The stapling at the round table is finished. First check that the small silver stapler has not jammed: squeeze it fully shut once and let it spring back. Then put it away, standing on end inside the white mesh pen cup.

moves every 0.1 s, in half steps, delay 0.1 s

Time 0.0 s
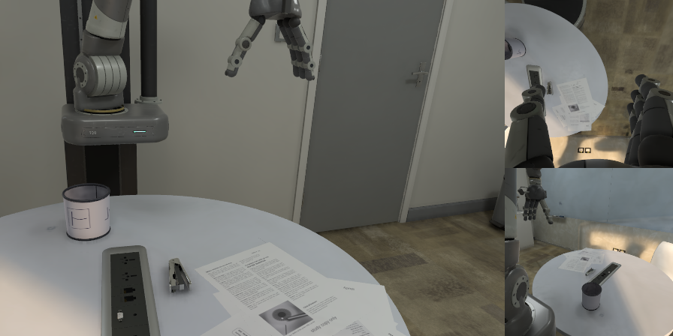C519 R513525499500600500593500537152t500408676i530590678m500590678r470590678e423453541

hold
Ri500503499r500503499
Ri500513494r500513494
Ri500520490r500520490
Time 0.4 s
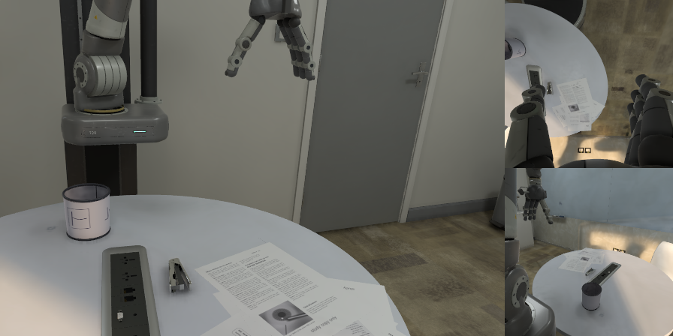C519 R513525499500600500593500537152t500408676i530594677m500590678r470594677e423453541

Ri500527483r500527483
Ri500521485r500521485
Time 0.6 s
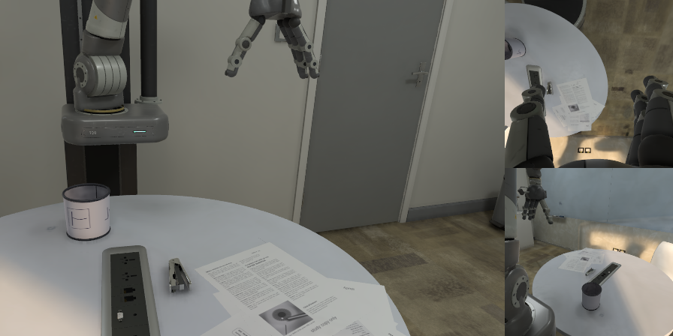C519 R513525499500600500593500537152t500407676i530610668m500590678r470610668e423453541

Ri500514489r500514489
Ri500507494r500507494
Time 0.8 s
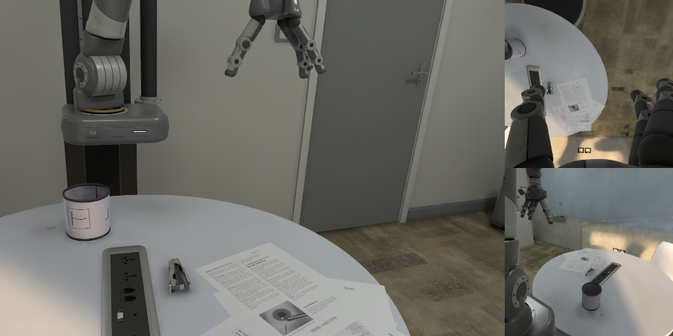C519 R513525499500600500593500537152t500407676i530621660m500590678r470621660e423453541

hold
Rt500501500m500499500
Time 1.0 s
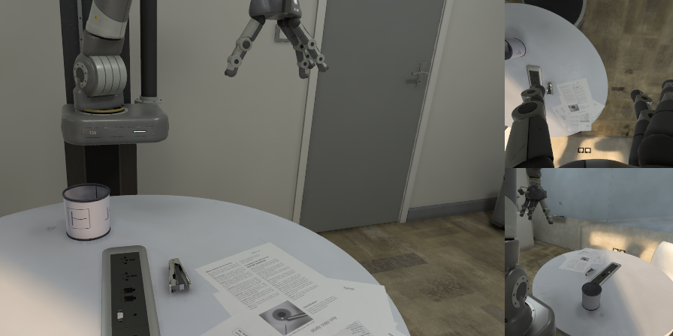C519 R513525499500600500593500537152t500407676i530624657m500590678r470624657e423453541

R494508492t500509500m500491500
R486520478t500512500m500488500
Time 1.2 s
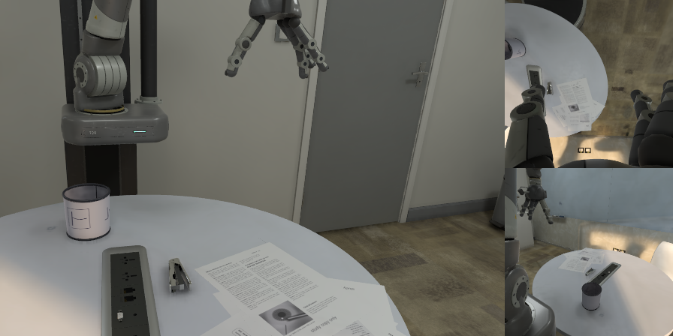C519 R512525498500600500593500537152t500410676i530624657m500587679r470624657e423452541

R476538461499502498500t500511499m500489499
R465554444t500509499m500490499
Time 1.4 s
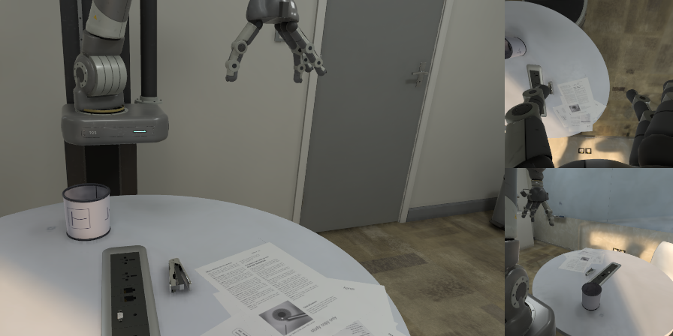C519 R510529494500600500593500537136t500419676i530625657m500578678r470625657e422452540

R459562434497502499500t500507500m500489500
R455566429497502499500t500507500m500488500
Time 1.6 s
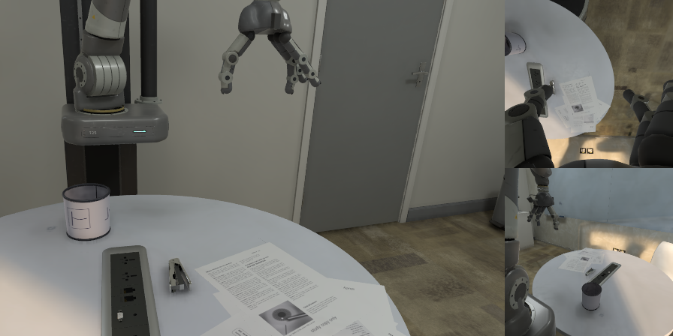C519 R505536487500600499593500536125t500423676i530625657m500572678r470625657e422453538

R455568429497502499500t500507500m500488500
R455568429497502499500t500507500m500488500
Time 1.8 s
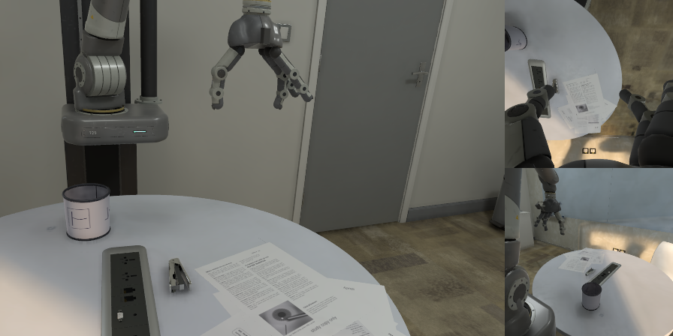C519 R500544479501600498594500535113t500427676i530625657m500564678r470625657e421453536

R455568429497502499500t500508500m500488500
R456568431497502499500t500508499m500488500
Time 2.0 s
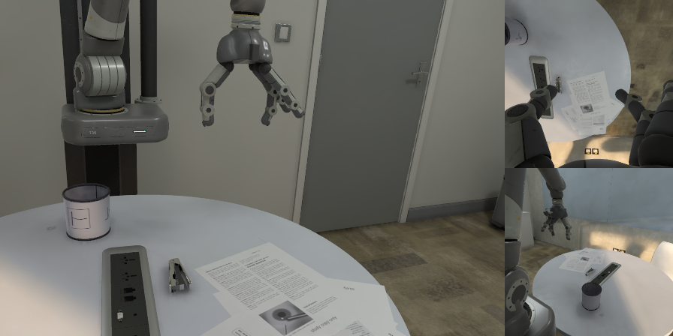C519 R495552471501600498594500535102t500431676i530625657m500557678r470625657e422454532

R456568431497502499500t500509499m500488500
R455568429496502498500t500509500m500488500
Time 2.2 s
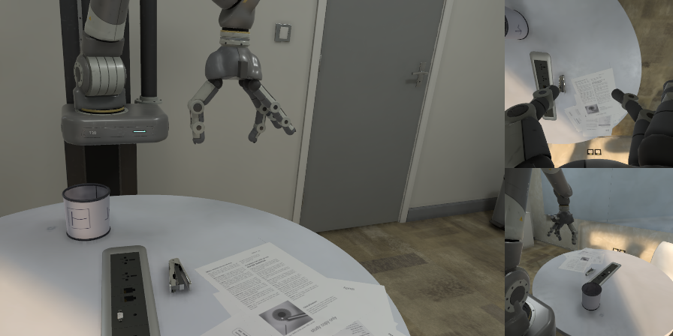C519 R491560463501600497594500534090t500436676i530625657m500549678r470625657e423456528

R457568428496502498500t500509500m500495500
R456568431t500510500m500495500
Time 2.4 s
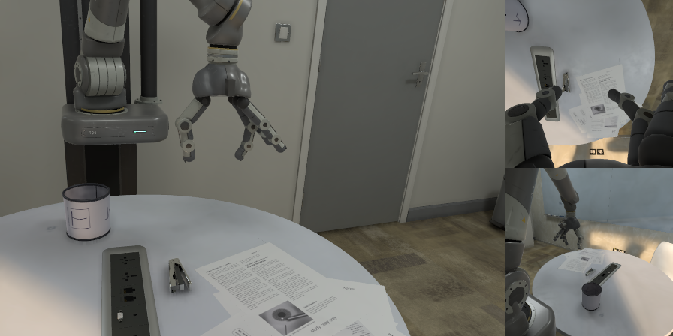C519 R486567455501600496594500533080t500441676i530625657m500544678r470625657e423458523

R456568431497502499500t500510500m500496500
R455568429496504498500t500511500
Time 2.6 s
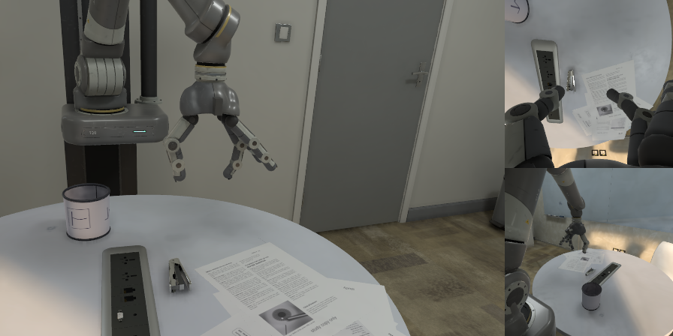C519 R481575447501600496595500533072t500446676i530625657m500542678r470625657e424461518

R459568431t500512500
R466572434497502499500t500503500i500499501m500493499r500499501
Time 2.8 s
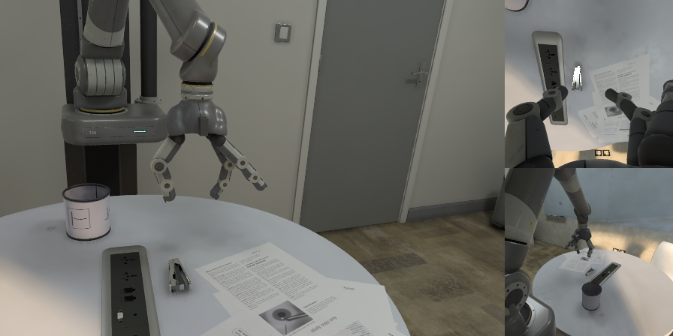C519 R476583439502600495595500531064t500453676i530625657m500540678r470625657e424465512

R475572444t500511498i500494505m500480495r500494505
R487570458497500499500t500502500i500501500m500498500r500501500
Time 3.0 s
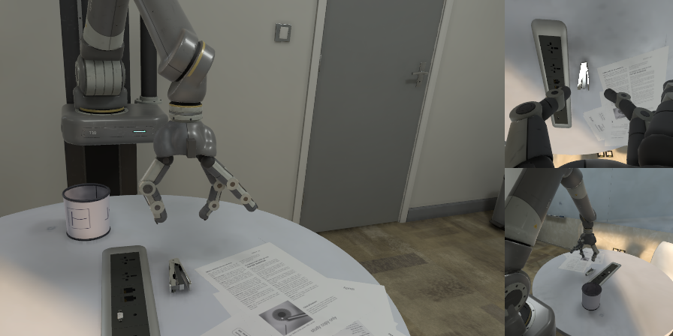C519 R473591432502600495595500531053t500456676i530623658m500532677r470623658e425469505

R493556471t500503500m500507501
R499540484
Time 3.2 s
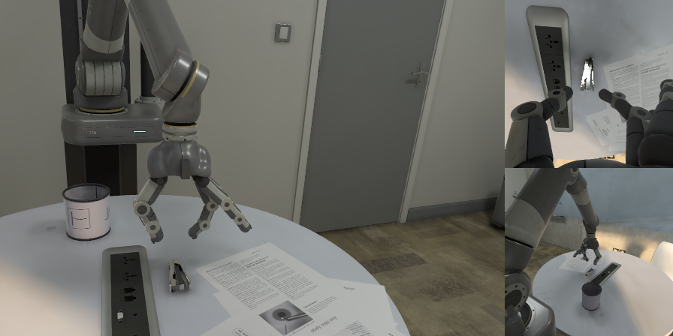C519 R472598429502600494595500531052t500458675i530623658m500534677r470623658e427473501

R503522493m500506501
hold
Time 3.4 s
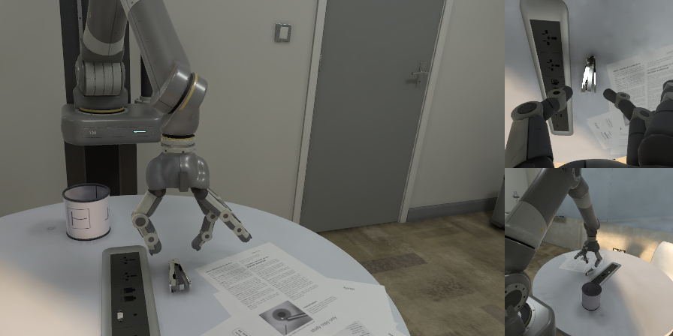C519 R472601428502600494595500531057t500458676i530625657m500539678r470625657e427475500

R500500500
hold
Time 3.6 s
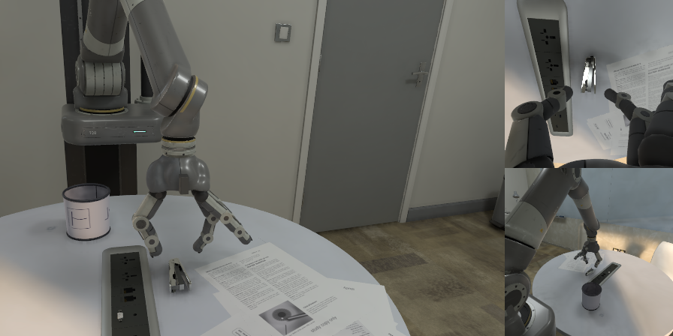C519 R472601428502600494595500531057t500459676i530625657m500539678r470625657e427475500

R500500500500502500500
R503508493
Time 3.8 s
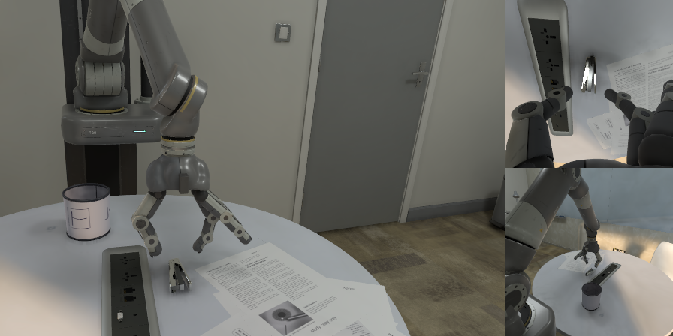C519 R472601428502600494595500530057t500459676i530625657m500539678r470625657e427475500

R506518484
R508532476
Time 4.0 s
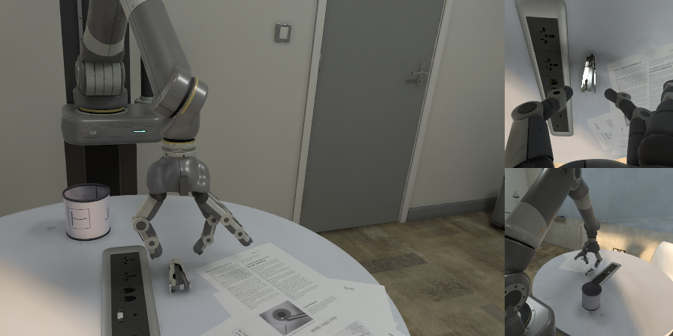C519 R473603426502600494595500530057t500459676i530625657m500539678r470625657e428476498

R512540471m500499500
R511542473t500501500
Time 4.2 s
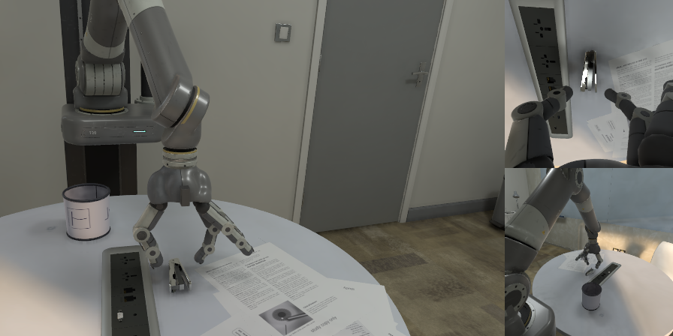C519 R474608423502600494595500530057t500459676i530625657m500539678r470625657e430481495

R508536480
R503528486
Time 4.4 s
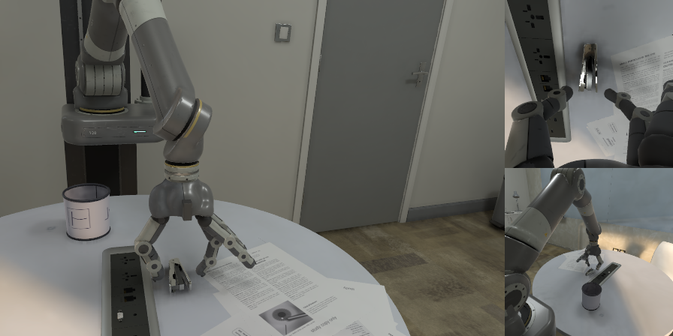C519 R475612421502600494595500530056t500459676i530625657m500539678r470625657e431484492

R502524492
R502516496
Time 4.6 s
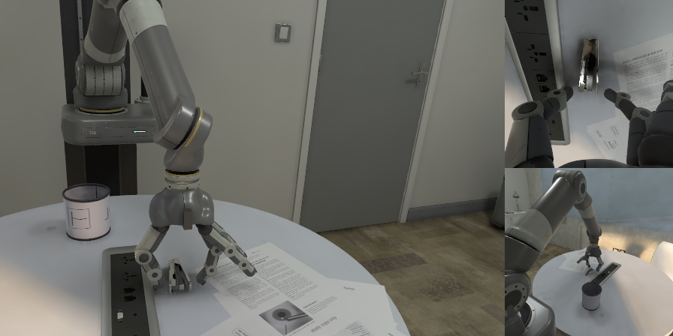C519 R475615419502600494595500530056t500459676i530625657m500539678r470625657e432486490

R502508499
R500500500
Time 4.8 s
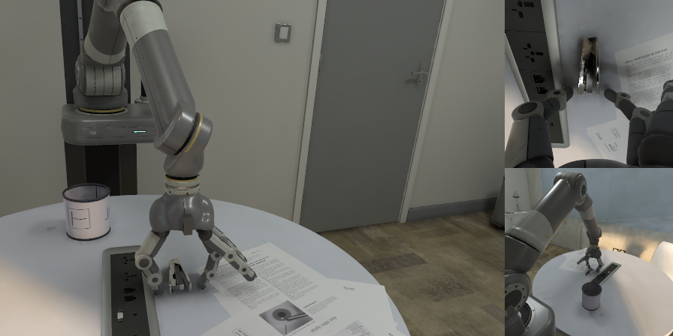C519 R476616419502600494595500530056t500459676i530625657m500539678r470625657e432487490

Rm500499500
Rt500505500m500495500
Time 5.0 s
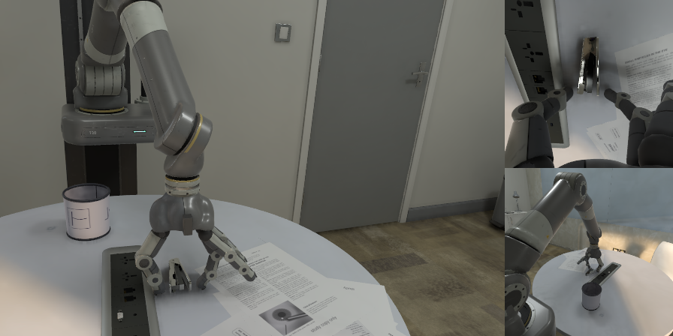C519 R476616419502600494595500530056t500459676i530625657m500538678r470625657e432487490

hold
Rm500495500
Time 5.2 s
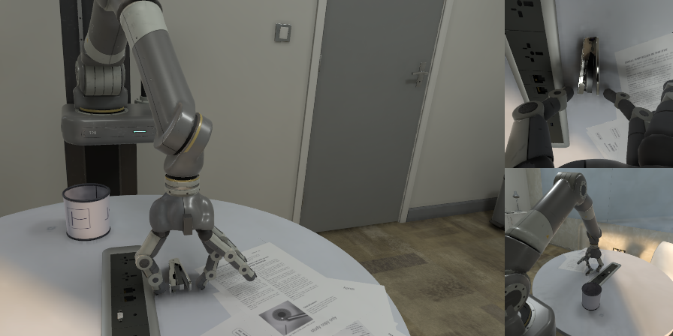C519 R476616419502600494595500530050t500462676i530625657m500535678r470625657e432487490

Rt500505500m500495500
Rt500505500m500495500
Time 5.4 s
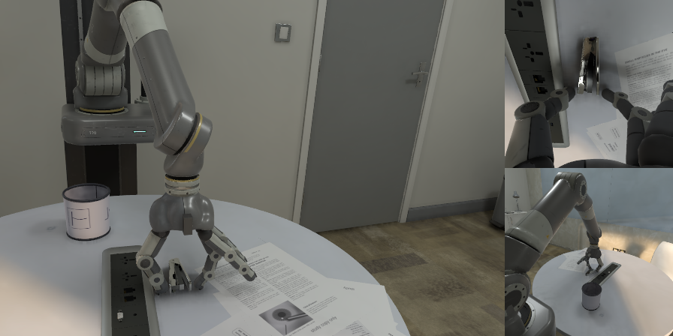C519 R476616419502600494595500530045t500464676i530625657m500533678r470625657e432487490

Rm500495500
Rt500504500m500495500
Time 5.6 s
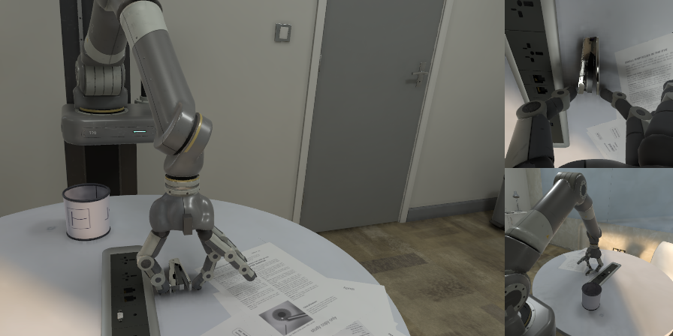C519 R476615419502600494595500530039t500467676i530625657m500530678r470625657e432487490

Rt500504500m500495500
Rt500505499i500499501m500491498r500499501
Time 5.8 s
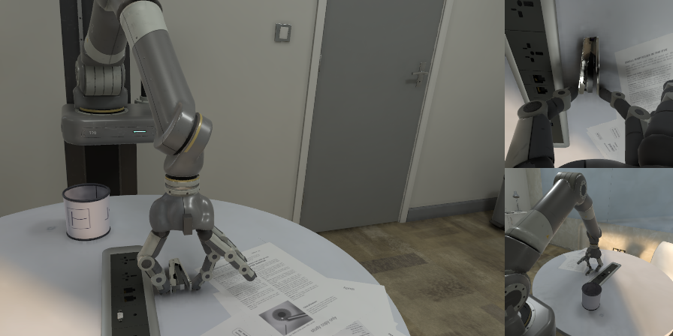C519 R476615419502600494595500530036t500468676i530625657m500528678r470625657e432487490

Rt500515495i500493506m500477491r500493506
Rt500523491m500466484
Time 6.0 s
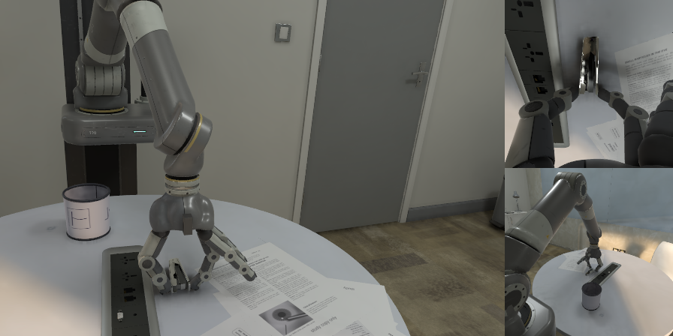C519 R476615419502600494595500530027t500472675i530623658m500522677r470623658e432487490

Rt500523491i500492506m500469485r500492506
Rt500524491i500492506m500469486r500492506
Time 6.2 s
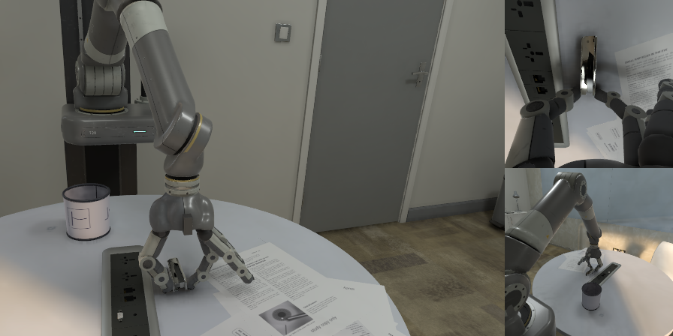C519 R476616419502600494595500530018t500476673i530618663m500517675r470618663e432487490

Ri500492506r500492506
Rt500521492i500492505m500471486r500492505
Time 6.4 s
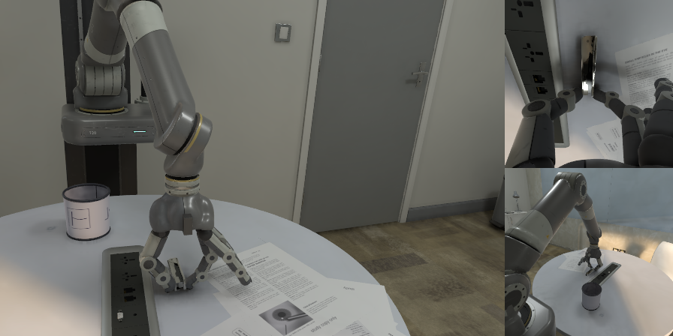C519 R476616419502600494595500530015t500479673i530613666m500517675r470613666e432487490

Ri500492505m500469485r500492505
Ri500492505m500468484r500492505
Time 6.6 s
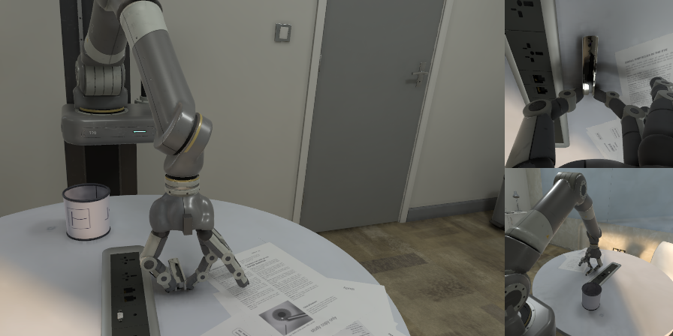C519 R476616419502600494595500530015t500479673i530608669m500517675r470608669e432487490

Ri500492505r500492505
Ri500492505r500492505
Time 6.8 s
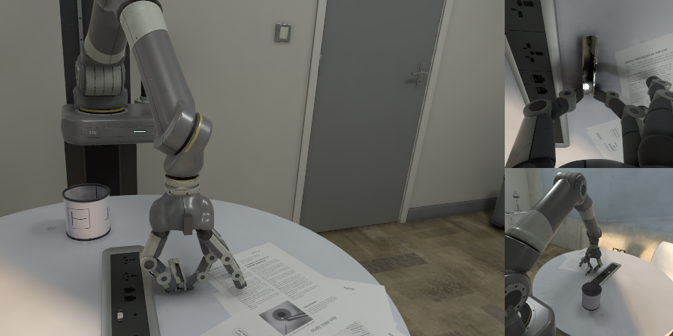C519 R476616419502600494595500530015t500479673i530603672m500517676r470603672e432487490

hold
Rt500519493i500497501m500469485r500497501
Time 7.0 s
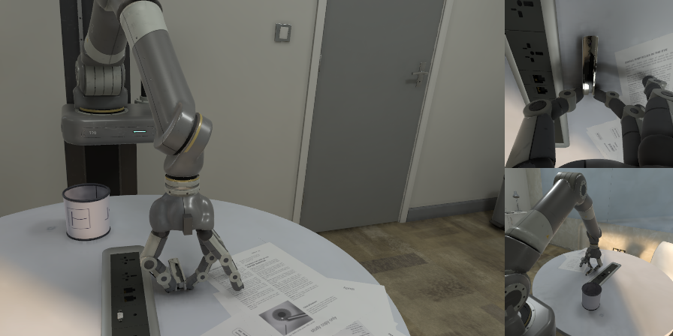C519 R476616419502600494595500530015t500479673i530599675m500517676r470599675e432487490

Rt500509497i500500499m500485494r500500499
Rt500500499i500503498m500499500r500503498
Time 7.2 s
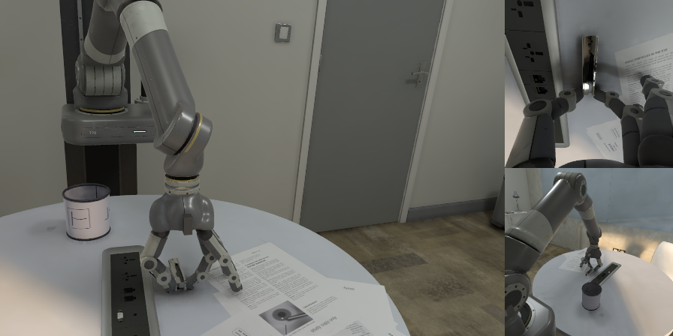C519 R476616419502600494595500530015t500479674i530597675m500517676r470597675e432487490

Rt500499500m500501500
Rt500498499m500500499
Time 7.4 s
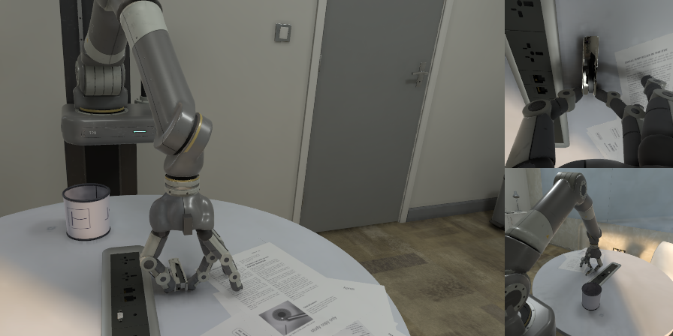C519 R476616419502600494595500530026t500475674i530600674m500524678r470600674e432487490

Rt500499499i500501500m500498498r500501500
Rt500493500i500508496m500506499r500508496
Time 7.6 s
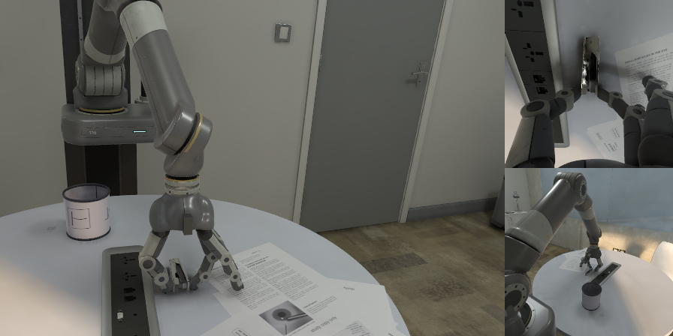C519 R476616419502600494595500530028t500473674i530601674m500524677r470601674e432487490

Rt500488501i500515490m500511500r500515490
Rt500486501i500515490m500512500r500515490
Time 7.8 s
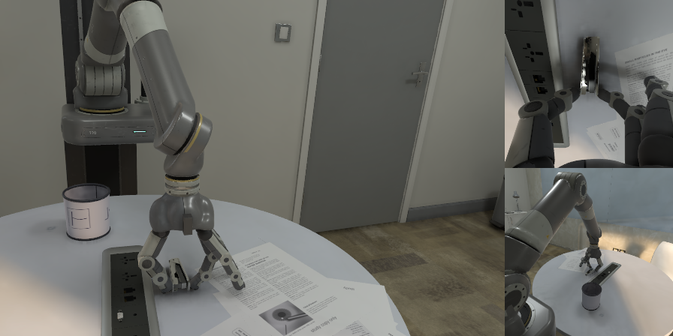C519 R476616419502600494595500530039t500468674i530608670m500530677r470608670e432487490

Rt500489501i500514490m500509500r500514490
Rt500498501i500510492m500503501r500510492
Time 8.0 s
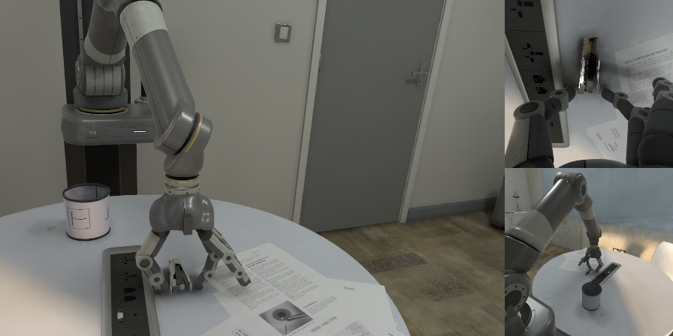C519 R476615419502600494595500530053t500460675i530618663m500537677r470618663e432487490

R497498509t500502501i500506495m500499501r500506495
R493498522t500500501i500503497m500500501r500503497
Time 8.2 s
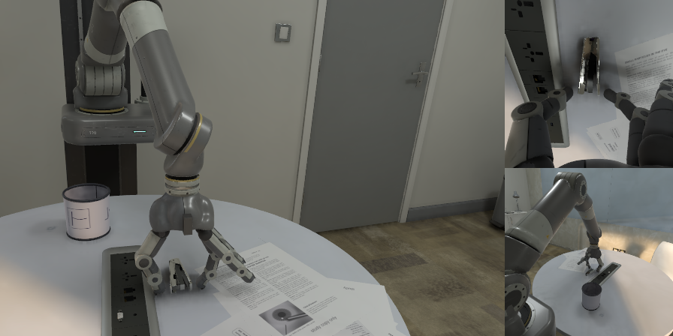C519 R475615420502600494595500530053t500460676i530621660m500537678r470621660e432486491

R487498542t500504500m500495500
R481500558t500505500m500495500
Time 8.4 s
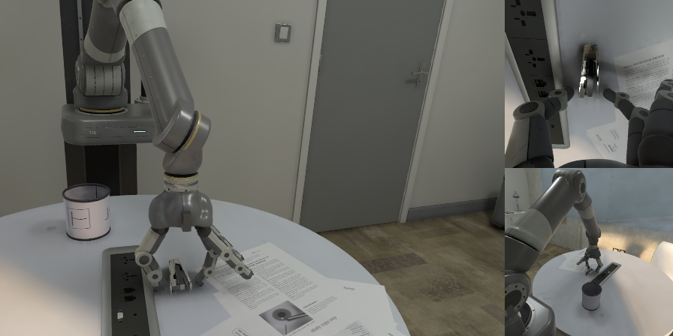C519 R474615424502600494595500530052t500461676i530622660m500536678r470622660e431483493

R480500564m500495500
R482502560t500501500m500499500
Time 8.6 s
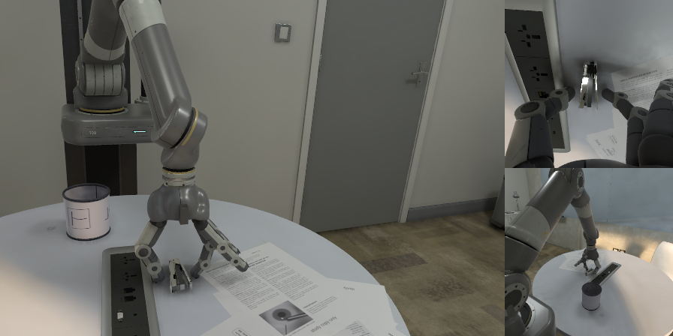C519 R472615431502600493595500530045t500464676i530621660m500533678r470621660e430479496

R485504546500500500500t500507499i500502498m500490498r500502498
R489504531t500501500i500503497m500499500r500503497
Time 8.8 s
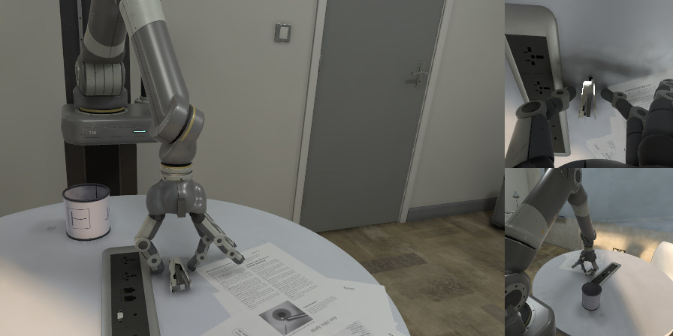C519 R470616437502600493595500530042t500465676i530621660m500530678r470621660e429476499

R494502516t500507499i500502498m500491498r500502498e505494511
R499500506t500500501i500505496m500503501r500505496
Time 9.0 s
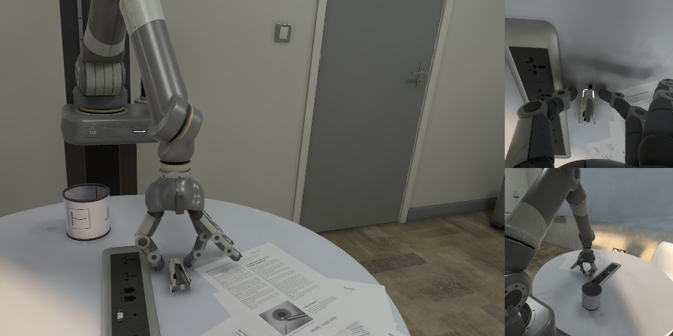C519 R469616439502600493595500530036t500468675i530620661m500527677r470620661e429475500

hold
Rt500498500
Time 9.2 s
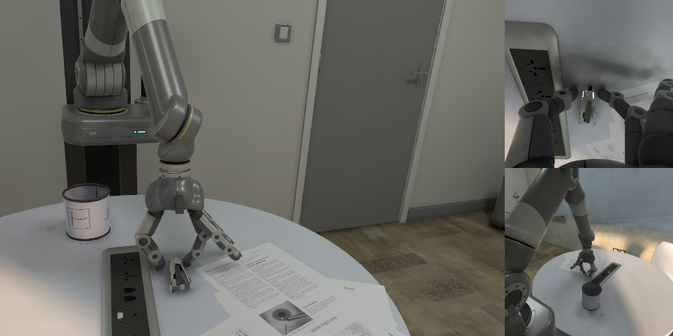C519 R469616439502600493595500530037t500468676i530623658m500528678r470623658e430475500

Rt500501500m500499500
Rt500506500m500495500
Rt500505500
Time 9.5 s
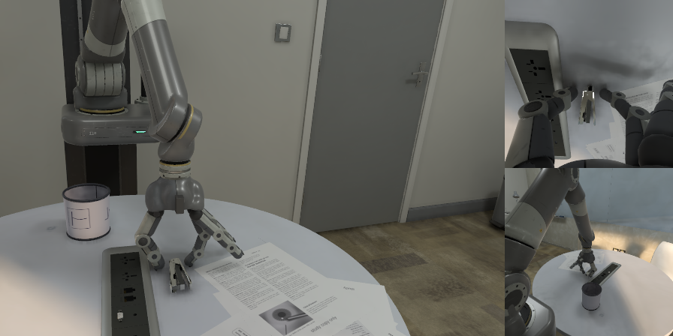C519 R469616439502600493595500530037t500468676i530625657m500529678r470625657e430475500

Rt500505500m500495500
Rt500505500m500495500
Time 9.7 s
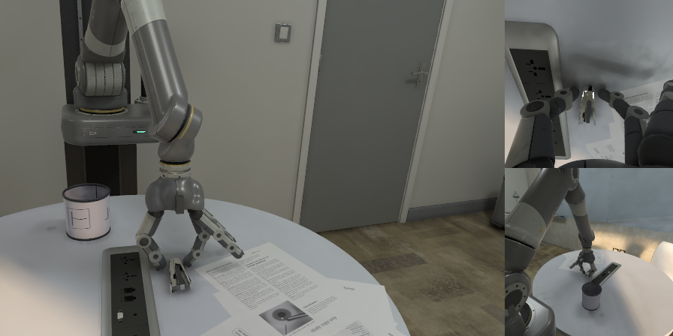C519 R469616439502600493595500530030t500472676i530625657m500525678r470625657e430475500

Rt500505500m500495500
Rt500505500m500495500
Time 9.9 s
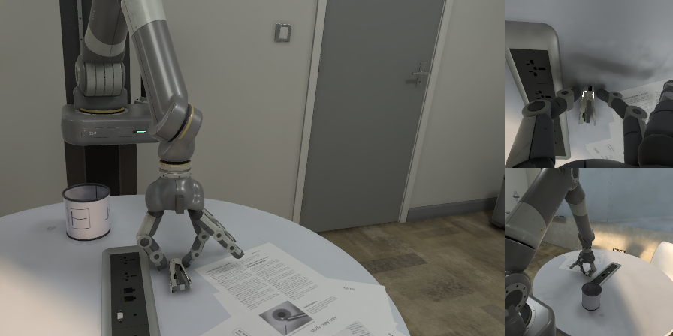C519 R469616439502600493595500530025t500475676i530625657m500523678r470625657e430475500

Rt500505500m500495500
Rt500501500m500499500
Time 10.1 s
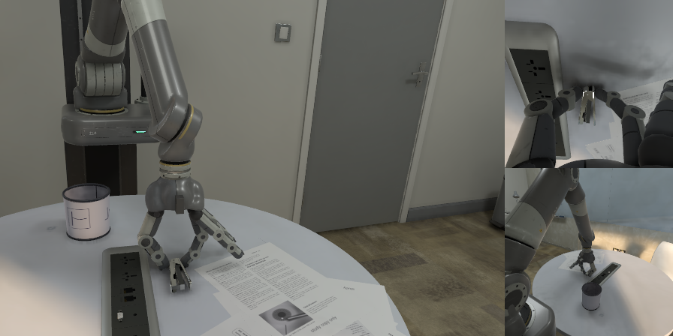C519 R469616439502600493595500530020t500477676i530625657m500520678r470625657e430475500

Rt500503499i500498502m500495498r500498502
Ri500494505m500493497r500494505
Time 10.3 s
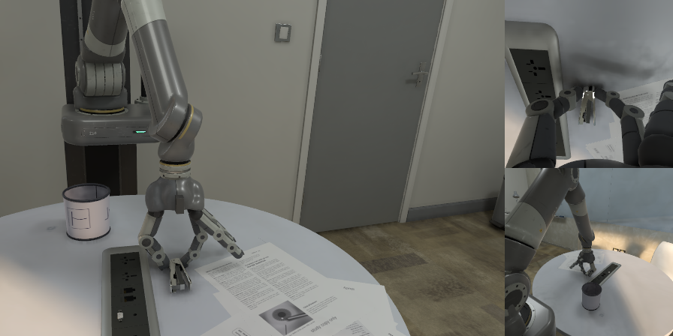C519 R469616439502600493595500530020t500477676i530625657m500520679r470625657e430475500

Rt500505498i500493506m500492497r500493506
Ri500493506m500493498r500493506
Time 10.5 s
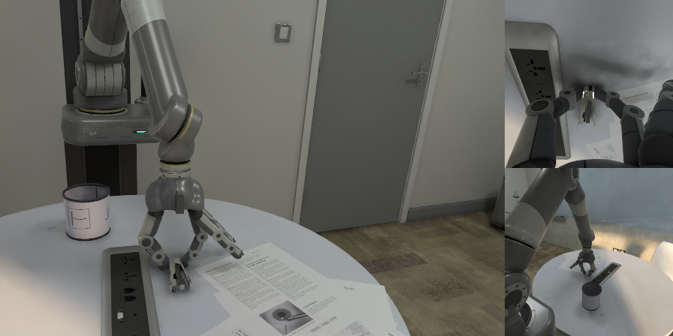C519 R469616439502600493595500530018t500478676i530621660m500519678r470621660e430475500

Ri500492506r500492506
hold
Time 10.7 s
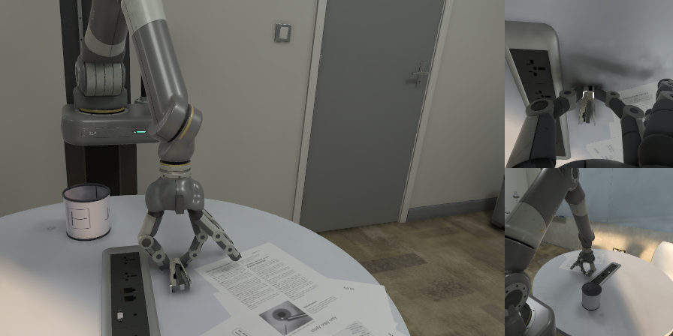C519 R469616439502600493595500530018t500478676i530618663m500519678r470618663e430475500

hold
R501490497i500496503r500496503
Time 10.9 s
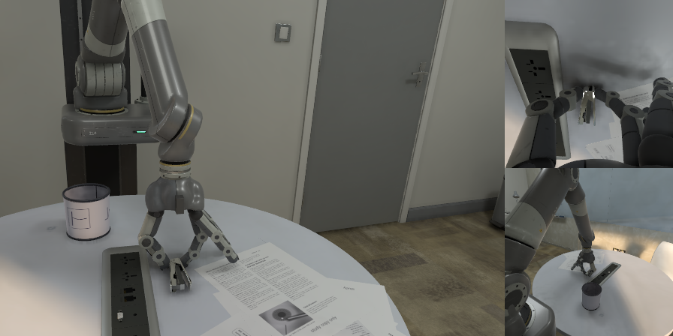C519 R469616439502600493595500530018t500478676i530612667m500519678r470612667e430475500

R501476494496500498500i500495503r500495503
R502462489492500498500
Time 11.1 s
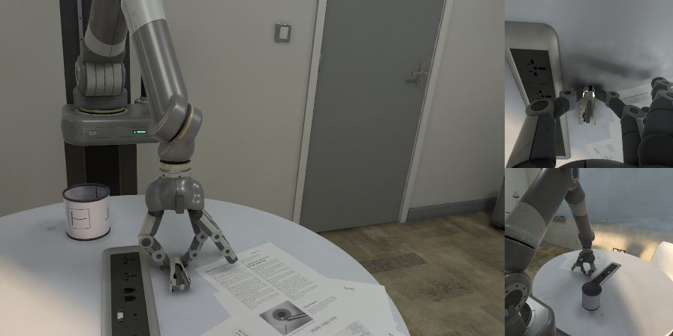C519 R470615439502600493595500530018t500478676i530611668m500519678r470611668e429474501

R502454489492500498500
R504446488491500497500i500497501r500497501
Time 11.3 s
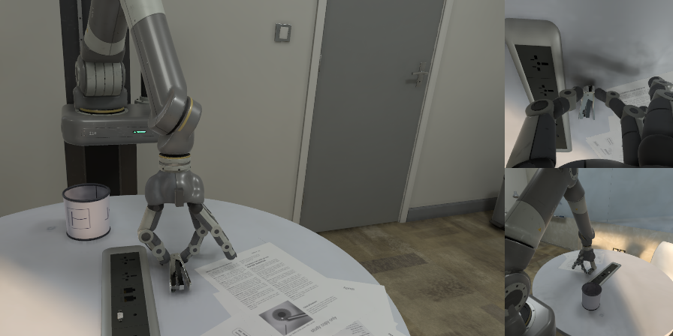C519 R470610437503599489595500530018t500478676i530607670m500519678r470607670e428471504

R502442489491500497500
R503432491492500498500
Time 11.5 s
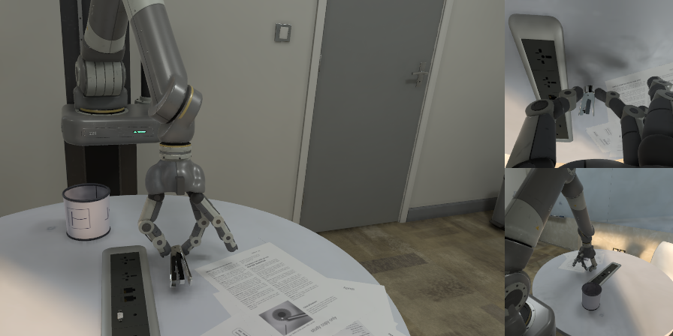C519 R470604436505599486595500530018t500478676i530605671m500519678r470605671e426468508

R502420492492500498500
R500412493492500498500
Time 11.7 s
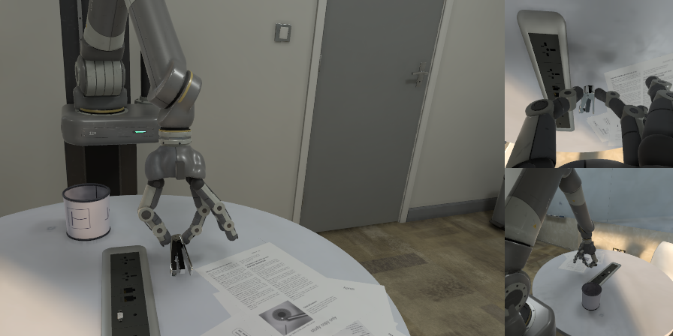C519 R471596435505598483595500530018t500478676i530604671m500519678r470604671e424464512

R498410497493502497500
R489416502493502497500
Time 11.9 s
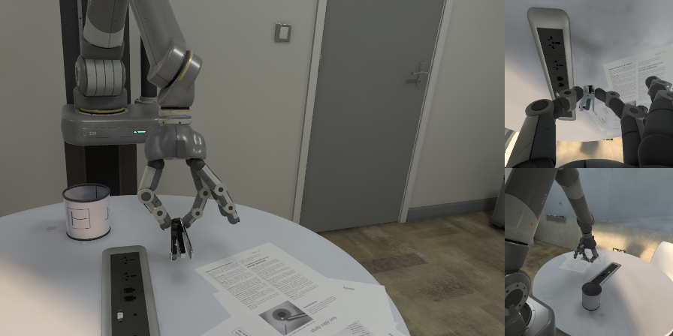C519 R471586434506598479595500530018t500478676i530604671m500519678r470604671e421460517

R474422512
R457438526501504502500
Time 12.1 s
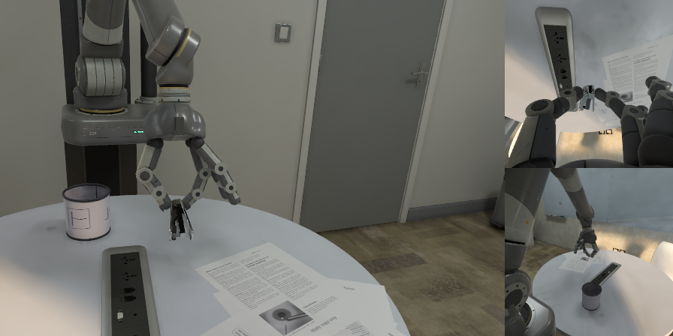C519 R469576435507597477596500529018t500478676i530604671m500519678r470604671e417457523

R441456537507506503500
R428476548509506503500
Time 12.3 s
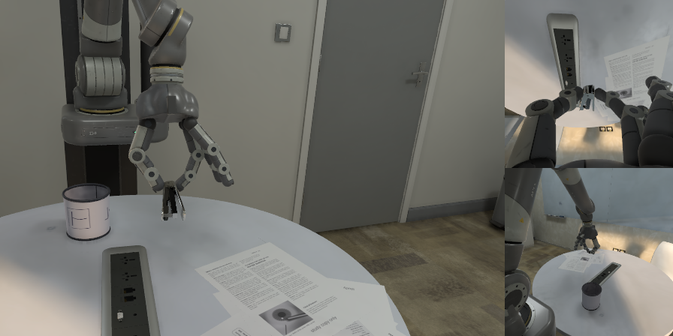C519 R464570438506597478596500528018t500478676i530604671m500519678r470605671e413454528

R420490553511506502500
R417496555514508503500
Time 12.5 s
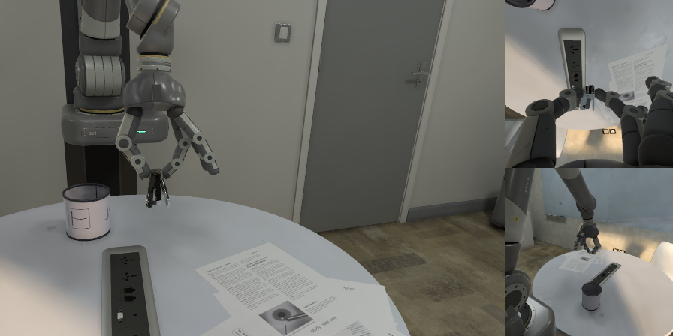C519 R455568444505598481597500526018t500478676i530604671m500519678r470605671e409451534

R417498555515508504500
R417498555515508504500
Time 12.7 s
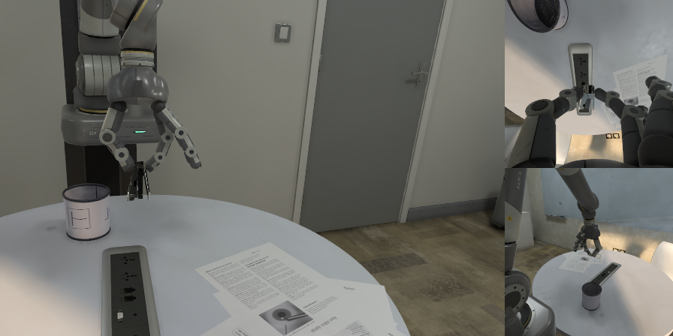C519 R446567450504599486597500523018t500478676i530604671m500519678r470605671e405450539

R417498555514508503500
R417498555514508503500
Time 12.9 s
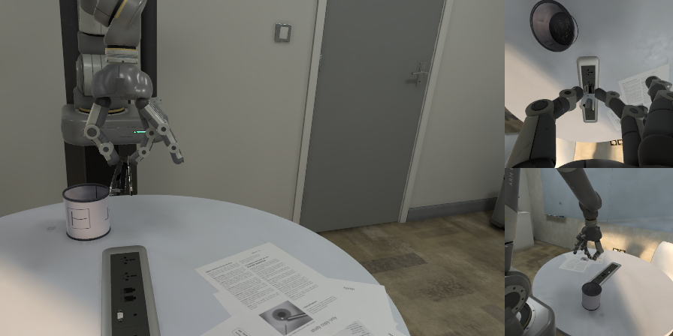C519 R436567456502600491598500520018t500478676i530604671m500519678r470604671e402448543

R417498555515506504500
R425500550512506504500
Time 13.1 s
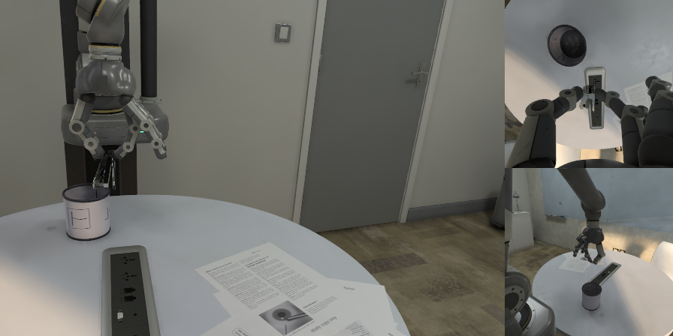C519 R427567463502600495598499517018t500478676i530604671m500519678r470604671e399447548

R437500542511506502500
R452500532509504503500
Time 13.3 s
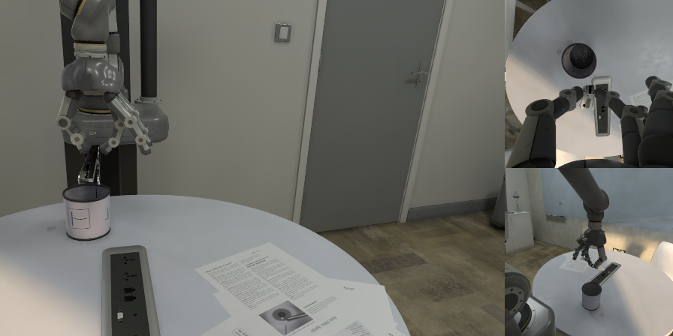C519 R419567468501600499599499515018t500478676i530604671m500519678r470604671e397447552

R467500519507502503500
R483500511504502502500
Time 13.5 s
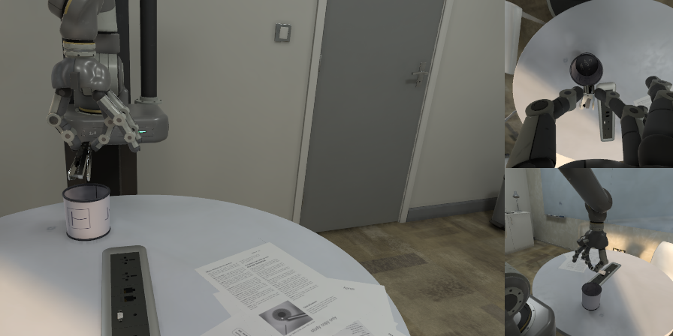C519 R414567471500600502599500514018t500478676i530604671m500519678r470604671e397447553

R493500504
hold
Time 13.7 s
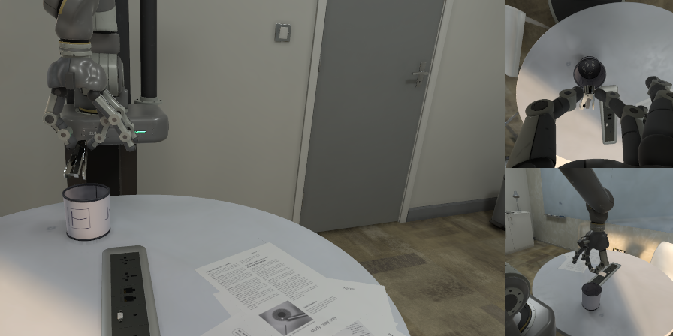C519 R413567472500600503599500513018t500478676i530604671m500519678r470604671e397447554

hold
hold
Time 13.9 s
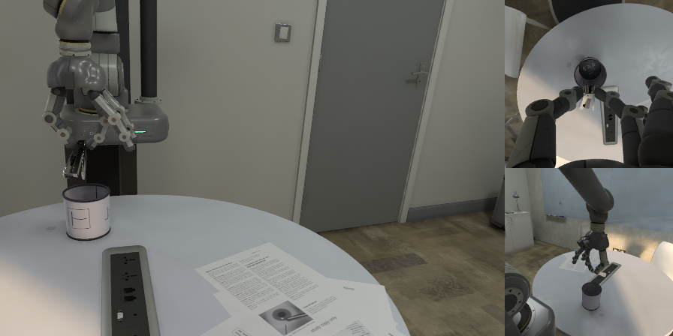C519 R413567472499600503599500513018t500478676i530604671m500519678r470604671e397447553

Rt500503499i500501500m500494498r500501500
Ri500503499m500495498r500503499
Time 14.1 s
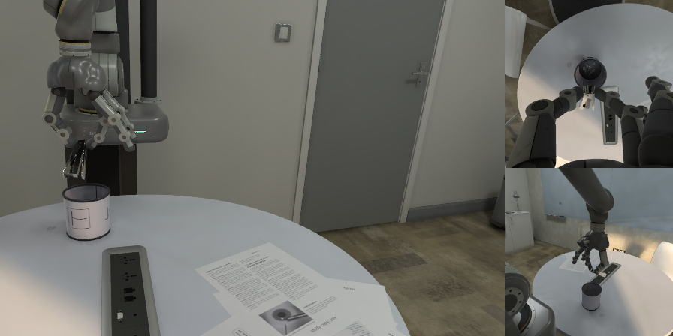C519 R413567472499600503599500513018t500478676i530605671m500519678r470605671e397447553

Ri500504498r500504498
Rt500502500i500504497r500504498
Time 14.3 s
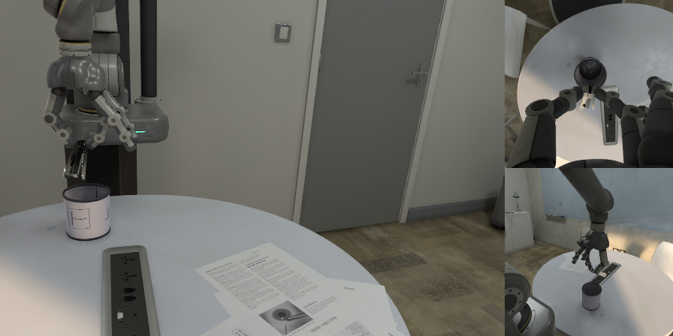C519 R413567472499600503599500513018t500478676i530607670m500519678r470607670e397447553

Ri500504497r500504497
Ri500504498m500496499r500503498
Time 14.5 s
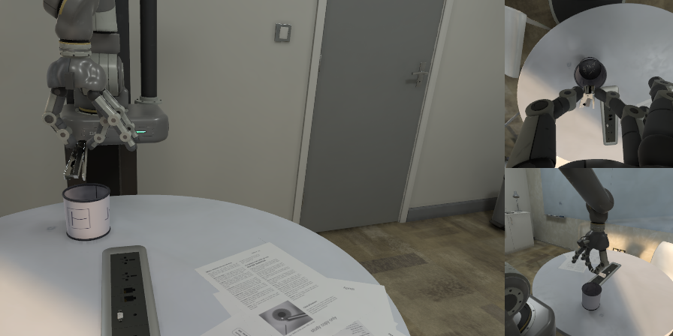C519 R413567472499600503599500513018t500477676i530610668m500519678r470610668e397447553

Rt500503499i500503498r500503498
Ri500502499r500503498
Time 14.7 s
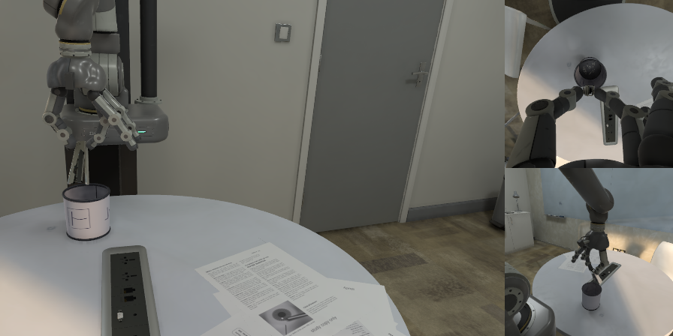C519 R413567472499600503599500513018t500477676i530612667m500519678r470612667e397447553

Ri500501499
R500502500502500499500
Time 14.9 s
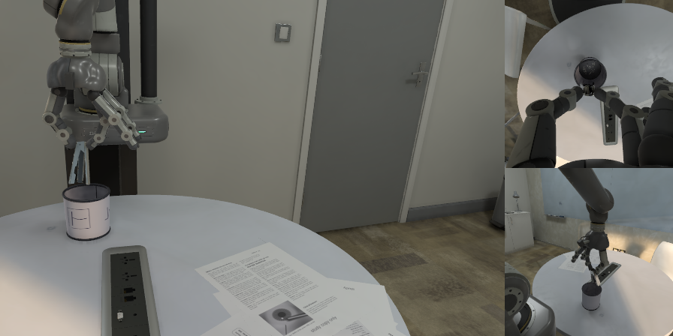C519 R413567472499600503599500513018t500478676i530613666m500519678r470613666e397447553

R501510497507500500500i500501499r500501499
R501524494514500503500
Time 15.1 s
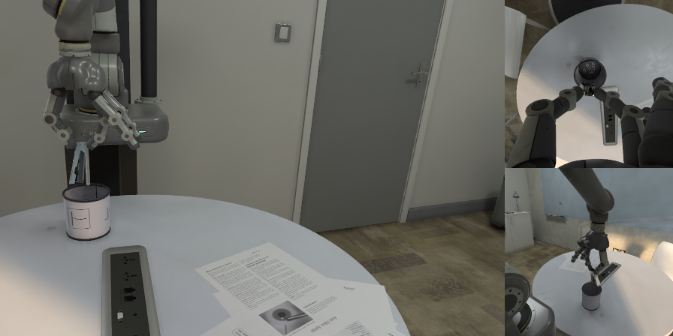C519 R413568472500600505599500513018t500478676i530613666m500519678r470614666e397447551

R503546493524500503500
R503562493530500502500
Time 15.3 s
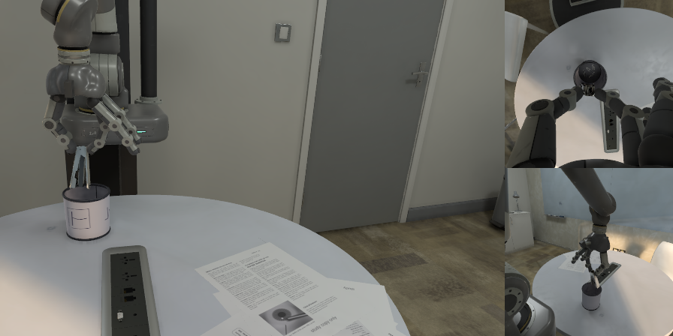C519 R413572472498599514599500513018t500478676i530614665m500519678r470614665e400448542

R501568494527500501500
R501566497523502502500
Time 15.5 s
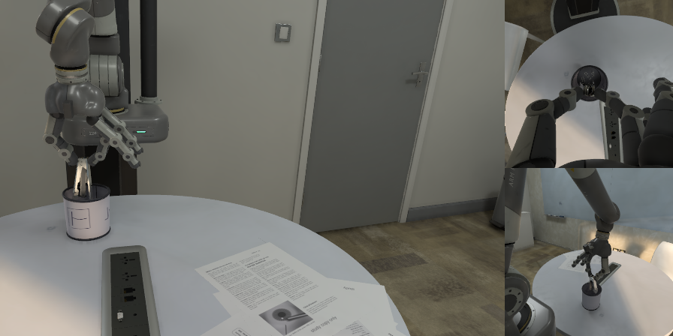C519 R413580471498597525599499513018t500478676i530614665m500519678r470614665e402452530

R502560499514502500500
R500554500
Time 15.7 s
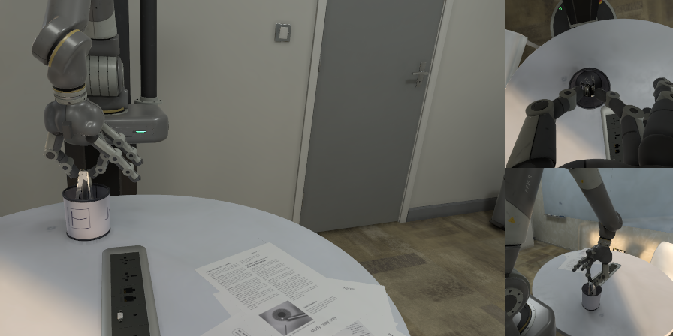C519 R414587471497595532599499512018t500478676i530614665m500519678r470614665e404455522

R498540501
R498530501
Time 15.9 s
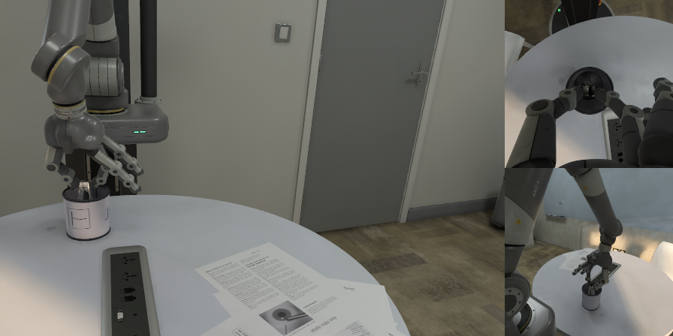C519 R413592471498595532599498512018t500478676i530614665m500519678r470614665e405457518

R500522500500500500500
R500518500
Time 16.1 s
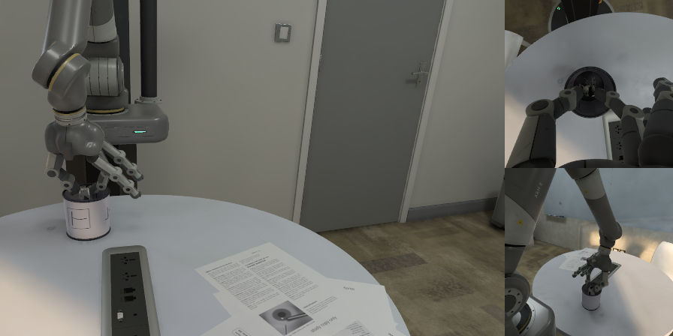C519 R413595471498595532599498512018t500478676i530614665m500519678r470614665e405458517

hold
R500502500
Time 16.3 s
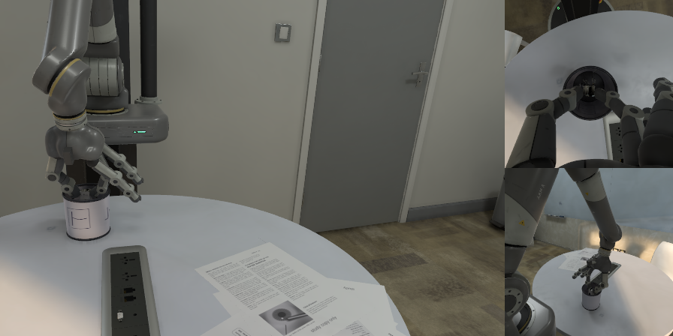C519 R414596471498595532599498512018t500478676i530614665m500519678r470614665e406458516

hold
hold
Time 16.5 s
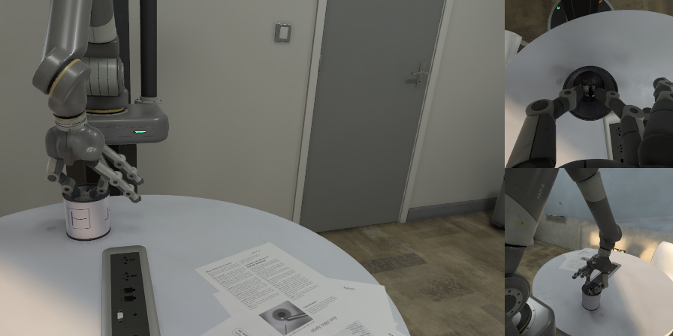C519 R414596471498595532599498512018t500478676i530614665m500519678r470614665e406458516

hold
Rt500502499m500497499
Rt500501500m500499500
Rt500499500m500501500
Rt500498500m500502500
Rt500497500m500502500
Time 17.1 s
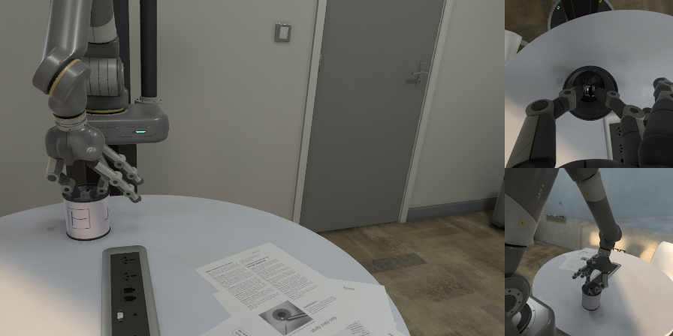C519 R414596471498595532599498512021t500477676i530614665m500521678r470614665e406458516

Rm500502500
R500498500
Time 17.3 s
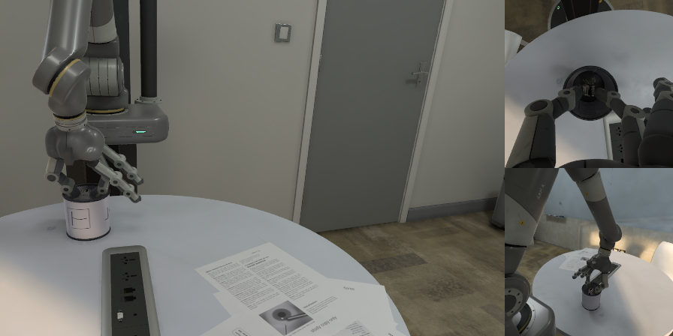C519 R414596471498595532599498512023t500475676i530614665m500522678r470614665e406458516

R500488500
R500476500
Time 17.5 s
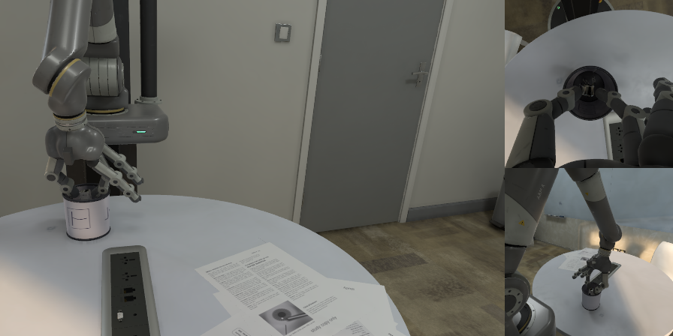C519 R414595471498595532599498512024t500475676i530614665m500522678r470614665e405458516

R500460500i500505496r500505496
R500442500t500497500i500508494m500504500r500508494
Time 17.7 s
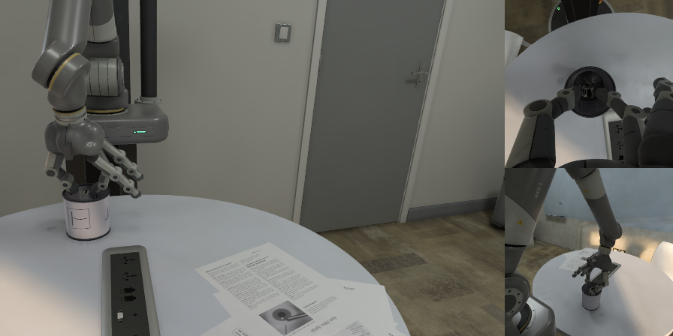C519 R414591471498595532599498512025t500474676i530615664m500522678r470615664e405456519

R500422500t500489500i500508494m500512500r500508494
R500410500t500481500i500506495m500520500r500506495
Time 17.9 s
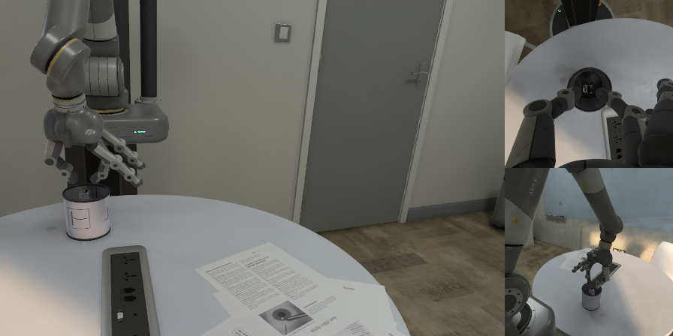C519 R414582471498595531599498512032t500471676i530621660m500527678r470621660e403454525

R500414500t500475500m500525500
R500424500t500477499m500522499
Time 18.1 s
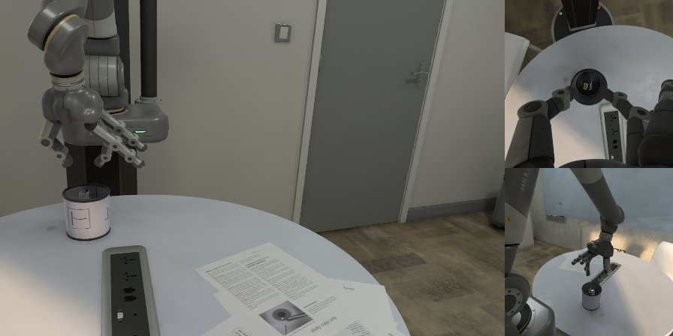C519 R414572471498595531599498512060t500458677i530623658m500541679r470623658e402451531

R500444500i500501499r500501499
R500464500
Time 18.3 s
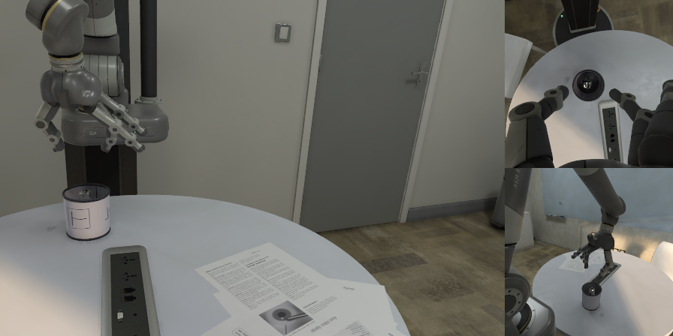C519 R414565471498595531599498512083t500446676i530624657m500553678r470624657e401450534

R500484500m500503500
Rt500498500
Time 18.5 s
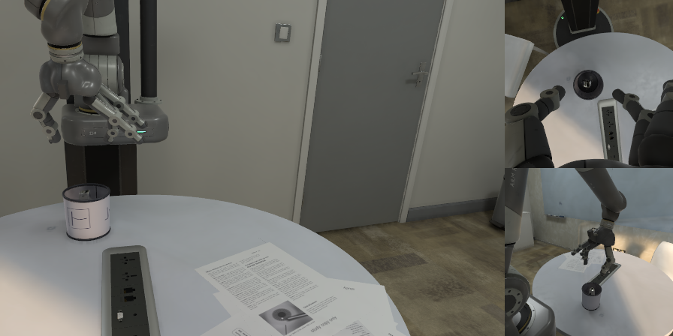C519 R413563471498595531599498512088t500444676i530624657m500555678r470624657e401450535

hold
hold
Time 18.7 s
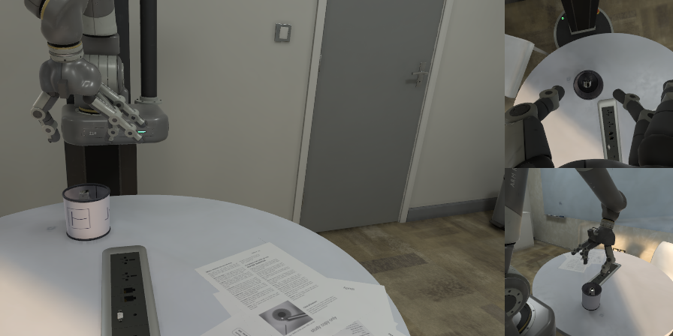C519 R414563471498595532599498512089t500443676i530624657m500555678r470624657e401450535

hold
hold
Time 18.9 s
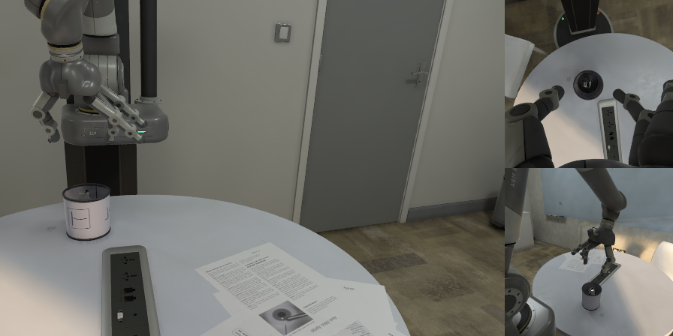C519 R414563471498595532599498512089t500443676i530624657m500555678r470624657e401450535

hold
hold
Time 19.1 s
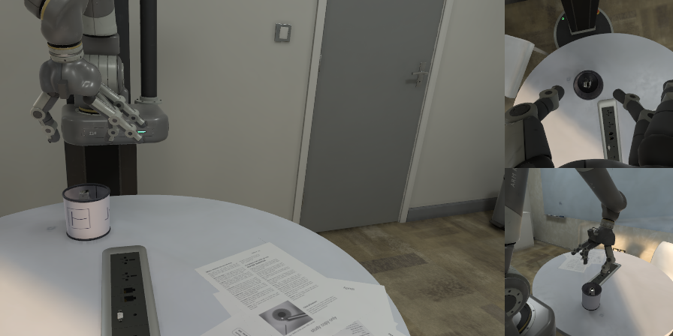C519 R414563471498595532599498512089t500443676i530624657m500555678r470624657e401450535

hold
hold
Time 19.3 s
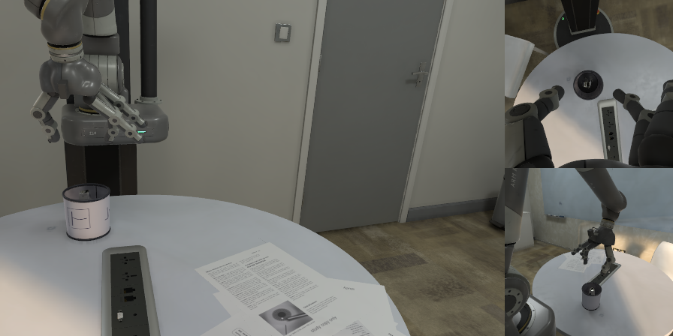C519 R414563471498595532599498512089t500443676i530624657m500555678r470624657e401450535

hold
hold
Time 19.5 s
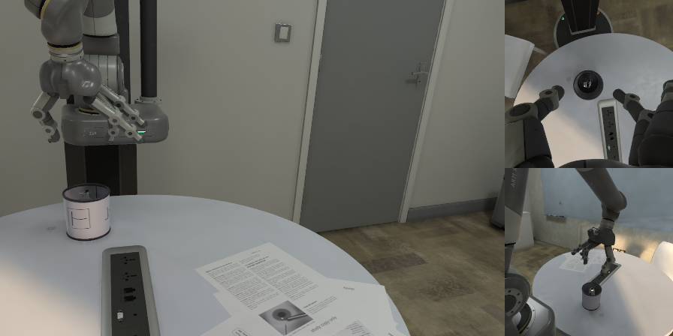C519 R414563471498595532599498512089t500443676i530624657m500555678r470624657e401450535

done
